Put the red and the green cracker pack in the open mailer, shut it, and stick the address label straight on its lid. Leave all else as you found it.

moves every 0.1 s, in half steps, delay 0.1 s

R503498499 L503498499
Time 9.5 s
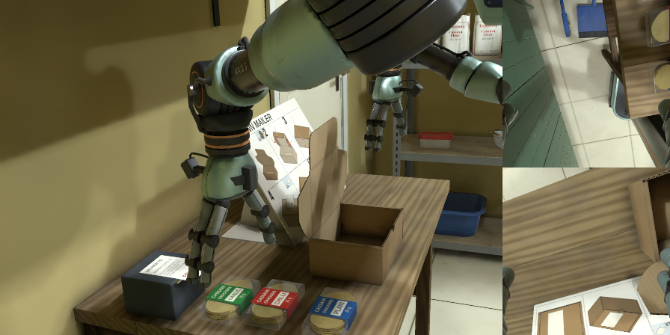C517 R576584575500600500435500424126t500425646i512574647m488574647e634551527 L490585431500600500564500576126t500575645i512426647m488426647e526500365

B500495497
B502482491
B503466484
L510492511 B504455479
B503455479
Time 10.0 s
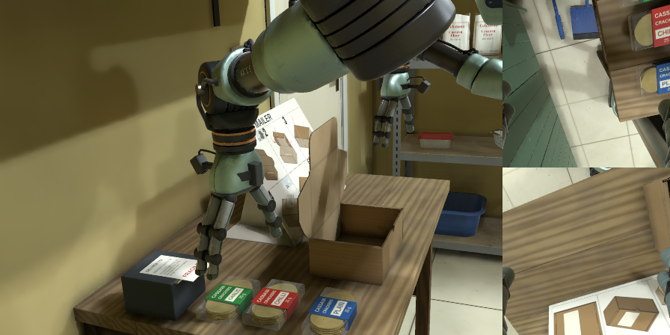C517 R588583586500600500432501426126t500425646i512574647m488574647e645551537 L495585446501600501568499574126t500575645i512426647m488426647e530501379

B503462482
R498496492 B502475487
hold
hold
hold
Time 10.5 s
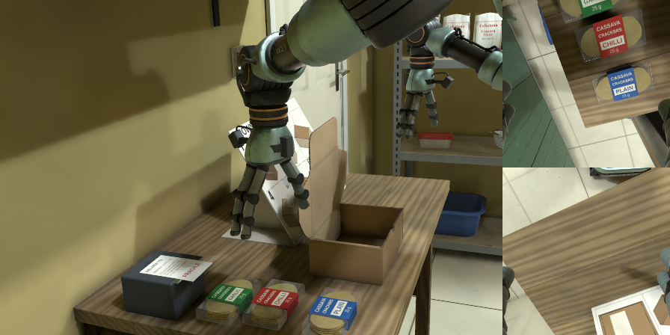C517 R601584598500600500429500429126t500425646i512574647m488574647e653551544 L502584461500600500571500571126t500575645i512426647m488426647e533500392

hold
hold
hold
hold
hold
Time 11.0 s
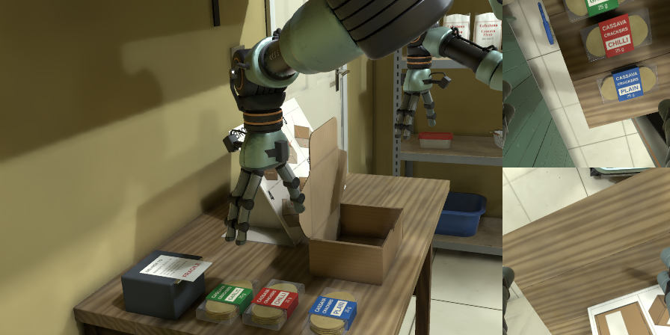C517 R601584599500600500429500429126t500425646i512574647m488574647e654551545 L503584461500600500571500571126t500575645i512426647m488426647e533500392

hold
hold
R497530512488512500500t500507500i500494500m500494500 L500510504506516501500t500493500i500507500m500507500
R498560529478524501500t500512500i500488500m500488500 L502518515511530502500t500488500i500512500m500512500
R503550530474528500500t500511500i500489500m500489500 L505522519511534502500t500489500i500512500m500512500
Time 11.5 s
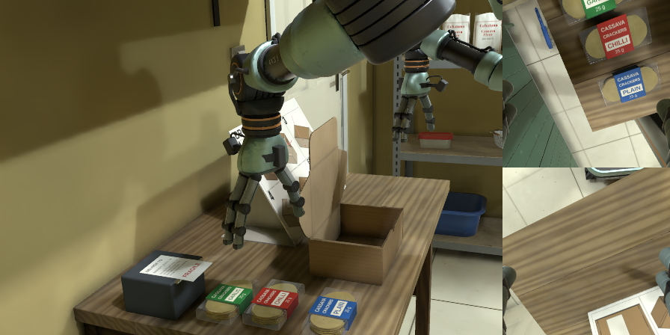C517 R599590600500600492424495436119t500431646i512568647m488568647e655550551 L501587461500600504578497563119t500569646i512433647m488433647e535503392

R503526518473528502500t500509499i500490499m500490499 L502522520511536505500t500491500i500511500m500511500
R500506507474528500500t500507500i500489500m500489500 L498524515512536503500t500493500i500511500m500511500
R502498501474528500500t500506500i500489500m500489500 L498526511512536503500t500494500i500511500m500511500
R503496499476526501500t500506500i500488500m500488500 L498526511512536503500t500494500i500510500m500510500
R503496499474528500500t500506500i500489500m500489500 L499524513512536503500t500494500i500504500m500504500
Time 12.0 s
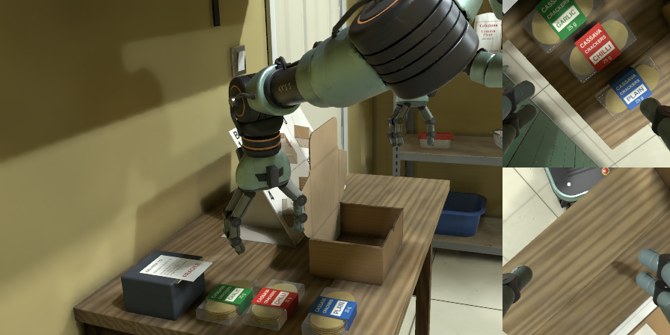C517 R599593602495595468410482461090t500443646i512551647m488551647e657546563 L501594466501599515594494532090t500557646i512449647m488449647e541513393

R503492502474528500500t500507500i500489500m500489500 L499522516512536503500t500493500i500503500m500503500
R505492503474528500500t500508500i500488500m500488500 L501524517512536503500t500501500i500503500m500503500
R504490500474528500500t500509500i500488500m500488500 L501524517512534503500t500490500i500512499m500512499
R504488498474526500500t500509500i500488500m500488500 L499522513511534502500t500497500i500501500m500501500
R505488496474526500500t500509500i500488500m500488500 L499524513511536502500t500491500i500505500m500505500
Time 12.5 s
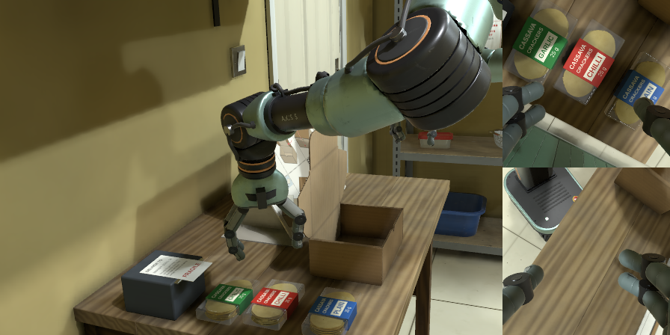C517 R599591602484584448403476491061t500455646i512534647m488534647e660543571 L500601471506597525600494498073t500548646i512458646m488458646e545522397

R505488496473528502500t500509500i500488500m500488500 L498524515512536503500t500501499i500495500m500495500
R505488496473528502500t500512500i500487500m500487500 L498524515512536503500i500496500m500496500
R505488496474528500500t500512500i500489500m500489500 L499524513512536503500
R505486496474528500500t500512500i500494500m500494500 L499524516512536503500t500501500
R505486496474528500500t500513500i500496500m500496500 L498524515512534503500
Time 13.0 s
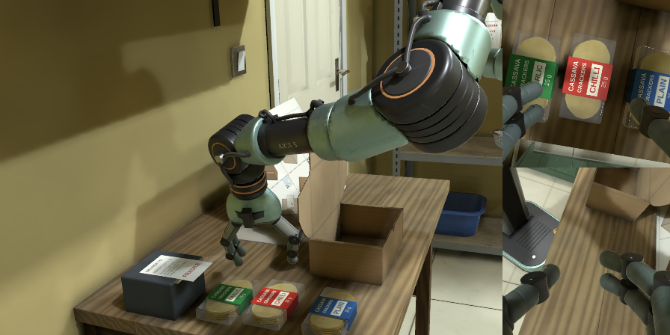C517 R599587600468569435405478523029t500471646i512518647m488518647e666541575 L499608476514594532593498465078t500549645i512453647m488453647e547530405

R505488496474528500500t500504499i500498499m500498499 L499514509506520501500
R506486494474528500500t500508497i500492497m500492497 L502502501502506501500
R504486493474528500500t500504500i500499500m500499500
R506486494474528500500t500506499i500497499m500497499
R506486494474526500500t500512496i500493497m500493497
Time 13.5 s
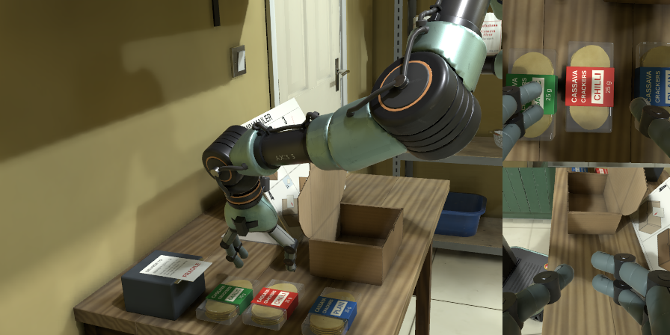C517 R599584599450552431415487552015t500482645i512513646m488513646e674540575 L499610477517593534590500456078t500549645i512453647m488453647e548532408

R504488493474526500500t500501501i500503501m500503501
R501488494474528500500
R503488495476526501500
R505492496486516500500t500498501
Ri500501500m500501500
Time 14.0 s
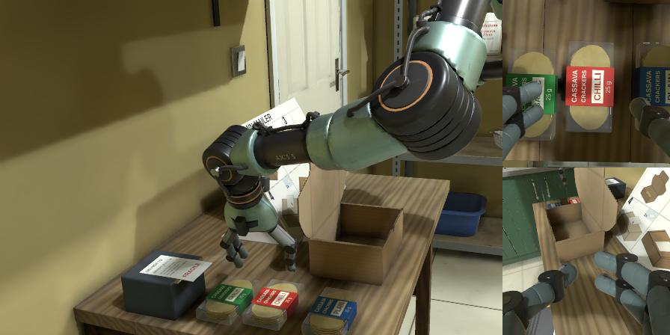C517 R600581598435538434429500570015t500483646i512516647m488516647e681540572 L499610477517593534590500456078t500549645i512453647m488453647e548532408

hold
hold
hold
hold
R504496498
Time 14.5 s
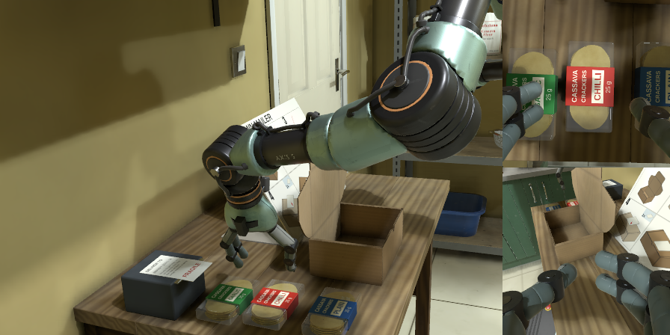C517 R600581598435538434429501571016t500483646i512516647m488516647e682540572 L499610477517593534590500456078t500549646i512453647m488453647e548532408

hold
hold
hold
L511526505
L520554513
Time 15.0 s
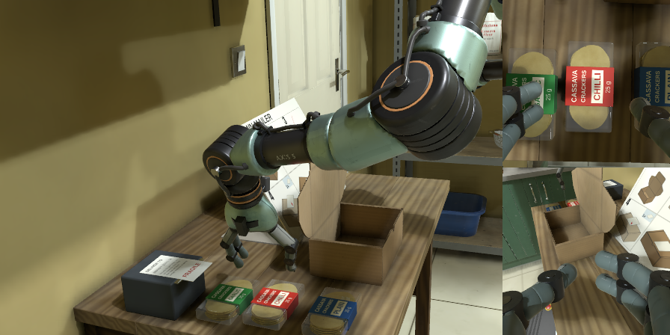C517 R600580598435538434429501571016t500483646i512516647m488516647e682540572 L500613477517593534590500456079t500549646i512453647m488453647e549534409

L524564517500498500500
L523562516499498502500
L514536508499498502500
L504510500
L501500498
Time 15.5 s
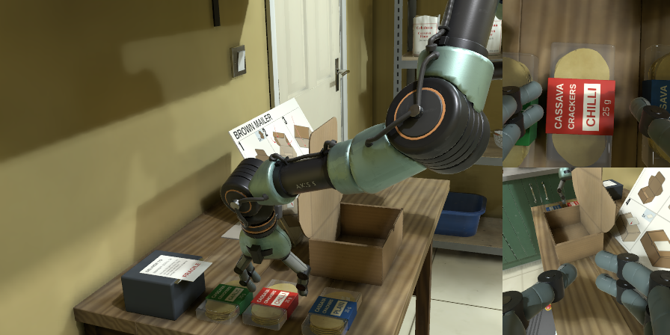C517 R600580598435538434429501571016t500483646i512516647m488516647e682540572 L504625481516593534591500458078t500549646i512453647m488453647e554540417

hold
hold
L501508498
L503516499
L508512498
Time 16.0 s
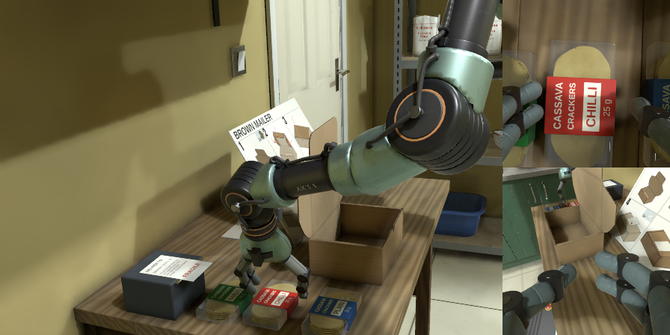C517 R600580598435538434429501571016t500483646i512516647m488516647e682540572 L504627480516593534591500458078t500549646i512453647m488453647e554541418

L510506495
L504510490
L495518490t500495500i500504500m500504500
L495516492t500488500i500512500m500512500
L499510494t500497500i500502500m500502500
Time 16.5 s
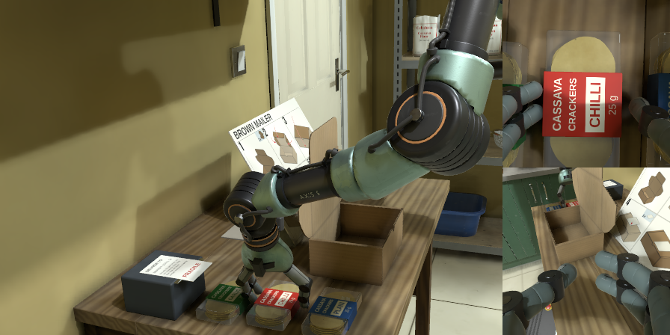C517 R600580598435538434429500571016t500483646i512516647m488516647e682540572 L504631479516593534591500458071t500544646i512456647m488456647e555542419

L500506496t500499500i500502500m500502500
Lt500498500i500501500m500501500
Lt500493500i500505500m500505500
Lt500490499i500508499m500508499
hold
Lt500491499i500508499m500508499
L501492498t500490499
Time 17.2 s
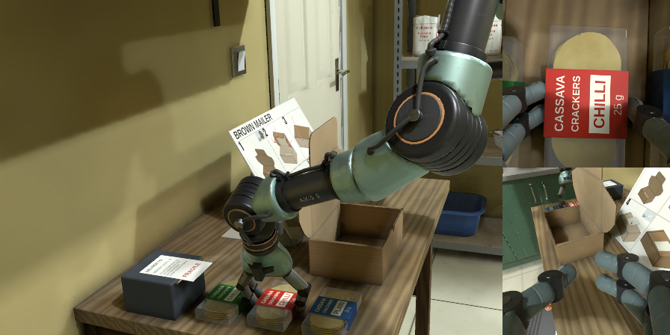C517 R600580598435538434429501571016t500483646i512516647m488516647e682540572 L504632478516593534591500458066t500542646i512458646m488459646e555542420

L504460498
L509428496
L532420487501500506500
L555424480505500510500
R504498498 L576432479507500511500
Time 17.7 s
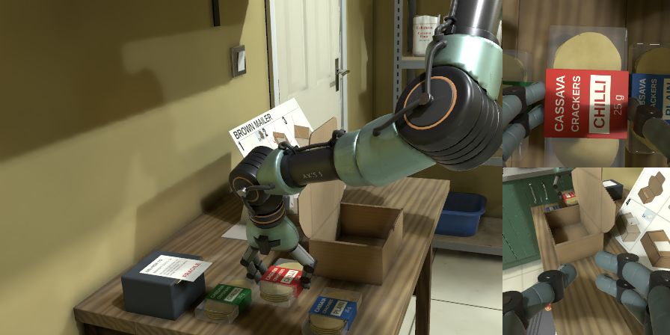C517 R600580598435538434429501571016t500483646i512516647m488516647e682540572 L510616476512593535591505458066t500542646i512458646m488459646e556533403

L590442487507500511500
L591454516509500508500
L580468549509502505500
L564484575506502501500
L550494590506500499500
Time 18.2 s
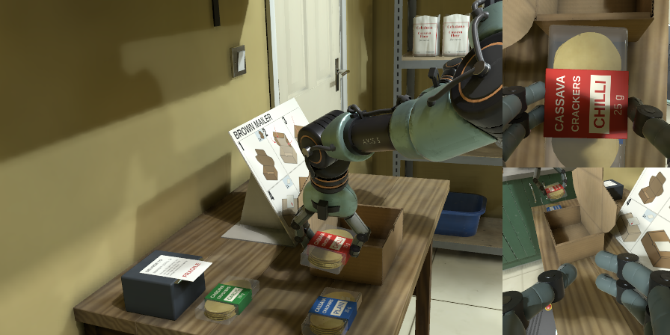C517 R600580598435538434429500571016t500483646i512516647m488516647e682540572 L532605484505591541590514458066t500542646i512458646m488459646e570530395

L544500600506500499500
L542502599504502498500
L542502596504502498500
L542500596504500498500
L541500594504500498500
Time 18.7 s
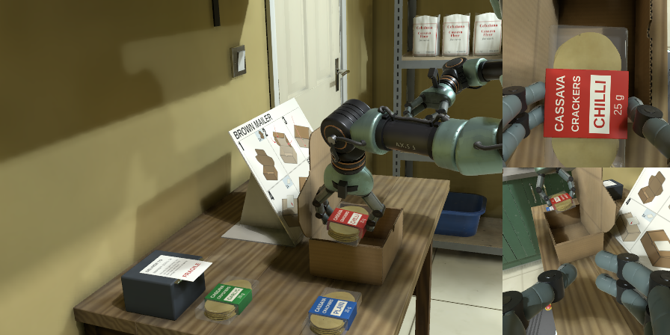C517 R600580598435538434429501571016t500483646i512516647m488516647e682540572 L543606511507589544590514458066t500542646i512458646m488459646e594548428

L539500590504502498500
L524500552
L509500515
hold
hold
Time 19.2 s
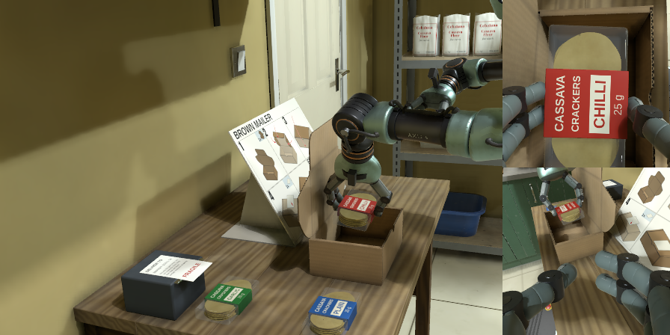C517 R600581598435538434429501571016t500483646i512516647m488516647e682540572 L549606524508589546589514457066t500542646i512458646m488459646e603549443

hold
hold
L498528499496498495500
L496558500489498491500
L496568500487500490500
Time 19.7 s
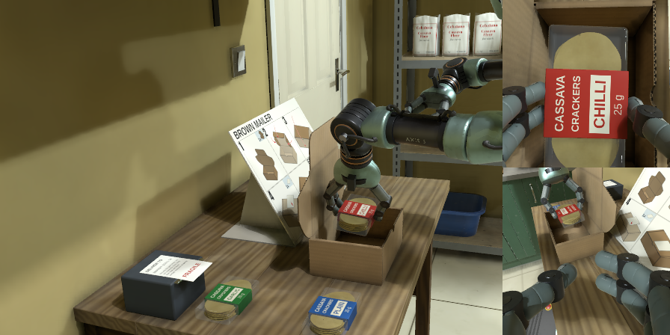C517 R600580598435538434429500571016t500483646i512516647m488516647e682540572 L549613524511590542590509458066t500542646i512458646m488459646e599550445

L496564500488500493500
L497558498490500494500
L499552497490500496500
L501544498
L501530498t500493499i500506500m500505500
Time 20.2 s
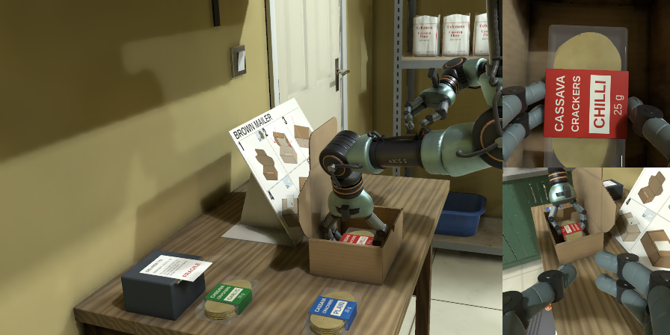C517 R600580598435538434429501571016t500483646i512516647m488516647e682540572 L548629524516593534590500457066t500542646i512458646m488459646e592551450

L499516497500500500500t500498500i500502500m500502500
Lt500501500i500499500m500499500
Lt500502500i500498500m500498500
Lt500503500i500496500m500496500
Lt500504500i500495500m500495500
Li500497500m500496500
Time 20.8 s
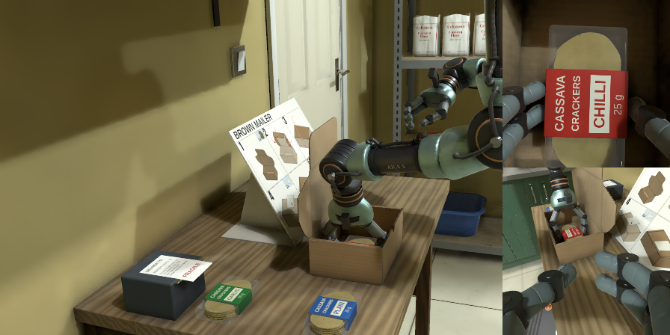C517 R600580598435538434429501571016t500483646i512516647m488516647e682540572 L548631524516593534590500457074t500546646i512455647m488455647e592552450

Lm500498500
hold
hold
L501454494507500504500
L502410489515500509500
L501394484519500512500
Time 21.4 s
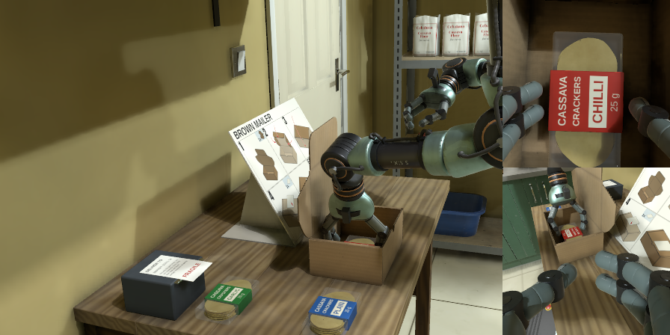C517 R600581598435538434429501571016t500483646i512516647m488516647e682540572 L548621524513591539590505458077t500548646i512453647m488453647e596551446

L496402472514500511500
L481434443509500508500
L466468418502500504500
L458486404498500503500
L457492398496500502500
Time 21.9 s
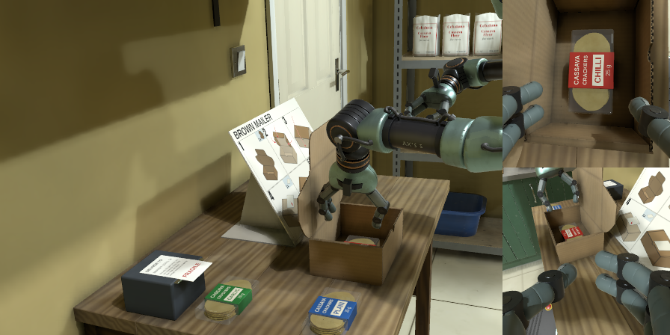C517 R600581598435538434429501571016t500483646i512516647m488516647e682540572 L542606508506590544590514458077t500548646i512453647m488453647e592547423

L460496398497500501500
L459496402496500502500
L453498405494500501500
L445502414496500500500t500501500i500499500
L426512438495500497500
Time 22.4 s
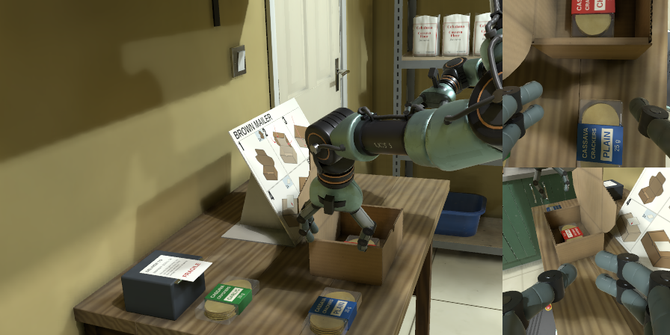C517 R600580598435538434429501571016t500483646i512516647m488516647e682540572 L529606482506591540590513458077t500548646i512453647m488453647e567529394

L411522466494498494500
L403528494494498491500
L403532513494500491500
L409534521494500491500
L418538522495500492500
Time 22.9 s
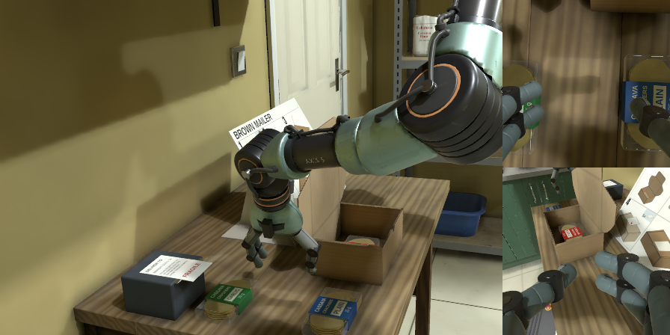C517 R600580598435538434429501571016t500483646i512516647m488516647e682540572 L503614480513593535591503458078t500549646i512453647m488453647e552535409

L434546520496500495500
L450550516
L476532509
L494510501500500500500
hold
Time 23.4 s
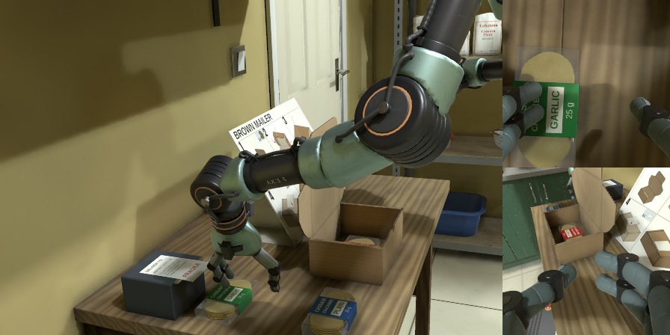C517 R600580598435538434429501571016t500483646i512516647m488516647e682540572 L492624484516593534591500458078t500549646i512453647m488453647e546540426

hold
hold
hold
L499510502
L498520503
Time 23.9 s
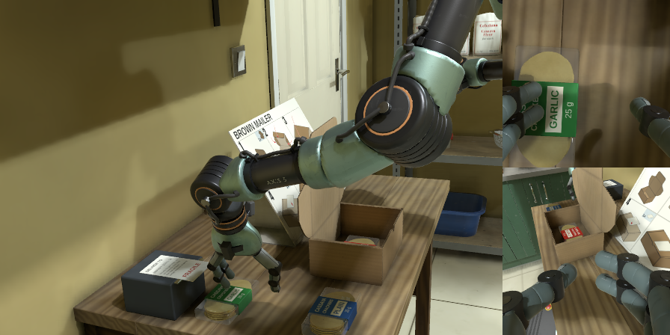C517 R600580598435538434429501571016t500483646i512516647m488516647e682540572 L492625484516593534591500458078t500549646i512453647m488453647e546541426

L501516503
L504508498
L514508492m500498501
L522506488
L534506483
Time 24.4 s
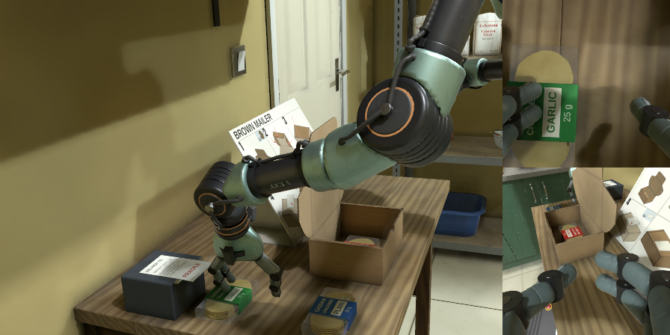C517 R600580598435538434429500571016t500483646i512516647m488516647e682540572 L493626484515593535591501458081t500549646i512453647m488448646e548541426

L541506479
L545506476m500507501
L541504479m500509501
L527498484m500510501
L508492491m500511501
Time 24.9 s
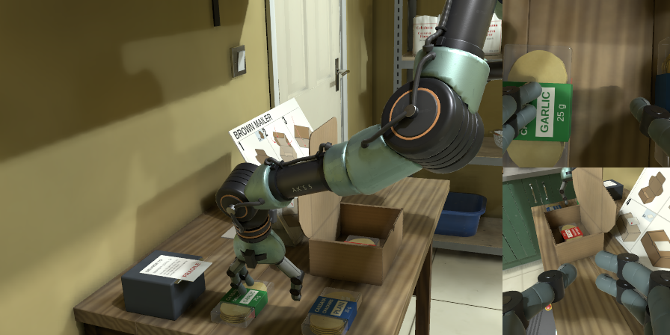C517 R600580598435538434429500571016t500483646i512516647m488516647e682540572 L502626479515593534591501458080t500548646i512453647m488450647e553540417

L484486499m500509501
L464484506m500503500
L452492506m500498500
L452500506m500496499
L470502503
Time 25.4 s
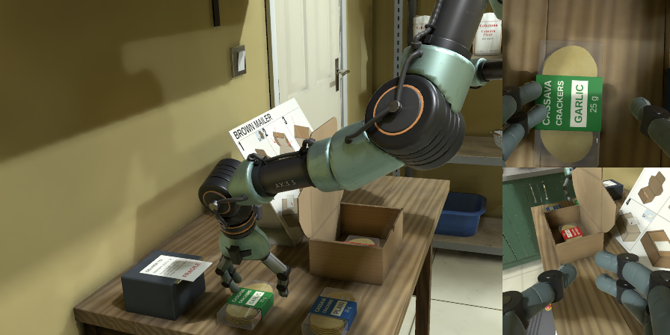C517 R600580598435538434429501571016t500483646i512516647m488516647e682540572 L493625480516593534591500458078t500549646i512453647m488455647e547540423

hold
L501498498
Lm500499500
L500500500
L497522501
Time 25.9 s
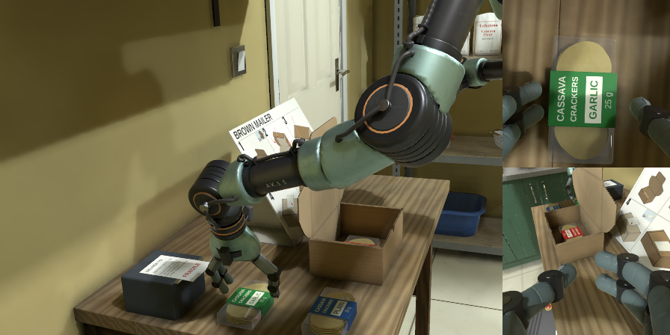C517 R600580598435538434429500571016t500483646i512516647m488516647e682540572 L491625481516593534591500458079t500549646i512453647m488453646e546540424

L497540501t500496500i500504500m500505500
L500532500t500488500i500512500m500512500
L500514500t500497500i500502500m500502500
L501504498499498502500i500502500m500502500
Lt500498500i500501500m500502500
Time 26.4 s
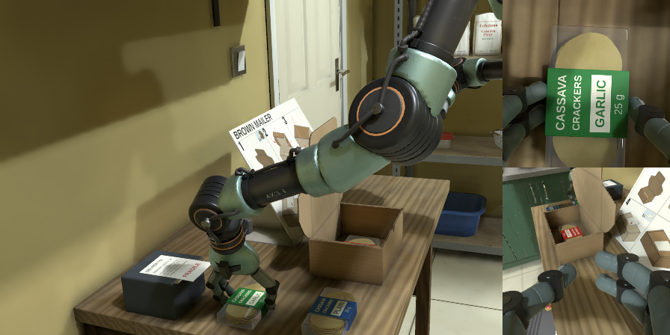C517 R600580598435538434429501571016t500483646i512516647m488516647e682540572 L491632481516593534591500458070t500545646i512457647m488458647e545541429

Lt500493500i500505500m500506500
L501498498t500490499i500508499m500508499
hold
Lt500490499i500508499m500508499
L501494498
L500472496i500507500
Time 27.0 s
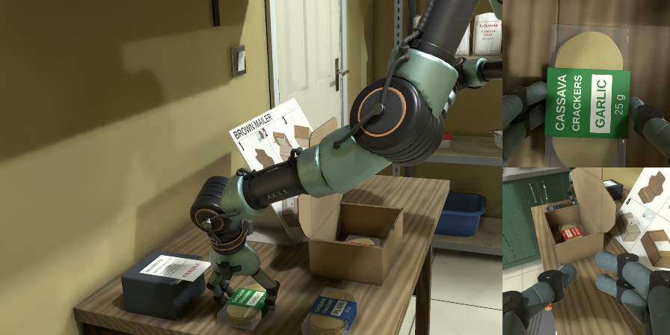C517 R600580598435538434429501571016t500483646i512516647m488516647e682540572 L491632481515593534591500458066t500543646i512459646m488459646e545541429

L503448492
L514436492502502501500
L533436492502502504500
L561446486503500507500
L584454479505500508500
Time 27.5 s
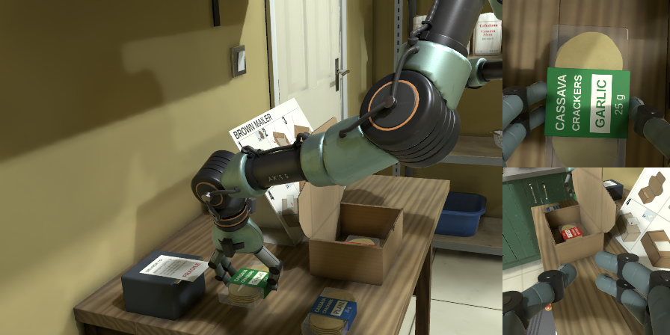C517 R600580598435538434429501571016t500483646i512516647m488516647e682540572 L495618479513593534591503458066t500543646i512459647m488459646e550536412

L590460476505500508500
L593462475505500508500
L593464490506502506500
L592468507506502506500
L582478534507500504500
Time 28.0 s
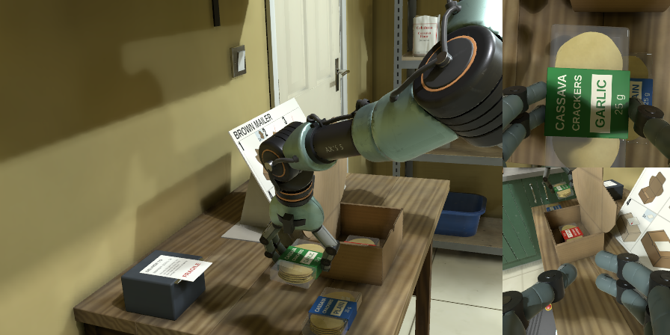C517 R600580598435538434429500571016t500483646i512516647m488516647e682540572 L520607475506592538590511458066t500543646i512459647m488459646e559522391

L571486560506500501500
L557492580506502499500
L544498588504502498500
L539502592504502498500
L539502592504500498500
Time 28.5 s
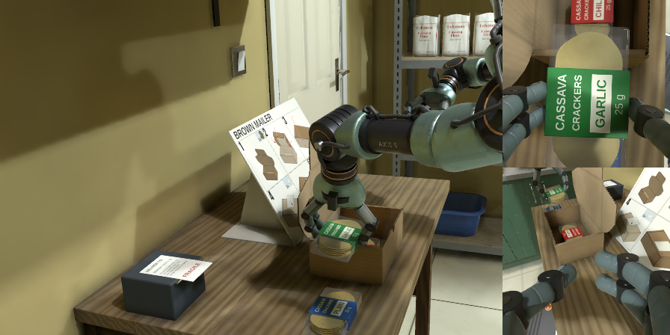C517 R600580598435538434429500571016t500483646i512516647m488516647e682540572 L536605494506590542590514458066t500543646i512459647m488459646e582542409

L539500590504500498500
L540500588504502498500
L540500591506502499500
L536502583
L522500551503500499500
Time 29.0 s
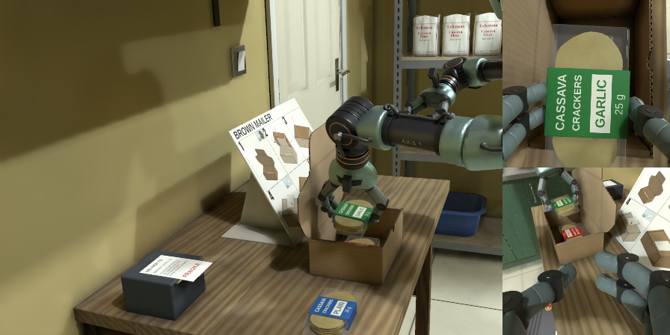C517 R600580598435538434429501571016t500483646i512516647m488516647e682540572 L547606520508589546589514458066t500543646i512459647m488460646e601549440

L508498514
hold
hold
hold
hold
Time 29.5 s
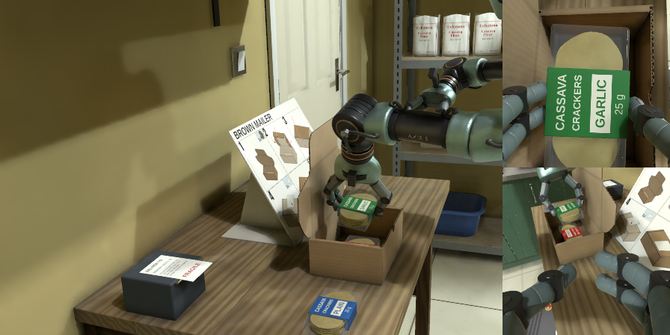C517 R600580598435538434429500571016t500483646i512516647m488516647e682540572 L549606524508588546590514458066t500543646i512459647m488460646e602549443

L497530501491498492500
L494560501481498486500
L494566501481500488500
L496562500488500493500
L499550497492500497500
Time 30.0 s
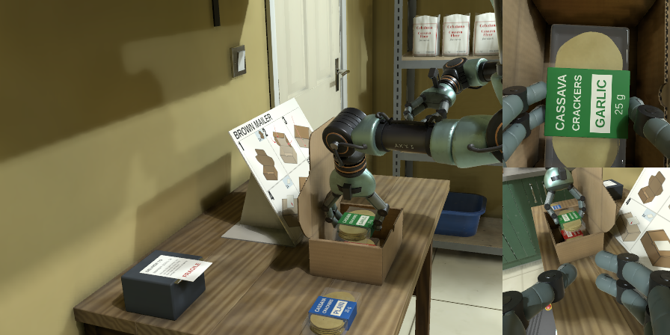C517 R600581598435538434429501571016t500483646i512516647m488516647e682540572 L548618525515592536590502457066t500543646i512459647m488459646e595551449

L502536497t500493500i500505500m500506500
L502518497t500498500i500502500m500502500
Lt500501500i500499500m500499500
Lt500502500i500498500m500498500
Lt500503500i500496500m500496500
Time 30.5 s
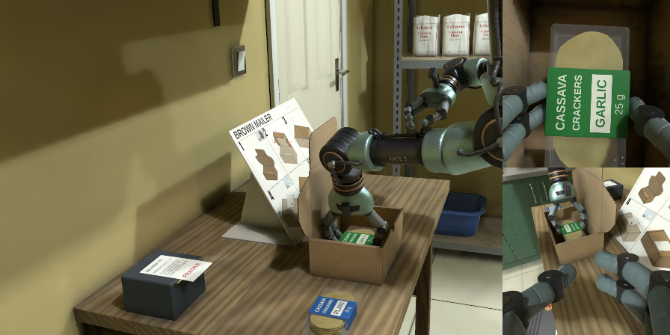C517 R600580598435538434429500571016t500483646i512516647m488516647e682540572 L548625524516593534590500457069t500545646i512458647m488458646e593551450

Lt500504500i500496500m500496500
Li500496500
Lt500502500m500497500
hold
hold
hold
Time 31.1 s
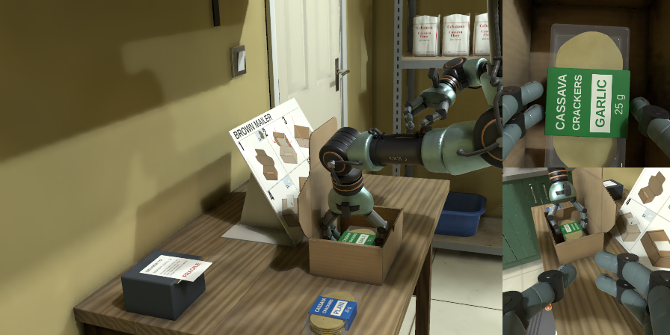C517 R600580598435538434429501571016t500483646i512516647m488516647e682540572 L548625524515593534590500457078t500548646i512454647m488454647e593551450

L501452494510500506500
L504406486521500511500t500495500i500504500m500504500
L508398472528502508500t500487500i500512500m500512500
L509410466529502502500m500512500
L508444476519502500500t500489500i500512500m500512500
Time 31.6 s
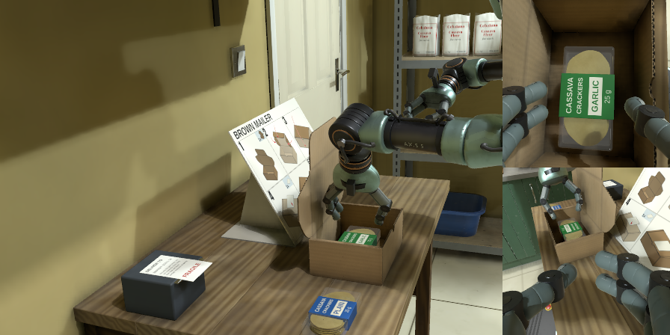C517 R600580598435538434429500571016t500483646i512516647m488516647e682540572 L549605520511586550590513458059t500539646i512462647m488462647e600549435

Lt500488500i500512500m500512500
Lt500488500i500512500m500512500
L499500502501500498500t500487500i500513500m500512500
Lt500487500i500513500m500512500
Lt500497499i500502499m500502500
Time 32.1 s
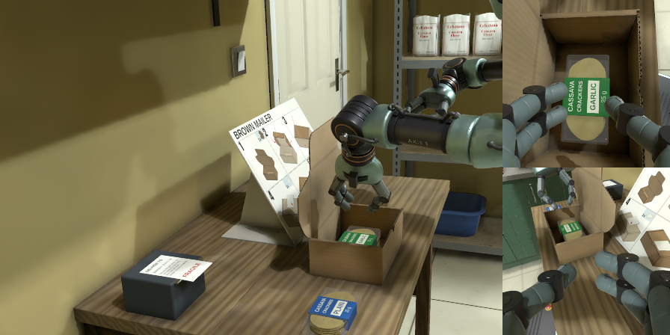C517 R600581598435538434429501571016t500483646i512516647m488516647e682540572 L549603520512584553590514458025t500521646i512479647m488478647e599548433

Lt500494498i500505498m500505499
L500498496t500499500i500501500m500502500
L500498496t500495499i500504499m500504499
L500498496t500494498i500505499m500504499
Lt500499500i500502500m500503500
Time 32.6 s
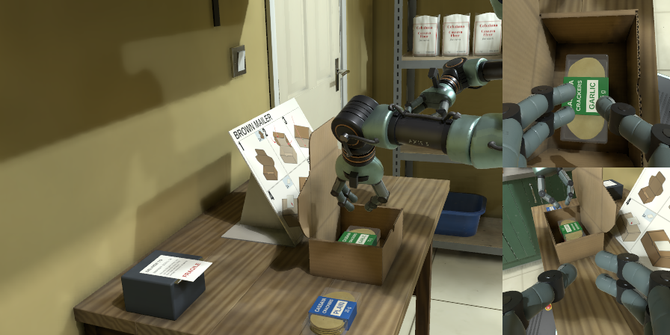C517 R600580598435538434429501571016t500483646i512516647m488516647e682540572 L549603519512584553590514458014t500515644i512484646m488483646e599548432

Lt500499500m500501500
Lt500502502i500500501m500501501
Lt500499500m500501500
L503476502501502498500
L510434511505502496500t500501500m500499500
L515404518508504495500i500499500
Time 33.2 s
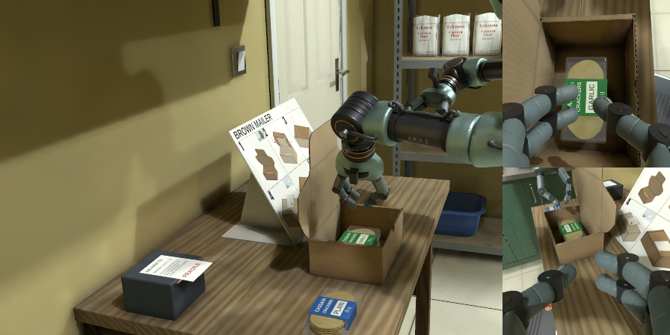C517 R600580598435538434429501571016t500483646i512516647m488516647e682540572 L550596520513583554590513458012t500514645i512485646m488485646e599548433

L519396519507504493500t500503501
L518394520508504491500
L513396520510506492500
L503396525515508488500
L488402530518508483500
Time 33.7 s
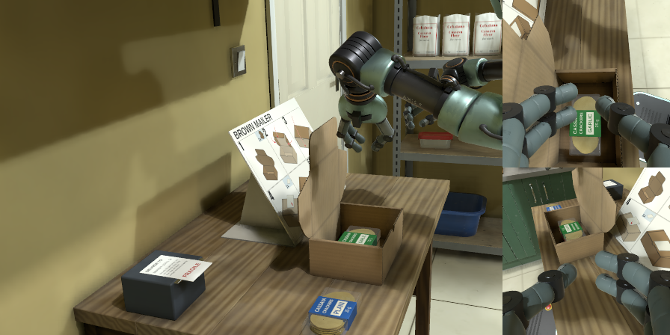C517 R600580598435538434429500571016t500483646i512516647m488516647e682540572 L554568527522577560588511454016t500517646i512484646m488484646e596550440

L475416534522512480500
L463434533525514478500
L454450533527514475500
L449464529527512475500
L447476528526512476500
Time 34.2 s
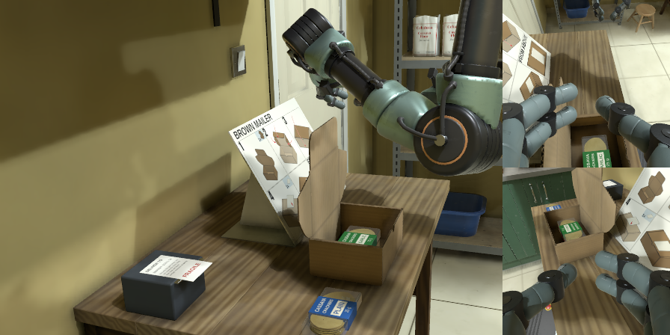C517 R600580598435538434429501571016t500483646i512516647m488516647e682540572 L544551537544555571584503446016t500517646i512484646m488484646e563549437

L444482529526512476500
L441486531526512476500
L441490531526512476500
L442494530526512476500
L442494530526512476500
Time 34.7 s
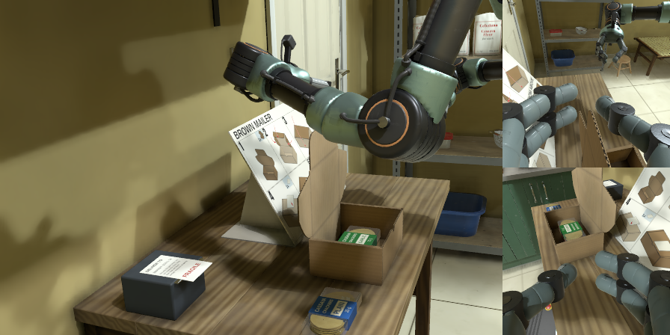C517 R600580598435538434429501571016t500483646i512516647m488516647e682540572 L528547546562525574577499436016t500517646i512484646m488484646e548545447

L444492529525512478500
L447492528524512480500
L455494524519510484500
L478496512510504492500
hold
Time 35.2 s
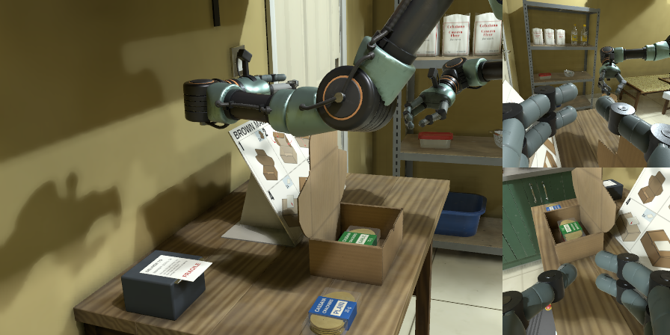C517 R600581598435538434429501571016t500483646i512516647m488516647e682540572 L516545553571500570570500429016t500517646i512484646m488484646e538538463

hold
L503498495500500500500
hold
hold
hold
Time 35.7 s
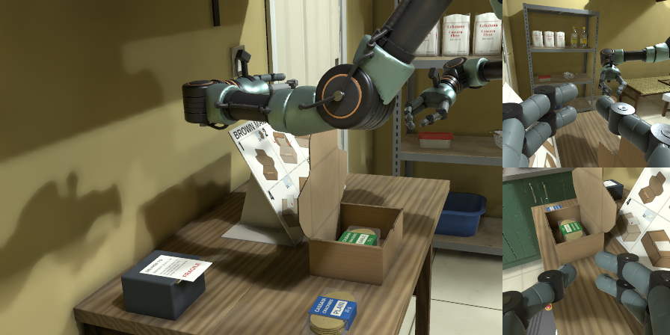C517 R600580598435538434429501571016t500483646i512516647m488516647e682540572 L516545552571500571571500429016t500517646i512484646m488484646e538538463

hold
L503498499
hold
hold
hold
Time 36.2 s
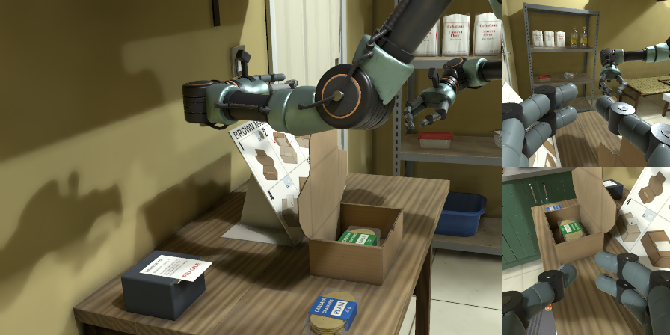C517 R600580598435538434429501571016t500483646i512516647m488516647e682540572 L516545553571500571571500429016t500517646i512484646m488484646e538538463

B499499502
B495496513
B489493530
B482489546
B478486557
B476483564
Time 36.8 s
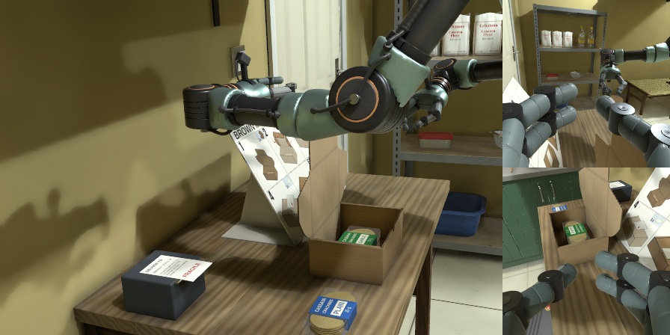C517 R594581593442538428422501563016t500483646i512516647m488516647e679540576 L515545539563500577577500437016t500517646i512484646m488484646e549539449

B475483566
R501500503499500502500 B477485560
B481487552
R497500501 B486490539
B492495522
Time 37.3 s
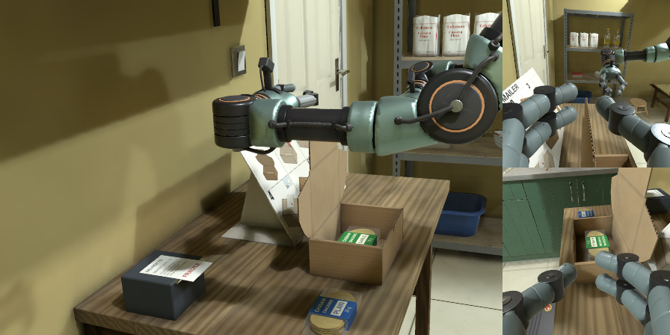C517 R585580579459537417410500544016t500483646i512516647m488516647e670540581 L520544509545500590590500455016t500517646i512484646m488484646e570538431

hold
hold
L499500497
hold
hold
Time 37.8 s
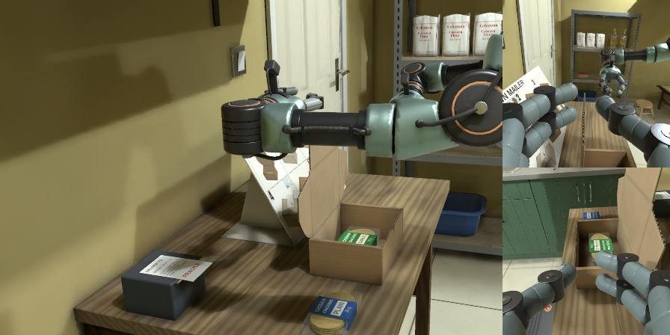C517 R583581577461537416409500542016t500483646i512516647m488516647e670540581 L520545506543500590590500457016t500517646i512484646m488484646e571538429

hold
hold
hold
hold
hold
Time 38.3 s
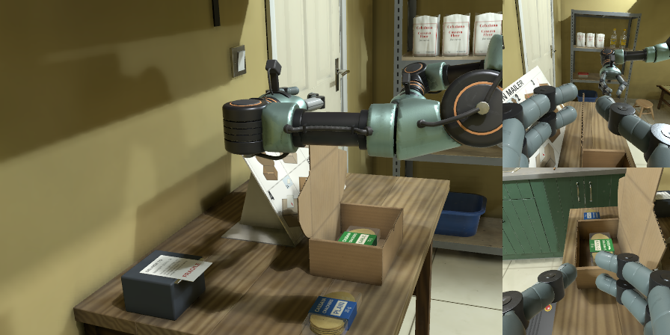C517 R584580577461537416409500542016t500483646i512516647m488516647e670540581 L520545506543500590590500457016t500517646i512484646m488484646e572538429

R503502499 L504502498
R504516498e497518501 L504516498e499516502
R502532497e497536501 L504532498e496534502
R501540498e497544501 L501540498e496542502
R500536500e497542501 L500536500e496540502
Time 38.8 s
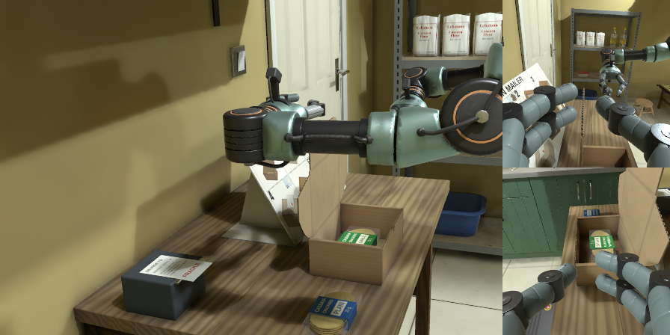C517 R584586577461537416409500542016t500483646i512516647m488516647e670546581 L521550506543500590590500457016t500517646i512484646m488484646e572544429

R501526498e499532502 L501528498e497530501
R503510499
hold
hold
hold
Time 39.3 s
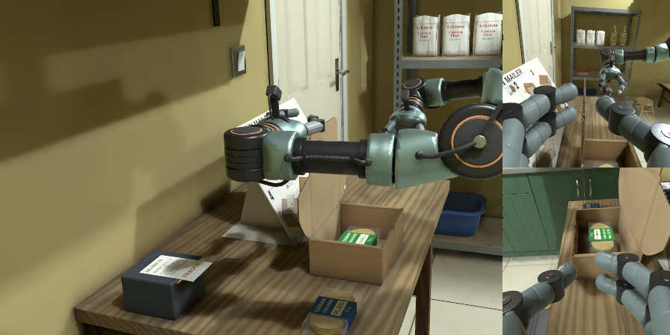C517 R584591578461537416409500542016t500483646i512516647m488516647e670550581 L521555506543500590590500457016t500517646i512484646m488484646e572549429

hold
R465480485491500504500 L498528499
R429460475480500509500 L498556499
R413452470478500512500 L496566500
R413452470478500510500 L494562499500498500500
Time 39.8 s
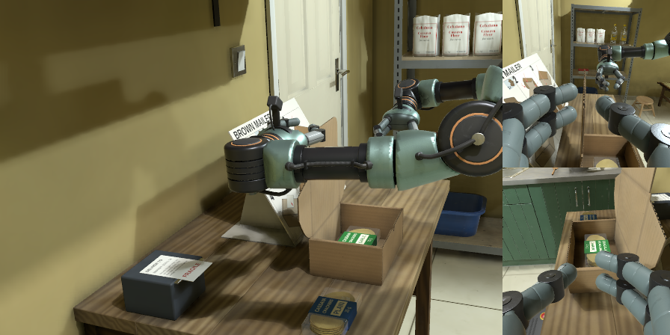C517 R574585574459527413409500542016t500483646i512516647m488516647e658551579 L520563506543500590590500457016t500517646i512484646m488484646e570547432

R420454469478500510500 L499536497
R420454469479500511500
R420452469479500511500
R424454472479500511500
R455472482487502506500
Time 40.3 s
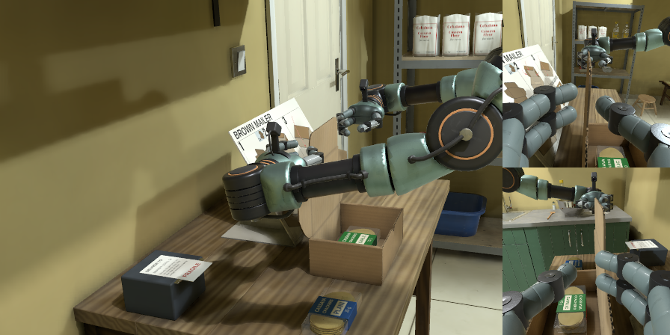C517 R551572566459504409409500541016t500483646i512516647m488516647e636547575 L520570506542500591591500458016t500517646i512484646m488484646e569547433

R485490493
hold
hold
hold
hold
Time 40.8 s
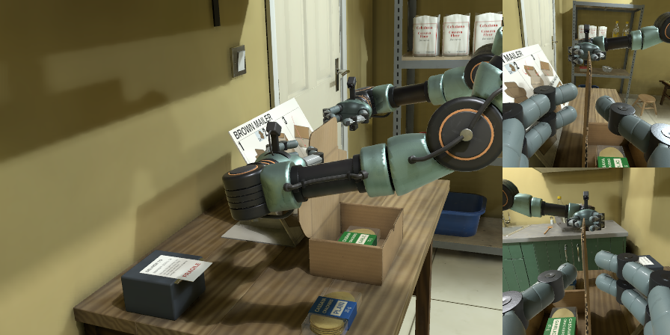C517 R547570565458500409409500542016t500483646i512516647m488516647e635547574 L520570506542500591591500458016t500517646i512484646m488484646e569547433

R501498498
L499498497
hold
hold
hold
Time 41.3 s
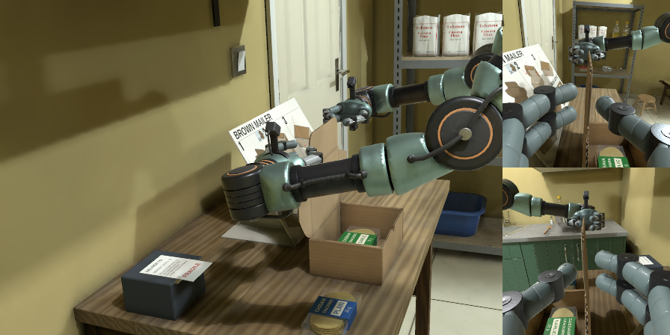C517 R547570565458500409409500542016t500483646i512516647m488516647e635547574 L519570506542500591591500458016t500517646i512484646m488484646e569546433

R495496474501498503500t500503499i500499499m500499499 L520498522502500501500t500498499i500501500m500501500
R487496449t500508497i500495498m500495498 L533496546501500503500t500492497i500505498m500505498
R483496447501500503500t500505500i500496500m500496500 L532496551t500495500i500505500m500504500
R484496457t500503501 L524496541m500504501
R491498473t500502501i500498501m500498501 L514498523t500498501i500503501
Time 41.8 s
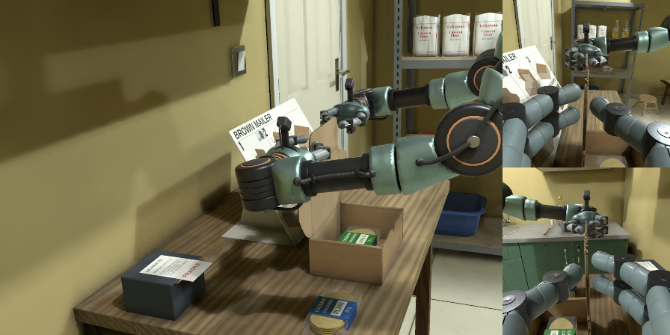C517 R543570555458500409409498542007t500488645i512512646m488512646e634549568 L525570515542500591591501458007t500512645i512488646m488488646e574550437

R497498486t500504501i500496501m500496501 L508498510t500496500i500504500m500504500
Rt500505500i500496500m500496500 L504498500502500501500t500496500i500505500m500506500
R506498499501500506500t500505500i500495500m500495500 L506498499503500507500t500496500i500505500
R509498496508500517500t500500499i500494500m500494500 L512500496508500517500t500501500i500499500m500502500
R516498493516500531500t500508496i500494497m500494497 L516500493514500530500t500489495i500508496m500508496
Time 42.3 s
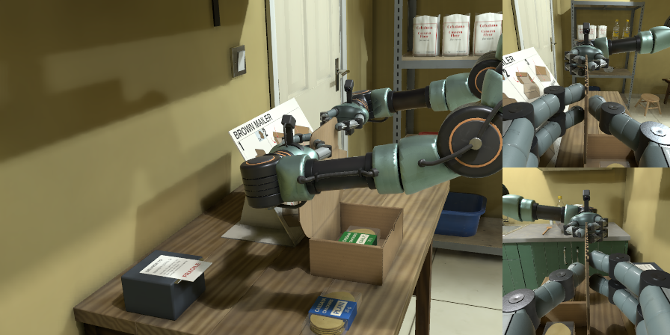C517 R543570553458500409409492542000t500491646i512509647m488508647e635550567 L526570517542500591591508458001t500509646i512491647m488492647e575551437

R523502489523500550500t500520489i500485492m500487493 L522502490522500549500t500478487i500517491m500516491
R530508486528500565500t500530481i500478487m500481488 L529508487530500566500t500471481i500524487m500521488
R533516485534500578500t500530480i500476486m500480489 L531516484537502577500
R532524487538500583500t500529481i500475486 L529524483538500583500i500525486
R527532491542500587500 L525532487540500588500t500473483i500525487
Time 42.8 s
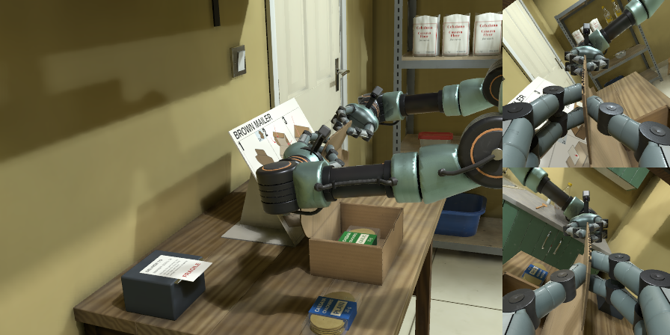C517 R550573549458500409435431531000t500494645i512509646m488506646e642554564 L534573513542499591566569470000t500507644i512491646m488494646e582554434

R520538494542500587500 L519538488540500588500
R515542495540500588500t500528482 L512542491540500588500
R509542496540500588500 L509542494540500588500
R504540500540500584500 L502540497538500587500
R498536503537500577500 L497538498535500580500
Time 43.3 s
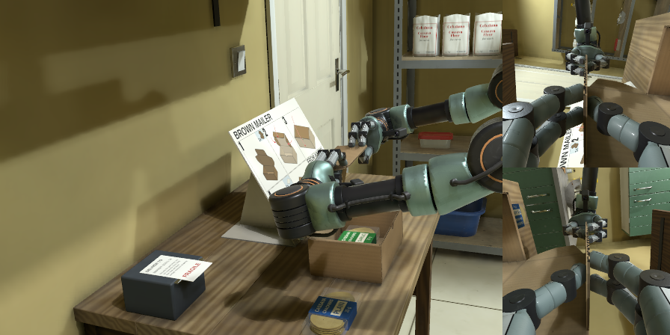C517 R553583548458499409509400497000t500494645i512508646m488507646e642555563 L537583512542499591492600504000t500507644i512492646m488493646e582555434

R495530504531500564500 L493530500528500565500
R495520504522500544500t500521488i500481491m500483492 L493520500519500545500t500480488i500518491m500516492
R499510502513500525500t500508497i500493498m500494498 L496510500510500525500t500493497i500506498m500506498
Rt500499500i500501500m500501500 Lt500501500i500499500m500499500
Rt500498500i500502500m500502500 Lt500502500i500498500m500498500
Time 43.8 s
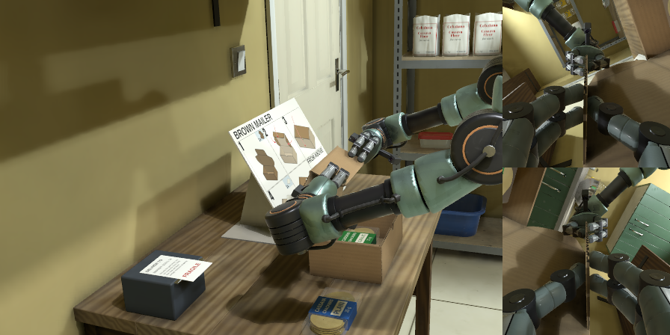C517 R552588549458499409543412481000t500493645i512509647m488508647e638553564 L536588512543500590457588521000t500508645i512491647m488492646e579553437

Rt500497499i500503499m500503499 Lt500503500i500497500m500497500
Rt500496499i500504499m500503499 Lt500504499i500497499m500497499
Rt500492500i500506499m500507500 Lt500506500i500495499m500494499
Ri500506500m500507501 Lt500506501i500495500m500493500
Rt500495501
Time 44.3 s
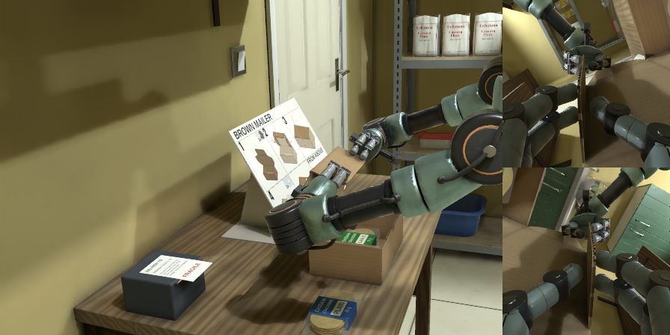C517 R552588549458500409543412480014t500485645i512518647m488516646e638553564 L536588512542500591457588520012t500514644i512483647m488485646e579553437

Ri500502500m500501500 Lt500503501i500499500m500498501
R503496499499500494500m500499500 L504496498499500494500i500500499
R507484497485500467500i500499500 L507484497485500467500i500501499m500501500
R511470497471500437500 L509470496470500439500i500502499
R510462499465500424500i500497499 L509462494465500424500i500503499
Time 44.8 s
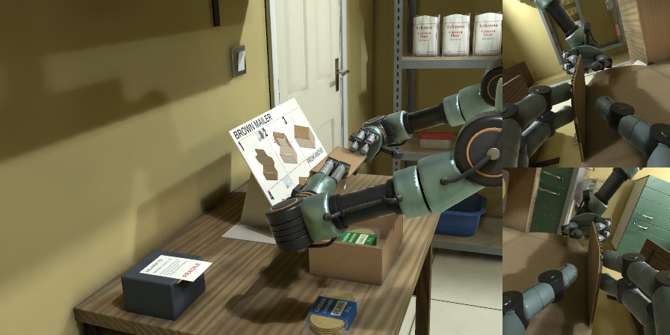C517 R553585549458500409520402491018t500483645i512520647m488517647e641554564 L536585512542500591480598509017t500517645i512481646m488483647e581554435

R509460505465500424500 L502462489466500422500
R509464520468500431500i500497499 L489466479468500431500i500503500
R511472535473500441500i500498500 L479472469473500441500i500503500
R516478550478500456500 L472478454481500455500i500502500
R521484558483500466500i500498501m500499500 L470484442483500466500i500499500
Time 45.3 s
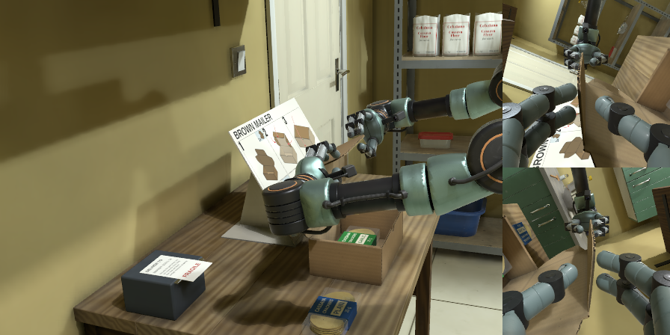C517 R556577556458500409462409517016t500483645i512517646m488516647e645554568 L532577505542500591538591482016t500517645i512484646m488483646e581554429

R513488555491504466500t500503499i500499500m500497499 L474498425480496471500t500496499i500501500m500503500
R501490543498508466500t500501500i500498500m500499500 L478512414475492475500t500499500m500502500
R496492537500508465500 L482516416474490477500t500497499i500502499m500502499
R495494535500508465500i500499500 L481516432474490477500t500501500i500500501m500500501
R495498535500510465500t500499500 L482516456473492476500m500499500
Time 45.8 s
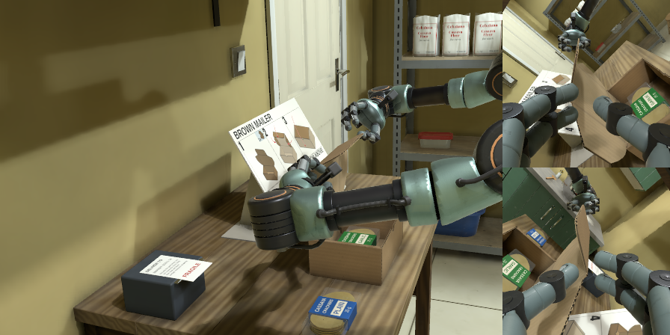C517 R556575569454511412436427524013t500484645i512515646m488515647e647551576 L525580484537511592560573467012t500515645i512485646m488486646e579551415

R496502533500510462500 L483516478473492476500i500500501
R497506528500510462500 L484514492471492478500
R498512522500510465500 L486514500471492478500
R500518519500510465500 L486514508470490477500
R500522514500508462500 L486514515471490475500
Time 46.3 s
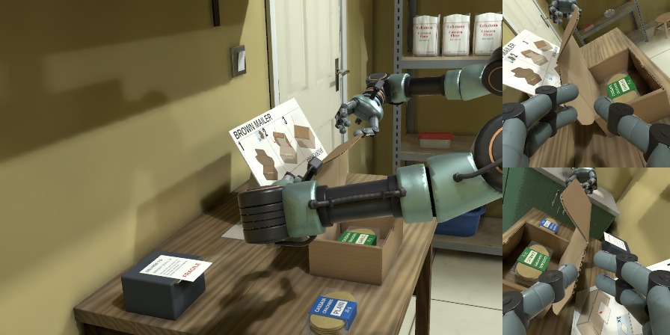C517 R555579576453528416417453531014t500484645i512515646m488515647e646549579 L520585482534528590577546456014t500516645i512485647m488485646e576549414

R501526510500508462500 L486514519473490476500
R499528509502510463500 L484514523471490478500
R500532507502510463500 L484514523471492478500
R501532506500508462500 L485512524473492476500
R500532504500508462500 L486514522471490475500
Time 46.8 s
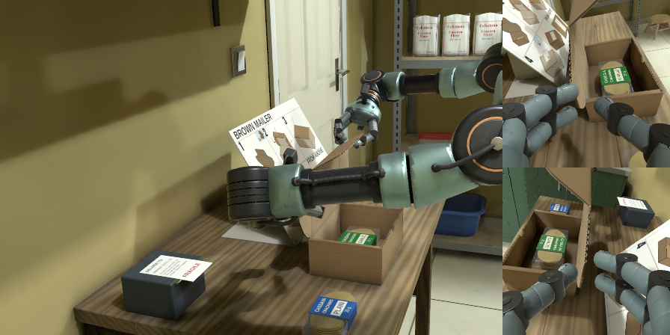C517 R554587579459543420409485538014t500484645i512515646m488515647e642547579 L515590488535543583588515455014t500516645i512485647m488485646e571548422

R500528504500508465500 L487512520471492478500
R502516501501506479500 L493506512484496488500
R503504499 L498500503495498497500
hold
hold
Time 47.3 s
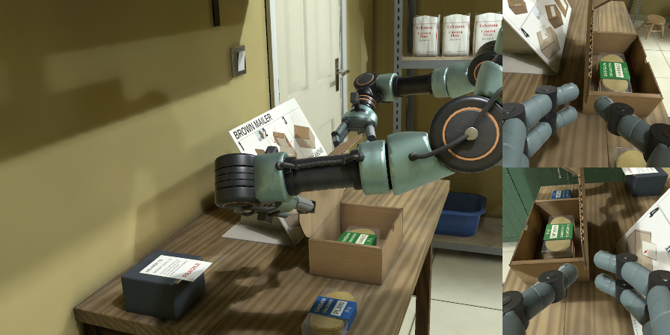C517 R554592580463550421409500542014t500484645i512515646m488515647e639546579 L513592491537550579591500458014t500516645i512485647m488485646e568546427

hold
hold
R493510481501498503500t500502500i500499500m500498500 L510510518501500503500t500499500i500502499m500501500
R485520463502496504500t500505499i500496499m500496499 L521520534501500506500t500496499i500505498m500503499
R486520461t500504500i500495500m500495500 L523520535t500496501i500505500m500504501
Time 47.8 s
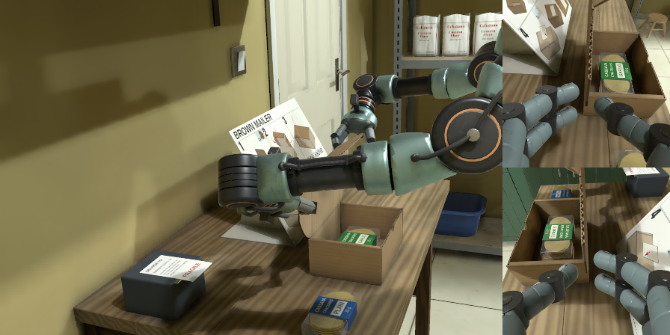C517 R552594576464550421409498541011t500485645i512514646m488514646e637547577 L515594495536550579591501458011t500515645i512487646m488485646e570547429

R489516468502500501500t500504500m500495500 L517516529
R494510480t500503501i500496501 L511510516t500497501i500503501m500504501
Rt500504500i500496500m500495500 L506504509t500495500i500505500m500506500
R501500498t500504500i500495500m500495500 Lt500494500i500505500m500507500
R503500499500502500500i500495500m500495500 L503498499500498500500t500499499i500501499m500502499
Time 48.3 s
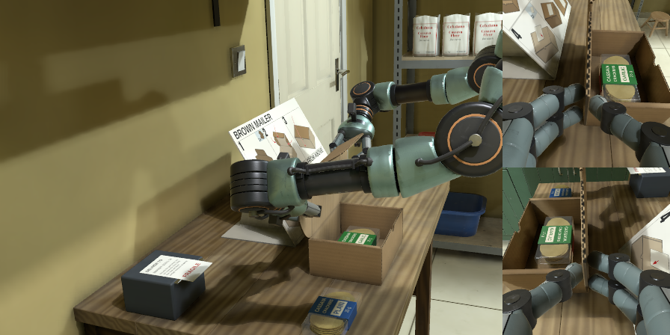C517 R550597571464550421409498541001t500490646i512508647m488508647e636548574 L517597499536550579591502458000t500509646i512492647m488492647e571548432

R509500496500512500500t500503499i500498499m500498499 L509498496502488501500t500496498i500503498m500503498
R517500492500526500500t500507496i500496497m500496497 L516498493502476501500t500493496i500506497m500505497
R524498484499536502500t500510495i500494496m500494496 L525498490501466498500t500490496i500507497m500507497
R529498480497544501500 L534498491501456498500t500491496m500507497
R529498476496552500500i500493498m500492497 L536498494501450498500m500508497
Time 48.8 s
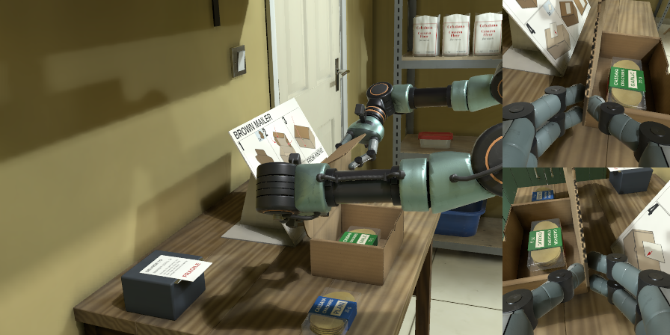C517 R554597569445550433422498562000t500492645i512507646m488508646e654556568 L521598498515550585598502482000t500508645i512493646m488491647e587556421

R527498472496556500500i500494498m500491497 L538498500502446497500i500507497m500509496
R523500467496556500500m500490496 L539498505503444495500
R517500461493554500500t500507497i500493497 L539500513504444493500
R512500458489552498500 L538500519507448493500
R507500462487546499500 L533500518508456491500
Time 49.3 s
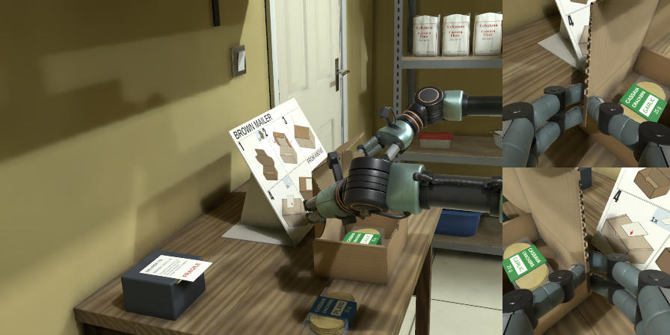C517 R559597562420549465462503592000t500492644i512508646m488508646e678561550 L530597498474549583595497531000t500507645i512492646m488492646e617561415

R503500464484538499500 L528500520510464487500
R501500468481528500500 L523500519511472486500m500507498
R499500471480520502500 L521502520513480487500
R496502472479516503500 L520502522516484486500
R495502474481514505500t500509496m500492497 L517502522516486489500
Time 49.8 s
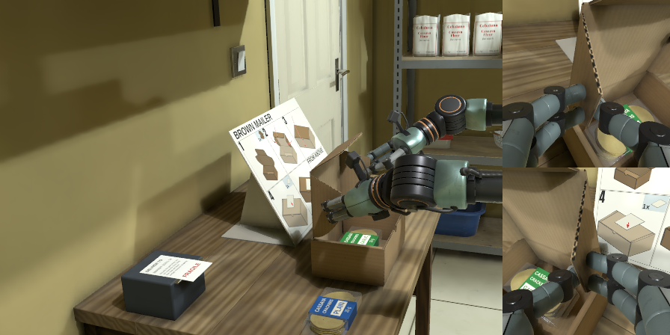C517 R560597555412544479487519597000t500491645i512507646m488507646e682561534 L536597503459544580583481553000t500509646i512492646m488492646e631561423

R493502477484512507500 L514502523515488491500
R497502479488508509500 L513502517514492497500
R500506481493506512500 L513506513514494504500
R506512483502506520500 L519512507514496516500
R515518483510506525500i500493498m500493498 L523518500513496525500
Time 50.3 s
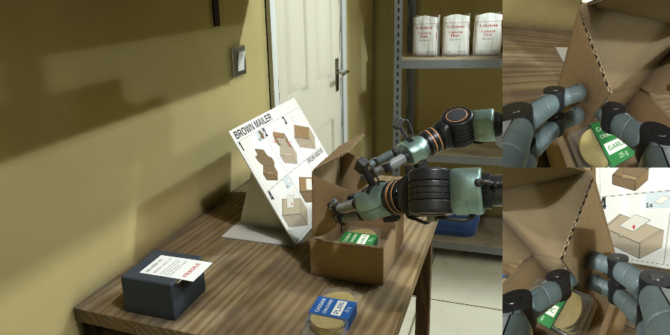C517 R559599551407533486494525597002t500489646i512508646m488508646e684560526 L539599506450533580578476558002t500511646i512491646m488491647e638559427

R518520483514506527500 L523522498511496528500
R516522486515506526500 L520524498511494528500
R514524490515506526500 L517524499511494528500t500488494i500507497m500507497
R512524491515506526500 L515524498509494527500
R511524493516508524500 L513526498508492529500
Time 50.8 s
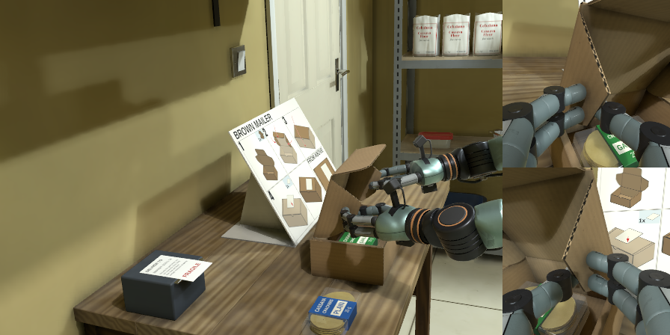C517 R564604548401511496497509600001t500490646i512508646m488508646e685558522 L543604504439511578578490562001t500510646i512492646m488491646e642558428

R510524495516510524500 L511526497506490528500
R509524496517510522500 L508524495505490526500
R507520500515508518500 L505520496505494522500
R504514500510504514500 L502514497504496517500
R503508499505502508500t500506498i500496499m500496499 L500510500501498510500
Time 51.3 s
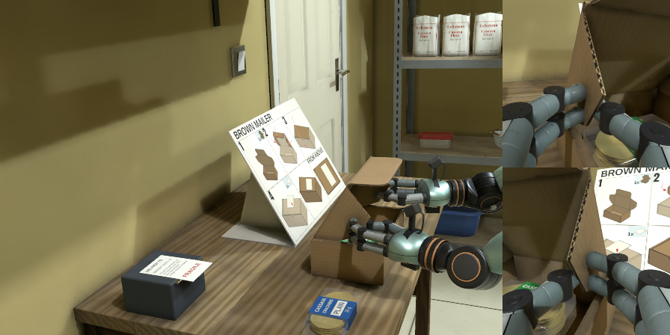C517 R566609548400493504504497600000t500491646i512508646m488508646e679560524 L545609502432493573573503568000t500509645i512492646m488492646e637560431

Rt500501500i500499500m500499500
Rt500498500i500501500m500501500
Rt500497500i500503500m500503500 L502500501500500500500
Rt500496500i500504500m500504500
Rt500494500i500507500m500507500
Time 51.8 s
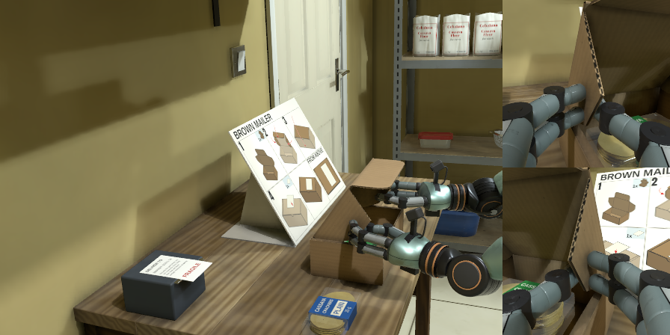C517 R566610548400492505505496600006t500487646i512510647m488511647e679560524 L545609502432492573573504569000t500509645i512492646m488492646e636560432

Ri500507500m500507500
hold
Ri500502500m500502500
hold
R503498499m500499500
R506498499
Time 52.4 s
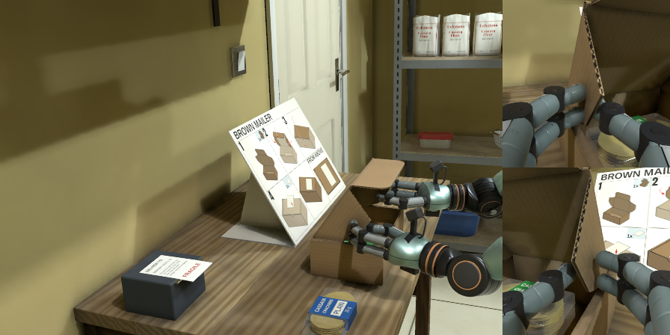C517 R566610548400492504505496600017t500483646i512517647m488517647e679560524 L545609502432492573573504569000t500509645i512492646m488492646e636560432

R515500495t500498500i500501500m500501500
R534500491t500498499
R549498497501498498500t500494499i500506500m500507500
R555496513502494497500m500506500
R555492536501486491500
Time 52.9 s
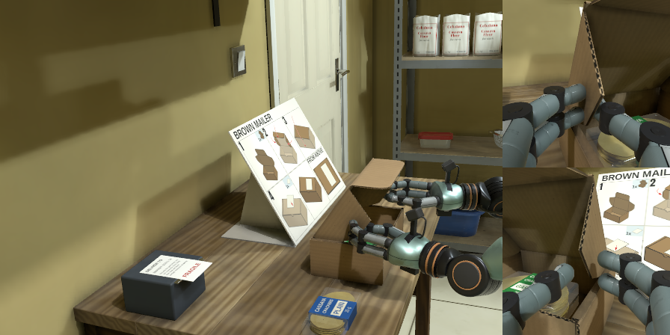C517 R576609548400494502503495600025t500478645i512521647m488521647e687558524 L545609502432492573573504569000t500509645i512492646m488492646e636560432

R548486563501478484500t500498500
R530472573501468479500t500493500i500507500m500507500
R500454561503462476500t500485500i500515500m500515500
R475440548503460472500t500478500i500522500m500522500
R463434541502460471500t500482500i500518500m500518500
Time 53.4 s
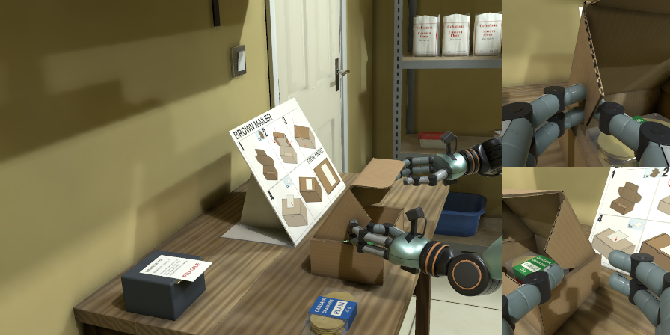C517 R580600563405515472471496596054t500464645i512535647m488535647e699555549 L545609502432492573573504569000t500509645i512492646m488492646e636560432

R460434534503458469500
R458434530503458469500
R456438522503458469500
R448438508503458469500
R445442490504458467500
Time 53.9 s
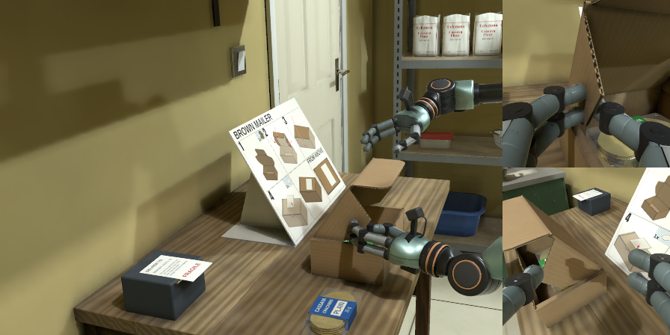C517 R568584569431540439436507577075t500453645i512545647m488546647e681554572 L545609502432492573573504569000t500509645i512492646m488492646e636560432

R442450469503458469500
R439456446505458470500
R440466423505458470500
R455488409504464474500
R478512399502474482500
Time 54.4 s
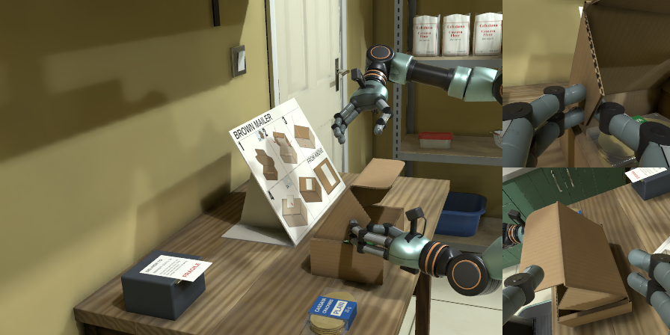C517 R554575553471556422417526549075t500453645i512546647m488546647e641554564 L545610502432492573573504569000t500509645i512492646m488492646e636560432

R494532395501482487500
R502542398501486491500
R504534418501490494500
R503516457
Lt500489495i500507498m500506499
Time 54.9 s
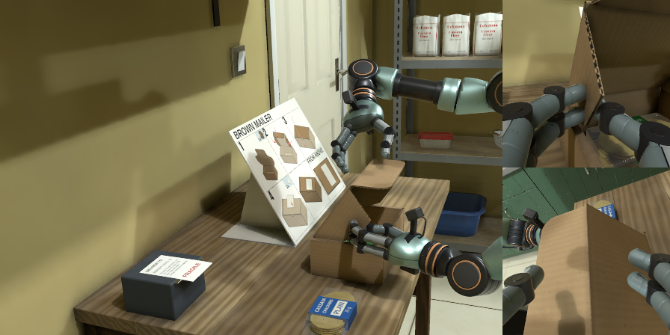C517 R553583531485558420414532540075t500453645i512546647m488546647e635555546 L545610502432492573573504569000t500509645i512492646m488492646e636560432

R502500501
hold
R503506499501500503500 L500500500
R507520500501502506500
R511534502502502504500
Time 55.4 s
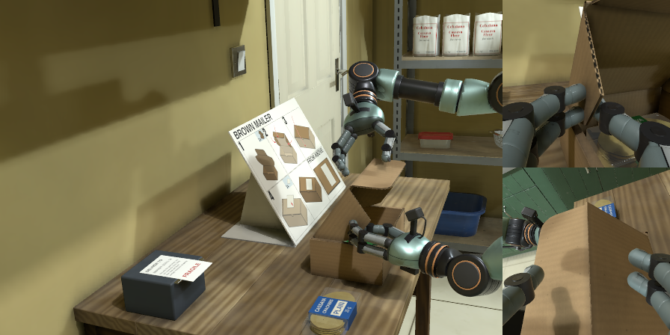C517 R554586531484558421414530540075t500453645i512546647m488546647e636556545 L545610502432492573573504569000t500509645i512492646m488492647e636560432

R508538503502502504500
R502538501
R497534501
R492530505
R490528505
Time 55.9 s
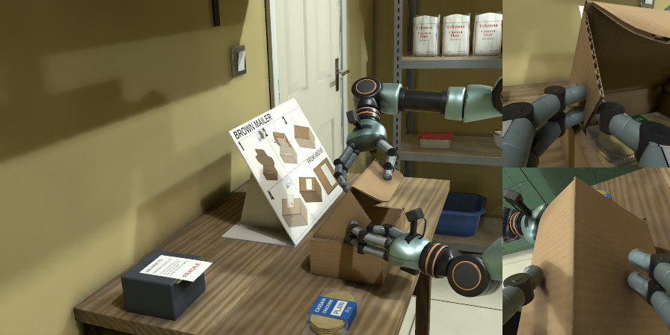C517 R553595532482559421413529541077t500452645i512546647m488546647e637556546 L545610502432492573573504569000t500509645i512492646m488492647e636560432

R487528506
R485526509
R486520508t500503501m500499500
R492510505
Rt500505501 Lt500494498i500504499m500504499
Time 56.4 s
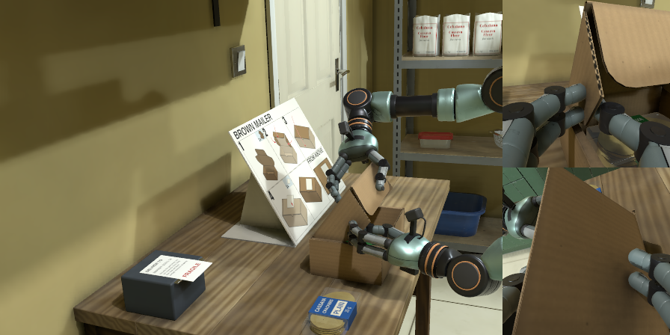C517 R550600534482559421413529541080t500449645i512546647m488547647e633554549 L545610502432492573573504569000t500509645i512492646m488492647e636560432

Rt500507501 Lt500499500i500501500m500501500
R501502498500500500500t500507500m500499500 L503498499t500501500i500499500m500499500
Rt500505500i500499500m500498500 Lt500502500i500497500m500497500
R500502500t500507500i500496500m500495500 Lt500504499i500496499m500496499
Rt500509500i500494500m500493500 Lt500507499i500493499m500493499
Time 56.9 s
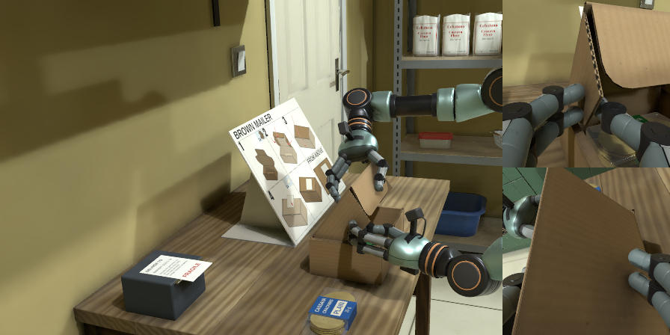C517 R550600534482559421414529541078t500451646i512545647m488547647e633554549 L545610502432492573573504568005t500511646i512490646m488489647e636560432

Rt500508500 Lt500506500i500494500
Rt500505500i500499500m500496500 Lm500496500
Rt500502500i500502500m500497500 Lt500501500
Rt500501500m500498500
Ri500503500m500499500
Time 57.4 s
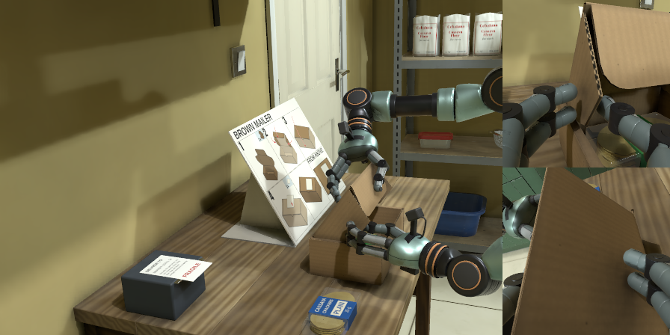C517 R550600534482559421414528541075t500451646i512542647m488546647e633554549 L545610502432492573573504568016t500517645i512484646m488484646e636560432

Rt500502500 L505498496
Rt500502500i500502500 L515498491
Rt500502500m500499500 L529498483
L537498474
R504504498501500503500i500501500 L538500465
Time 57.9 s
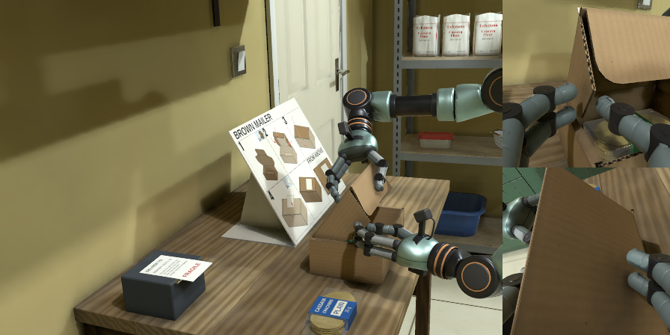C517 R550600534482559421414529541078t500449645i512544647m488546647e633554549 L551610499432493573573504568016t500517645i512484646m488484647e641559429

R508508495504500509500 L526498455
R510512495507500516500 L505494439
R513516494510500522500 L486490428
R515520491513500529500 L475488426
R517524492515498533500t500504500 L472486435495502504500t500502500i500498500m500498500
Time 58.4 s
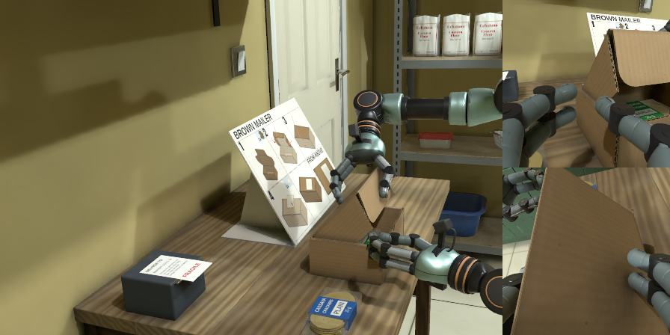C517 R552603532472561426410510543079t500449645i512545647m488546646e641558544 L551608482432492573573504568016t500517645i512484646m488484647e642557416

R516526493515498533500 L475488454484506511500
R513524494513500532500i500499499m500498500 L473488467475510518500
R513522494513500529500t500505500m500496500 L473488472470512519500
R510518495509500520500t500503500i500499500m500498500 L473490472470512519500
R509510496t500499500i500501501m500499500 L476490471471510520500
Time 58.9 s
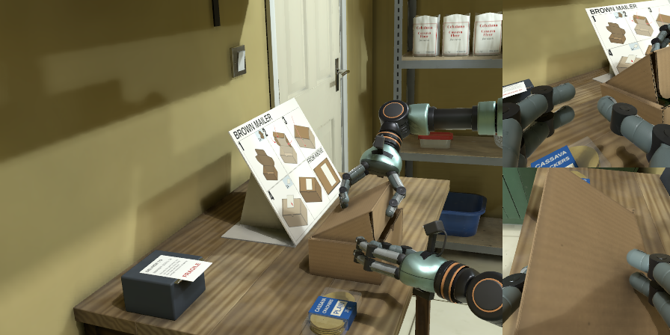C517 R555609531456561434411482542078t500450645i512544646m488548646e652561538 L543605472440501580577529557019t500519645i512482646m488482647e636555403

R510506495498500499500i500502501m500501500 L474488470471510520500
R510504495497500493500t500497500i500503500m500501500 L476490471470512519500
R513504494495500490500t500499500i500502500m500498500 L475490473470512519500
R513504494492500486500t500499500i500503500m500498501 L475488473470512519500
R515504495489500479500t500494500i500510500m500501501 L476488471471512520500
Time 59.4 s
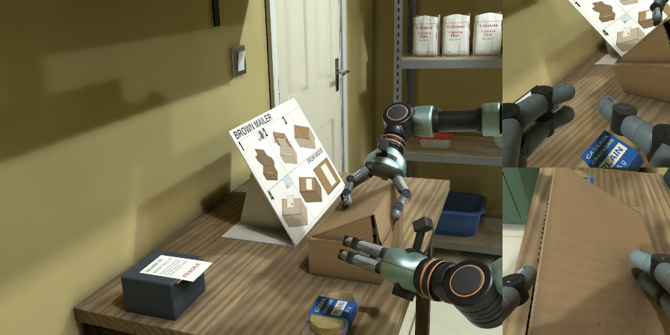C517 R557609530459561432410487543087t500447645i512547647m488557645e653561538 L536603464448514584574557536020t500519645i512482646m488482647e628550390

R518506494488500474500i500510500m500500502 L477490472472512518500
R515506495487500471500t500496500 L475488473470510519500
R512506496487500471500m500495502 L475488473470510519500
R498504503493500481500m500492502 L476490474471512517500
R478500512499500497500m500490502 L477488472470512519500
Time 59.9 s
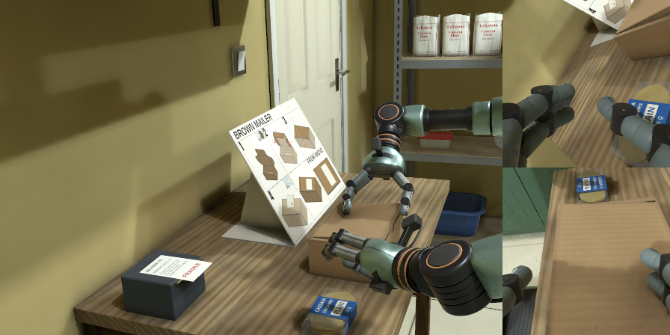C517 R559609529470561427410508543099t500442645i512556647m488561646e648560541 L529601456454529584565575510020t500519645i512482646m488482647e620544380

R468502518505500510500m500491502 L477486472471512520500
R470506514508500517500 L477490472471512520500
R479506511510500522500m500501500 L475488473470512519500
R492508505510500525500m500503499 L477488472470512519500
R502510501511500521500t500501501 L479488473471512520500
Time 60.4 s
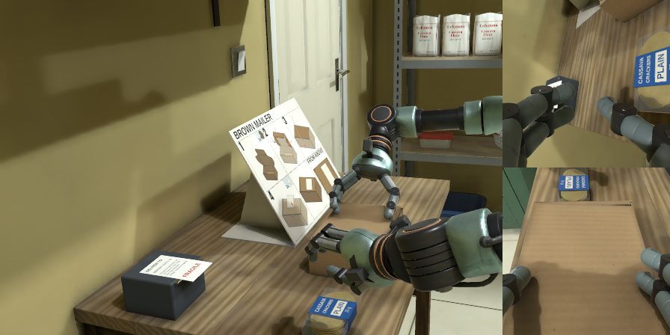C517 R551611532460561431410489543097t500441645i512556647m488554647e647560542 L522599448457544579549584479020t500519645i512482646m488482647e611536372

R504506500t500502501 L479488473471512520500
R501490503t500502501 L478488475471512517500
R500468504501500503500m500501500 L476490474470510519500
R497452517497498508500t500506500i500496500m500496500 L480490478476508516500
R493452538494496517500t500505500 L495494490489504507500
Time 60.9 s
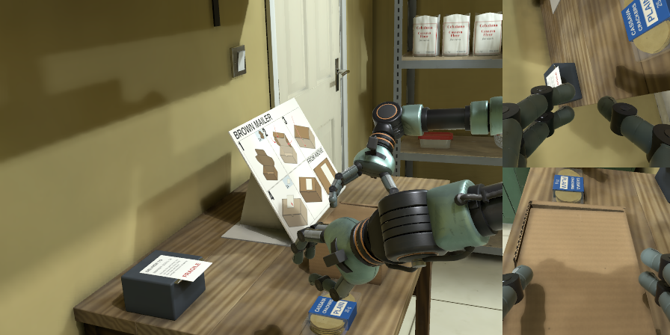C517 R551606534457560432411483542095t500443646i512556647m488556647e649560542 L516597440456556570532582453020t500519645i512482646m488482647e605528366

R486458557491494525500m500496500
R485468566490494527500t500502500i500497500m500497500 L503496502
R482472567489494529500t500499500i500501500m500501500
R480472567489492529500t500501500i500498500m500497500
R484476556492494524500m500499500
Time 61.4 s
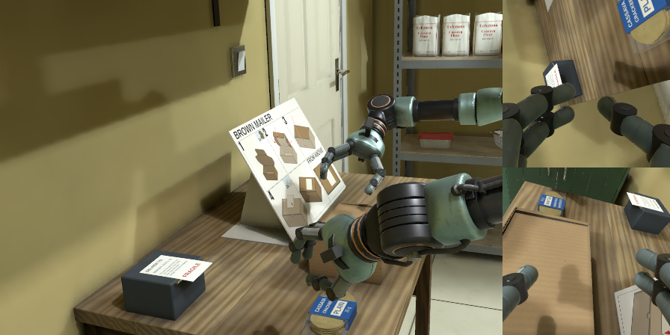C517 R546597551449542425415464539088t500447646i512552647m488552647e645557558 L515596440456557569531582452020t500519645i512482646m488482647e604527366

R495488527497498512500t500502500m500498500
R501496506498500503500
Rt500503500i500498500m500497500
Rt500500499i500499500m500499500
Rt500502500i500498500m500497500
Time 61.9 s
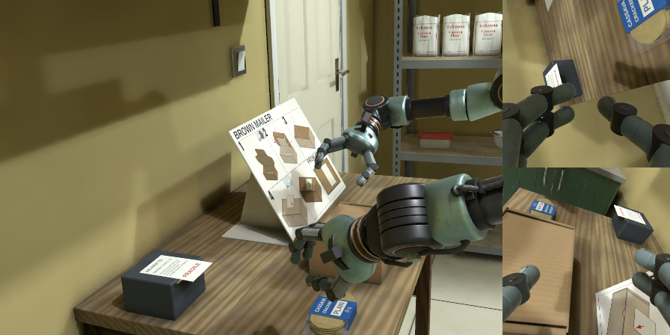C517 R545595554447537424417461538083t500449645i512550647m488549647e644556561 L515596440456557569531582452020t500519645i512482646m488482647e604527366

Rt500499500i500501500m500501500
L503498502
Ri500501500
L503498502
hold
hold
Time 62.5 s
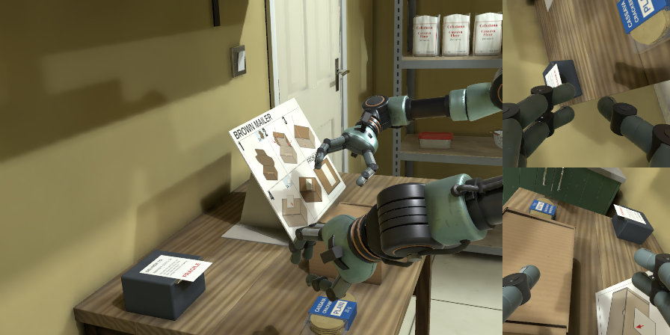C517 R545596554447537424417461539084t500449646i512550647m488550647e644556561 L516596440456557569531582452020t500519645i512482646m488482647e604528366

B500500499
B505504491
B515511475
B525519458
B532524446
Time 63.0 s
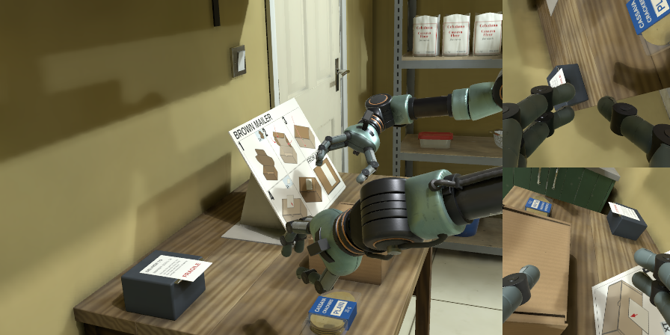C517 R545595561442537428420460545084t500449646i512550647m488550647e642556561 L508595449461557572527582450020t500519645i512482646m488482647e589528369

B535526441
B534525442
B529521451
B520515465
B509507483
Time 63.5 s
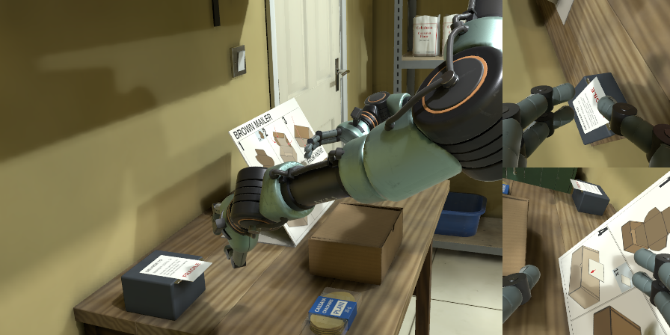C517 R540596578429538440429461559084t500449646i512550647m488550647e639556559 L482597476476557578518582445020t500519645i512482646m488482647e549528381

L514492497
hold
hold
hold
hold
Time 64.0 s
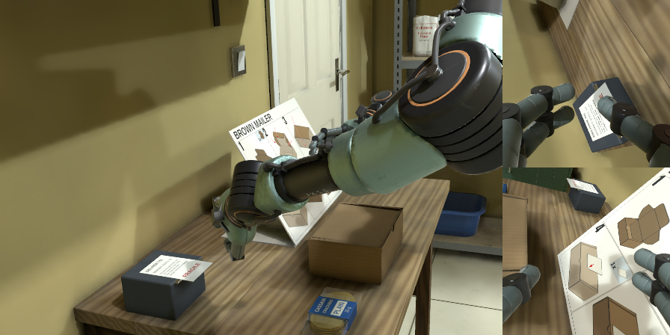C517 R542595578429537441430461560084t500449646i512550647m488550647e639556559 L483596477476557579517582445020t500519645i512482646m488482647e548528381

hold
hold
hold
L499520502511500505500t500499500i500501500m500501500
L490544505525500509500t500497499i500502499m500502499
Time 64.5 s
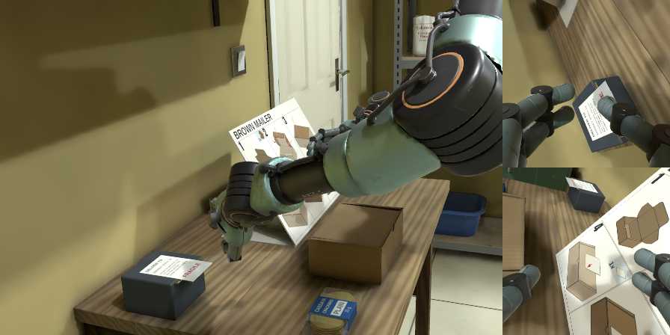C517 R541595578429537441430461560084t500449646i512550647m488550647e639556559 L482598477476554580516584448019t500519645i512482646m488482647e550531383

L485554509531500510500t500499500i500501500m500501500
L482556510533500511500
L485554509531500510500
L488550509529498511500
L491538506521498508500
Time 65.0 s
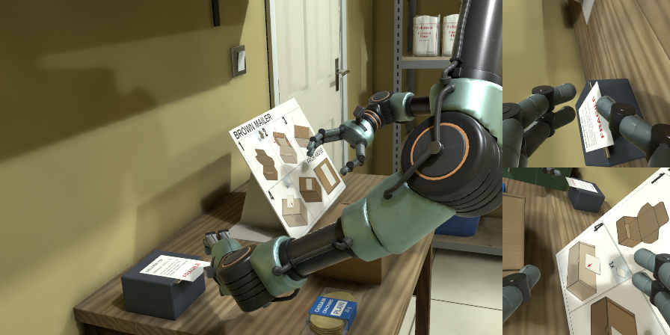C517 R541596578429537441430461560084t500449646i512550647m488550647e639556559 L477613480472526592508597475017t500518645i512483646m488483646e554550404

R503498499 L498520503511500505500
hold
hold
hold
hold
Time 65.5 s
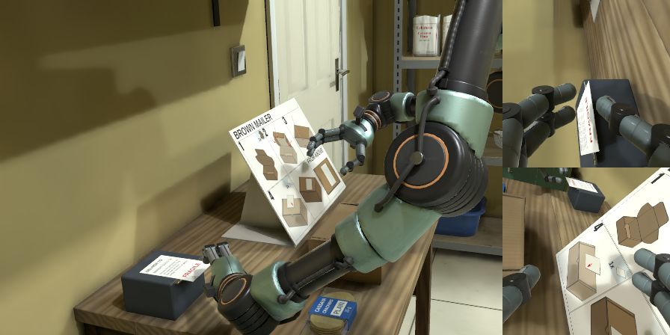C517 R541596578429537441430461560084t500449646i512550647m488550647e639556559 L477615480472520594506598481017t500518645i512483646m488483646e552552410

L501498498
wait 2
Rt500503500i500498500m500498500 L485508505t500498500i500502500m500502500
Rt500511500i500490500m500489500 L471514513i500501500
Rt500512500i500489500m500488500 L465508518t500495498i500504499m500504499
Ri500489500m500488500 L468502518t500499500i500501500m500501500
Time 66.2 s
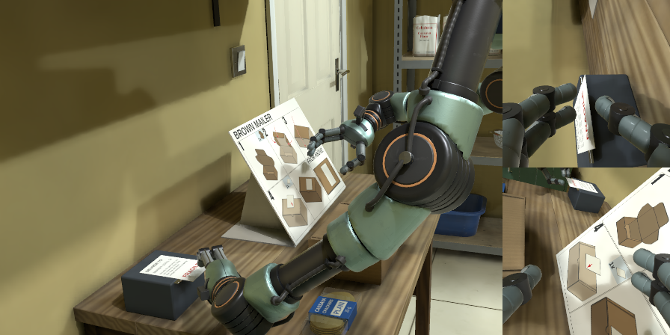C517 R541596578429537441430461560073t500455646i512546647m488545647e639556559 L472617482471520594506598481015t500516645i512484646m488484646e546552417

Rt500505500i500488500m500488500 L482498510t500497499i500503499m500503499
Rt500507500i500488500m500488500 L496498502t500501500i500499500m500500501
Rt500511500i500488500m500488500 Lt500497499i500502499m500503499
Rt500512500i500487500m500488500 Lt500499501i500501501m500502501
Rt500512500i500487500m500487500 Lt500498501i500503501m500504500
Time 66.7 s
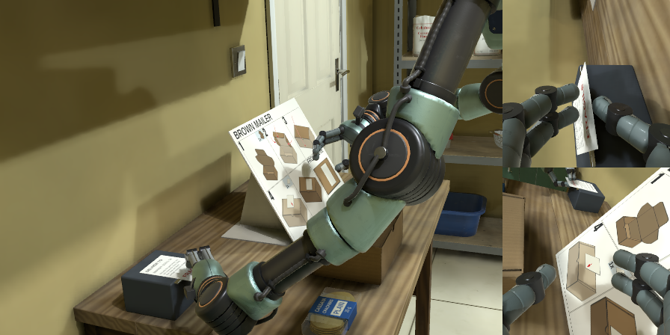C517 R541595578429537441430461560043t500468646i512529647m488527647e639556559 L469618484472521594506598480009t500513644i512486646m488487646e543552420

Rt500513500i500492500m500494500 Lt500498501m500504500
Rt500506500i500494500m500494500 Lt500496501i500504500m500505500
Rt500506500i500496500 Lt500496500i500505500m500505500
Rt500503499i500496499m500496499 Lt500495500i500505500m500504500
Rt500507498i500494498m500494498 L502494497t500495500i500505500m500504500
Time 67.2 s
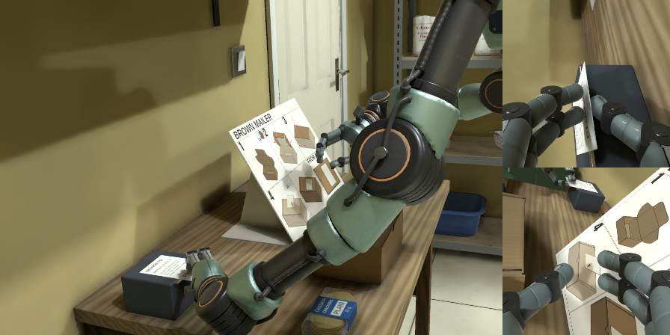C517 R541596579429537441430461560019t500481646i512517647m488517647e639556559 L468618484472521594506598480000t500509645i512491647m488492647e543552420

Rt500501500i500499500m500499500 L504478498t500499499i500501499m500501499
Ri500501500 L507458497t500496497i500503498m500504498
Rm500502501 L513438494t500494496i500505497m500505497
L522428495i500504498m500504498
L543432517501502498500
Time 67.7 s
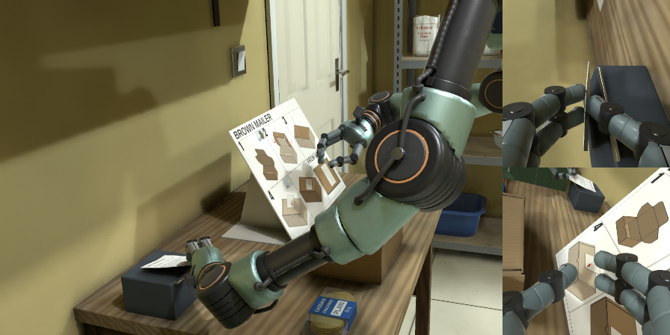C517 R541596579429537441430461560015t500483646i512516646m488515647e639556559 L470608483471521593506598480000t500508645i512493646m488494646e550549406

L562446541503506495500i500503499
L572462559504508493500
L576476568503508492500
L580480573503510492500t500495498
L581482571503510492500
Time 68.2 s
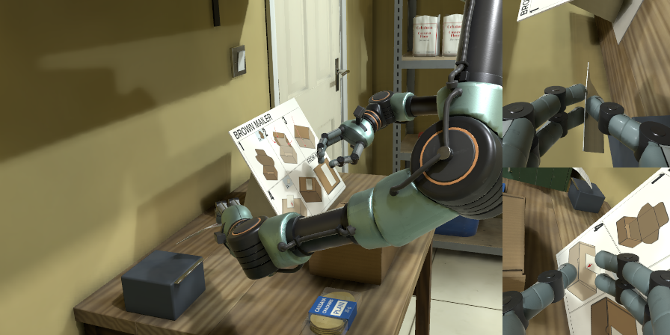C517 R541596579429537441430461560015t500483646i512516646m488515647e638556559 L488597497478521595511598481000t500508645i512493646m488494646e561550401

L579482570503510492500
L579482570503510492500
L581482571503510492500
L577482569503510492500
L579482570504512490500
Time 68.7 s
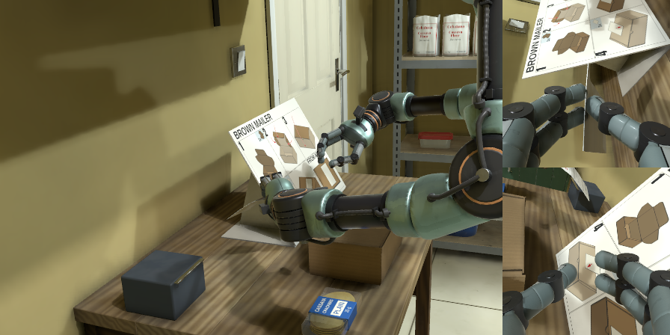C517 R541596578429537441430461560015t500483646i512516646m488515647e639556559 L509593516487520597517597482000t500508645i512493646m488494646e575557411

L579482570504512490500
L577482569503510492500
L578482572503510492500
L577482569503510492500
L572482563503510492500
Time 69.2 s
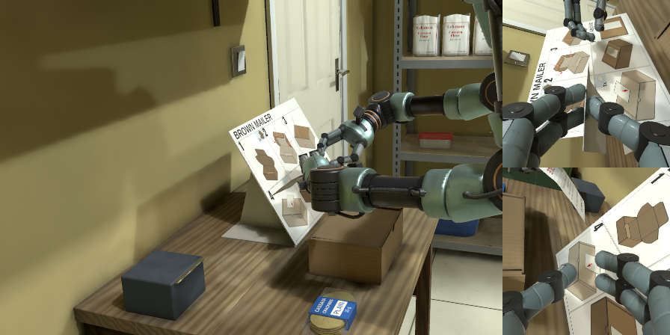C517 R541596579429537441430461560015t500483646i512516646m488515647e639556559 L531588536498518598523596483000t500508645i512493646m488494646e593560430

L545490537
L516496512499504497500
hold
hold
hold
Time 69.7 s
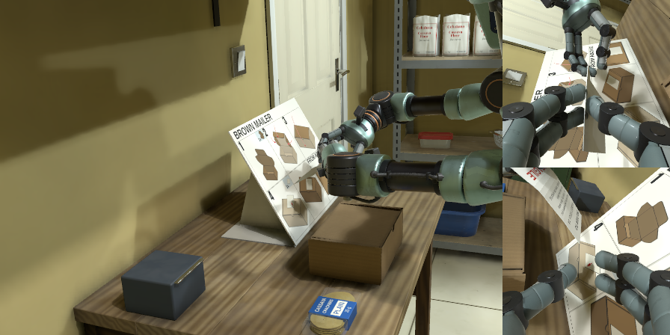C517 R541596579429537441430461560015t500483646i512516646m488515647e639556559 L539586543503518598526595482000t500508645i512493646m488494646e597560436

hold
B498497504
B490489515
B481477530
B472466543
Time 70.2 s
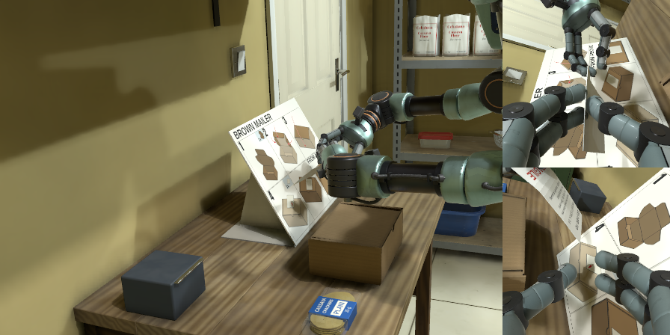C517 R541596576431538438428461557015t500483646i512516646m488515647e641556560 L539587541500518598527595483000t500508645i512493646m488494646e605560435

B468460551
B465457555
B466458553
B471464546
Lm500505498 B479474535
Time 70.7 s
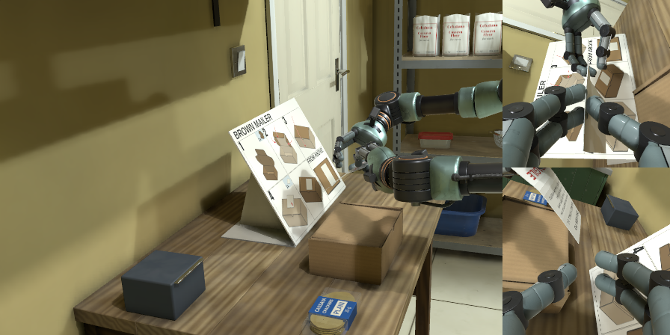C517 R553595564443537426419460543015t500483646i512516646m488515647e651556567 L558586529481518597529595488000t500508645i512493646m488494646e640560438

B489486519
hold
hold
hold
hold
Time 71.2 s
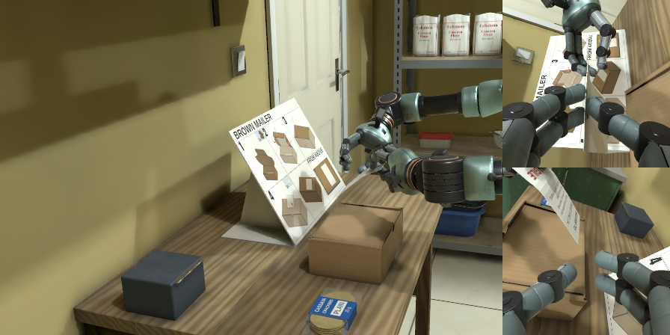C517 R553596562447537424416461539015t500483646i512516646m488515647e652556569 L560587527476518595530595490000t500508645i512493646m488495646e645560439

hold
hold
hold
hold
hold
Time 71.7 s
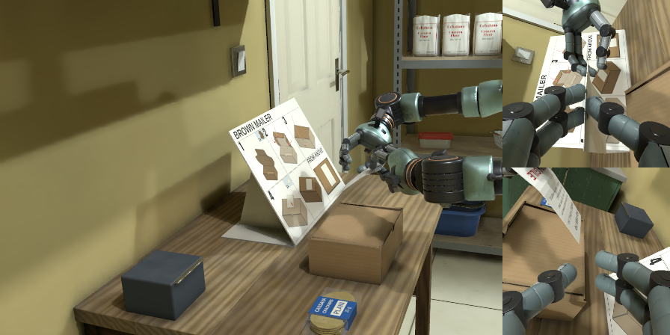C517 R554596562447537424417461539015t500483646i512516646m488515647e653556569 L561586527476518595529595490000t500508645i512493646m488495646e646560439

hold
R494522480 L497540498500498500500
R488542467 L493578500499494497500
R489530472 L493580500496494488500
L497562498491498480500
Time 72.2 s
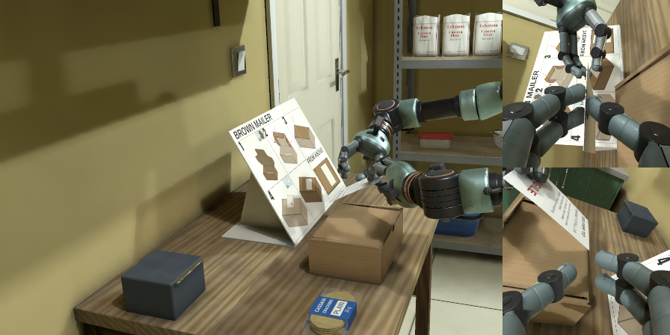C517 R552601557447537424417461539015t500483646i512516646m488515647e650555566 L559598527474519595532594490000t500508645i512493646m488495646e642561440

R501500498 L501548498488500474500
L503534499487500471500
L503516499490500482500
hold
L501498498
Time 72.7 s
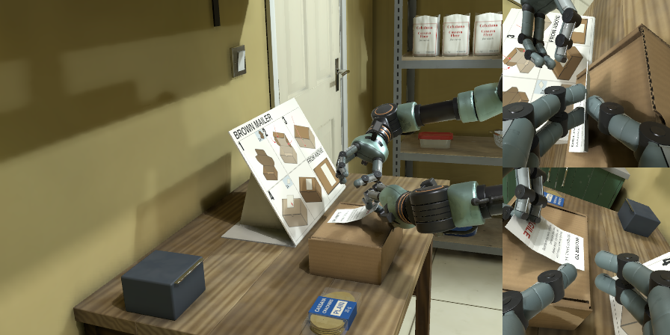C517 R551602557447537424417461539015t500483646i512516646m488515647e649555566 L559608527479532592550585482000t500508645i512493646m488495646e639561441

L501498498500500500500
hold
hold
R481506467501500503500m500501500 Lt500491496i500507497m500508496
R460516435503500507500 Lt500484492i500513494m500514493
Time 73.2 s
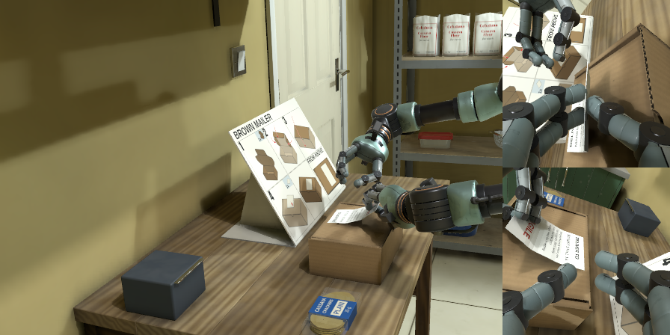C517 R551602557447537424417460539015t500483646i512516646m488515647e648555565 L559608527479532592550585482000t500508645i512493646m488495646e639561441

R451520423503500507500 Lt500482490i500515493m500515492
R455522428504500505500
R472528450 Lm500515492
R489530479502502501500 Li500513494
R499528494
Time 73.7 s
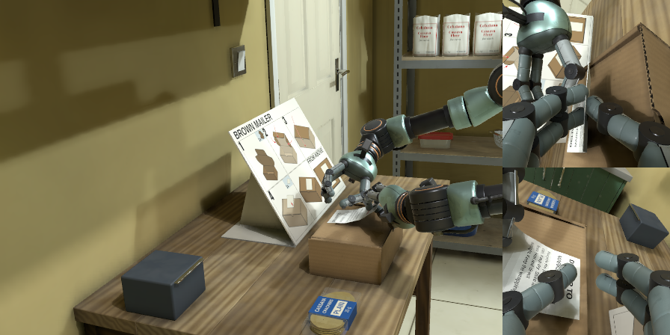C517 R540609540446537424418456538016t500483646i512516646m488516647e638552558 L559608527479532592550585482000t500507644i512494646m488495645e639561441

R501520498
R503510499502500501500
Lt500487494i500510496m500511495
Lt500495498i500504498m500504498
Rt500497501 Lt500501500i500499500m500499500
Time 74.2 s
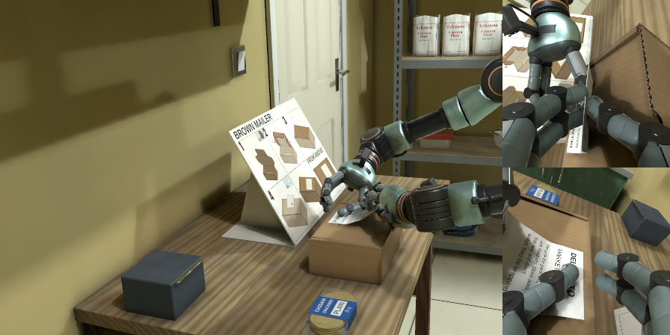C517 R540612540445536425419456538014t500485645i512516646m488516647e636551559 L559608527479532592550585482000t500507644i512493646m488496645e639561441

Rt500496501 Lt500502500i500498500m500498500
Lt500503500i500497500m500496500
Rt500496501 L503498499t500504499i500496499m500495500
Rt500496501 Lt500508500i500492500m500491501
Rt500496501 Lt500509500m500492501
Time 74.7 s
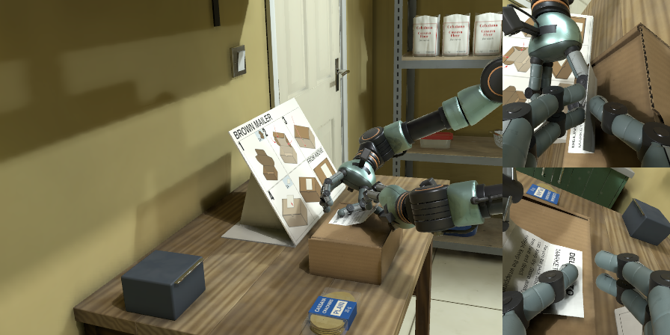C517 R540612540445537425418456538015t500484645i512516646m488516647e636551559 L559608527479532592550585482005t500513645i512490646m488491645e639561441

Lt500508500m500493501
Rt500495501
hold
hold
Rt500495502
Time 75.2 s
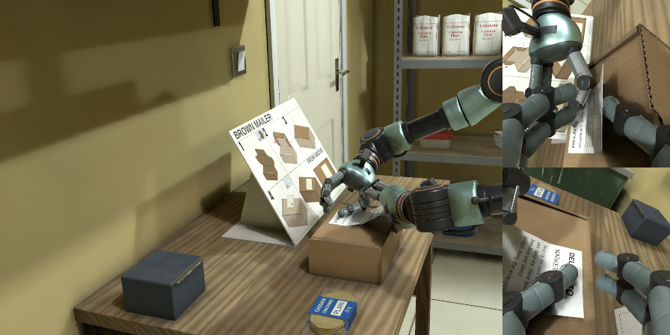C517 R540612540445536425419456538015t500484645i512516646m488516647e636551559 L559608527479532592550585482021t500522645i512484646m488483646e639561440

Lt500499500
Rt500494502 Lt500499501
Lt500498501
L506500499t500498501
L508502498
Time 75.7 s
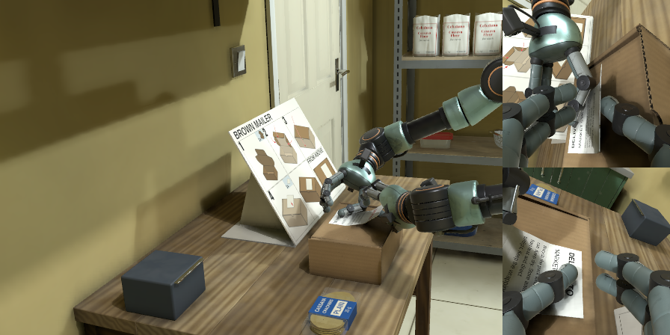C517 R540612540445536425419456538015t500484645i512516646m488516647e636551559 L559608527479532592550585482019t500520646i512484646m488483646e639561440

L511502497t500499500
Rt500494502 L515502495t500499500
Rt500494502 L520500491
L522500490
L525500490
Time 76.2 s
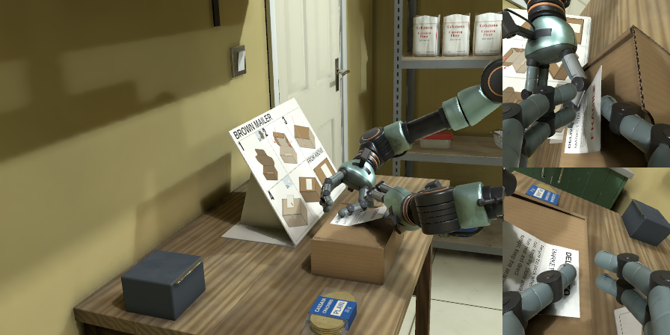C517 R540612539445536424419456538017t500482646i512516646m488516647e636551559 L562609526478532592549585482018t500519646i512484646m488483646e642561439

L527502486t500499499
L527500486
L521498489
Rt500496501 L512500496
R502508501 L503500499
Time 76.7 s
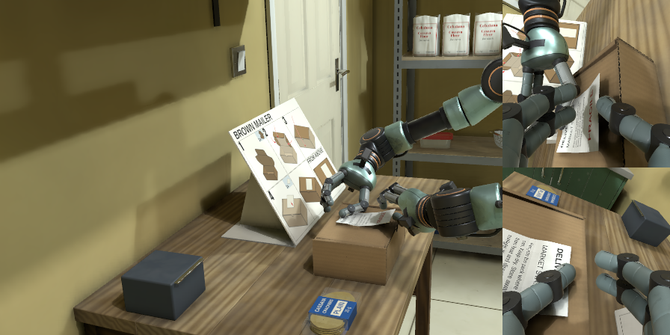C517 R540612539445536425419456538017t500482646i512516646m488516647e636551559 L568609523479532592550585482017t500518645i512484646m488483646e647560438

hold
Rt500496502
hold
hold
hold
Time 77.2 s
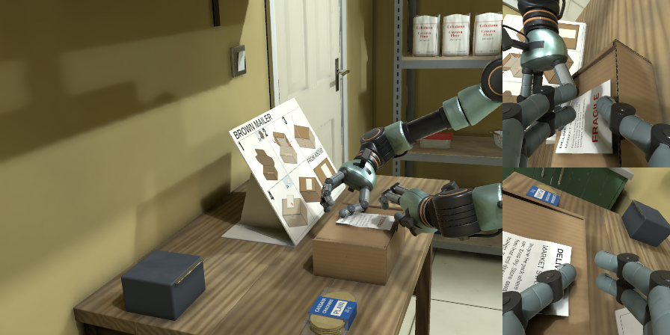C517 R540612539445536424419456538016t500482646i512516646m488516647e636550559 L568609523479532592550585482017t500518645i512484646m488483646e647560438

L497500501
Rt500496501
hold
hold
R514496497497500489500t500497501m500499500 L502482473t500509500i500491500m500491500
R529486495492498479500 L499466445499502502500t500517500i500482500m500483500
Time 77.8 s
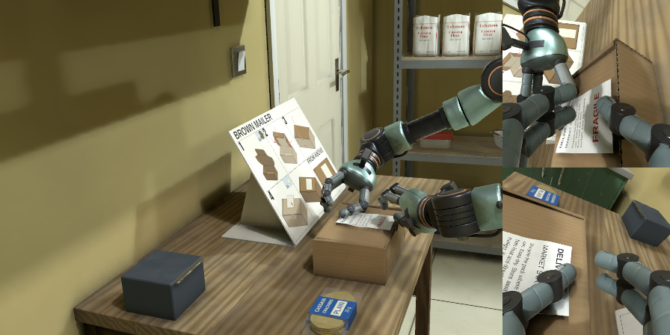C517 R540612539446536424418457538016t500482646i512516646m488516647e637551558 L568609523479532592550585482017t500518645i512483646m488483646e647560436

R551486494493498484500 L486464423497504508500t500524500i500475500m500476500
R564496495t500502499 L471466409497506512500t500519500m500480500
R550510496t500503499 L463468404496506514500i500488500m500488500
R524518499t500503499 L458468404493506515500
R506514501 L458470408493506515500
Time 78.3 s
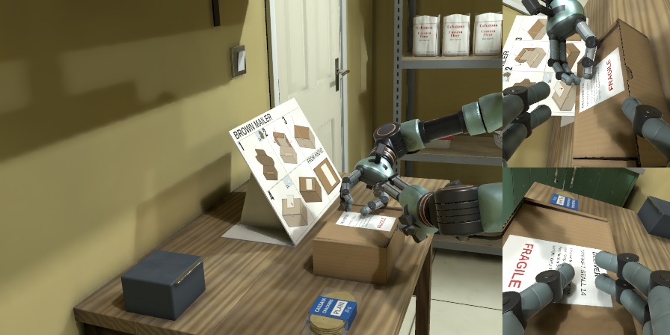C517 R552612538450539423414466539016t500482646i512516646m488515647e648557555 L561599500480534592541588477067t500543646i512458646m488458647e639556409

R499504502 L458472408494504513500
R500492500 L459470406496504514500
R499482494 L464472414496506514500
R493484484 L478482449
R491494476
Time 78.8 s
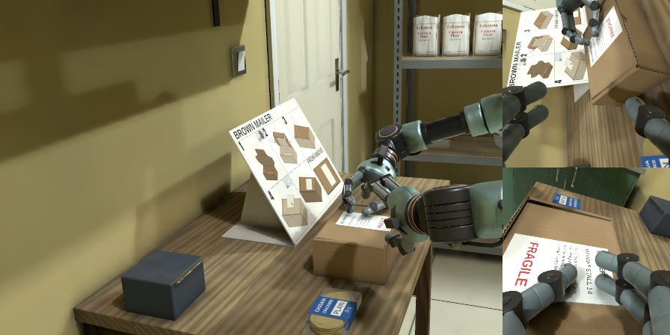C517 R552611537450539423414466539015t500483645i512516646m488515647e649557554 L550592476481536591529591470069t500544646i512457647m488458647e625542385

R494508482 L503498499499498502500
R500518493
R503514499
L503498502
R501492498
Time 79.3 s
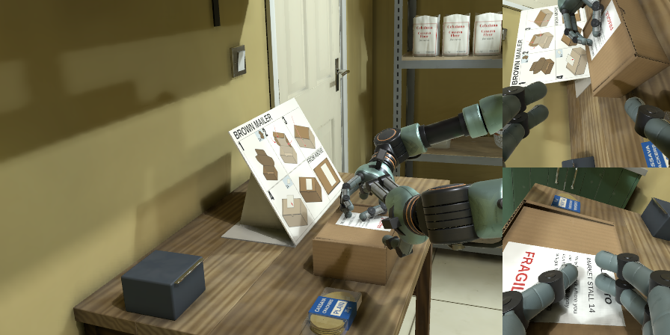C517 R550613534450538422414466539014t500484645i512516646m488515647e647556553 L550592475480536591528591470069t500544646i512457647m488458647e626542385

R497482493
R492482483
R491494476
R495510481
R500518493
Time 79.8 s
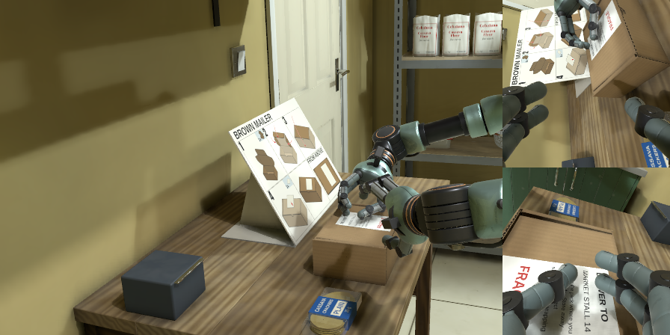C517 R548611530450538422414466539015t500483645i512516646m488515647e646556550 L550592475480536591528591470069t500544646i512457647m488458647e626542385

R503512499
hold
R510492499
R518482494
R536484484
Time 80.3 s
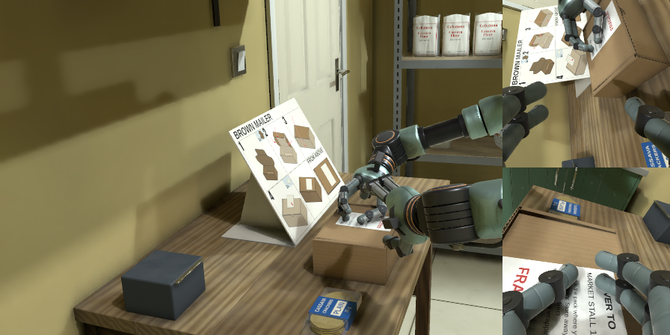C517 R549612529450538422414466539015t500484645i512516646m488515647e648557549 L549592475480536591528591470069t500544646i512457647m488458647e626542385

R551496478
R541510483
R521518492
R507514500
hold
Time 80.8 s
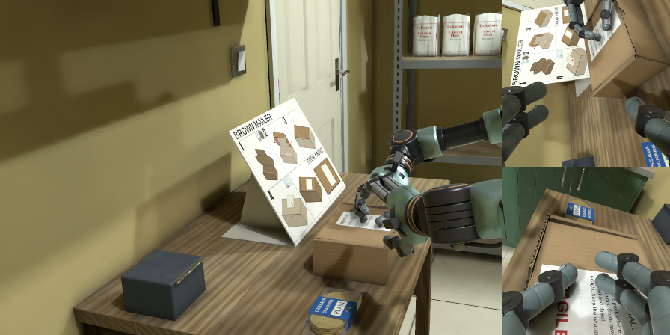C517 R557613525450538423414466539014t500484645i512516646m488515647e655560545 L550592475480536591528591470069t500544646i512457647m488458647e626542385

R504492505
R505480510
R510482518
R513496525
R512510519
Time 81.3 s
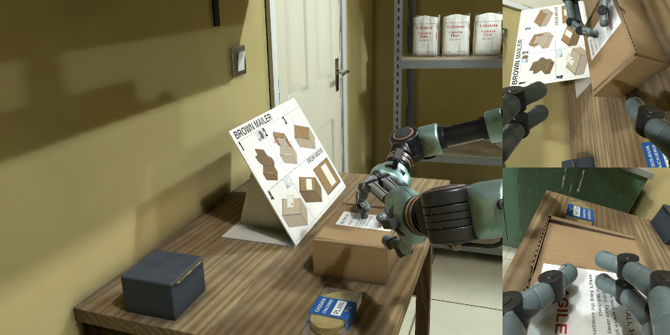C517 R558611528450539423414466539015t500483645i512516646m488515647e657560546 L549592475480536591528591470069t500544646i512457647m488458647e626542385

R507518511
R502512504
hold
R502492504
R505480508
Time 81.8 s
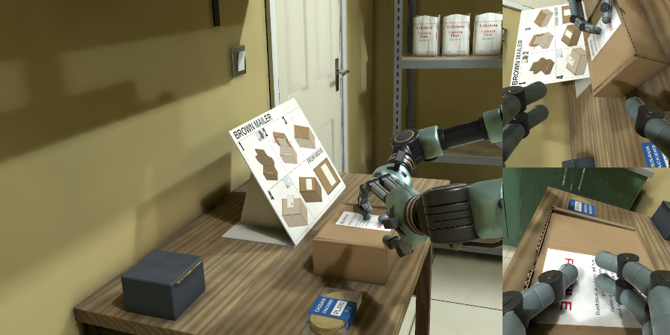C517 R559613530450538422414466539015t500484645i512516646m488515647e657560548 L550592475480536591528591470069t500544646i512457647m488458647e626542385

R510482518
R515496526
R512510519
R506518509
R502514504
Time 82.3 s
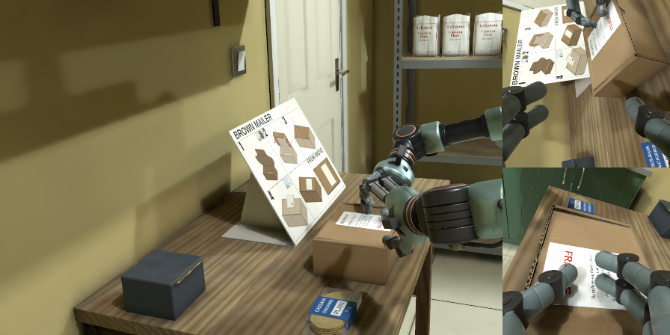C517 R561613534450538422414466539015t500483645i512516646m488515647e658560550 L550592475480536591528591470069t500544646i512457647m488458647e626542385

hold
hold
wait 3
Rt500499501
L503498502
hold
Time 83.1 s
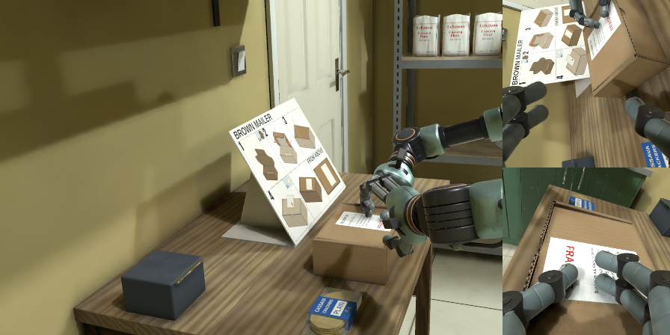C517 R561613534450538422414466539014t500484645i512516646m488515647e658560551 L550592475480536591528591470069t500544646i512457647m488458647e626542385

hold
R502504501
hold
R502490504t500489500i500508500m500508500
R505464508t500478500i500516500m500517500
R510444522i500516500m500517500
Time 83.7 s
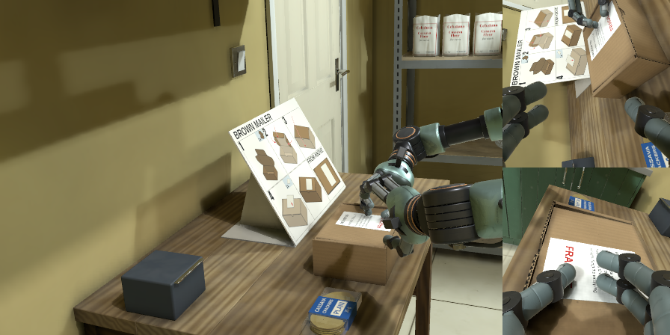C517 R561610535450538422414466539030t500475646i512522646m488521647e660561550 L550592475480536591528591470069t500544646i512457647m488458647e626542385

R523438547t500490500
R530442566t500499500
R532444574
R533444577
R532446574
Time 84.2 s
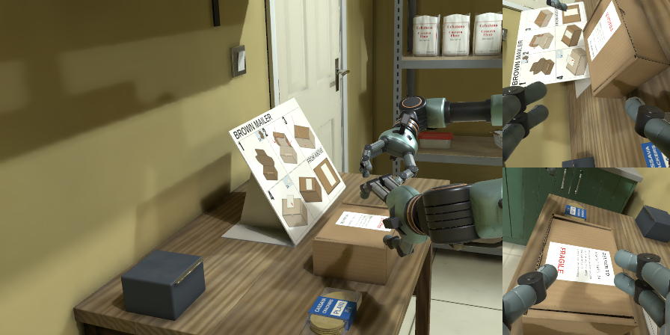C517 R568595552450539423414466539050t500465646i512533646m488533647e668561562 L550592475480536591528591470069t500544646i512457647m488458647e626542385

R525458558
R512480526
R504494505
R501498498
hold
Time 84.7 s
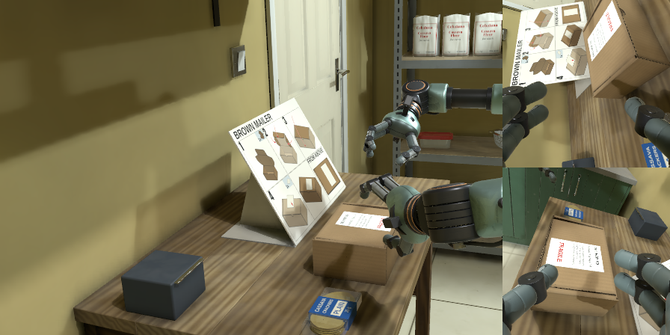C517 R572589559450538423414466539050t500466646i512533646m488533647e671559569 L550592475480536591528591470069t500544646i512457647m488458647e626542385

hold
hold
hold
hold
hold
hold
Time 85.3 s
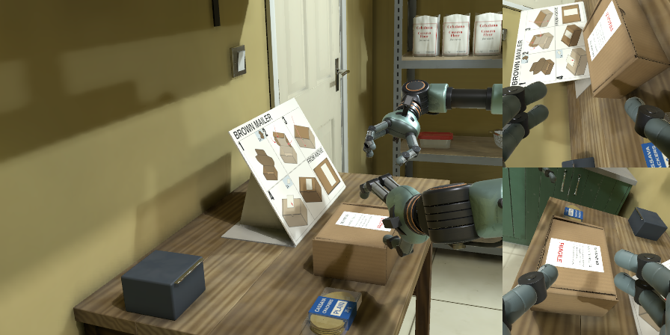C517 R571589559450538422414466539050t500466646i512533646m488533647e671559569 L550592475480536591528591470069t500544646i512457647m488458647e626542385

hold
hold
hold
hold
hold
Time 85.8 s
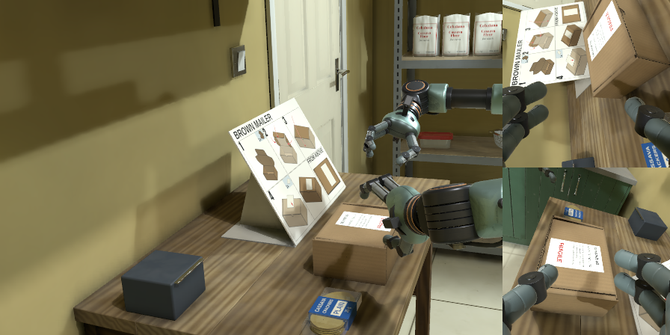C517 R571589559450538422414466539050t500466646i512533646m488533647e671559569 L550592475480536591528591470069t500544646i512457647m488458647e626542385

done
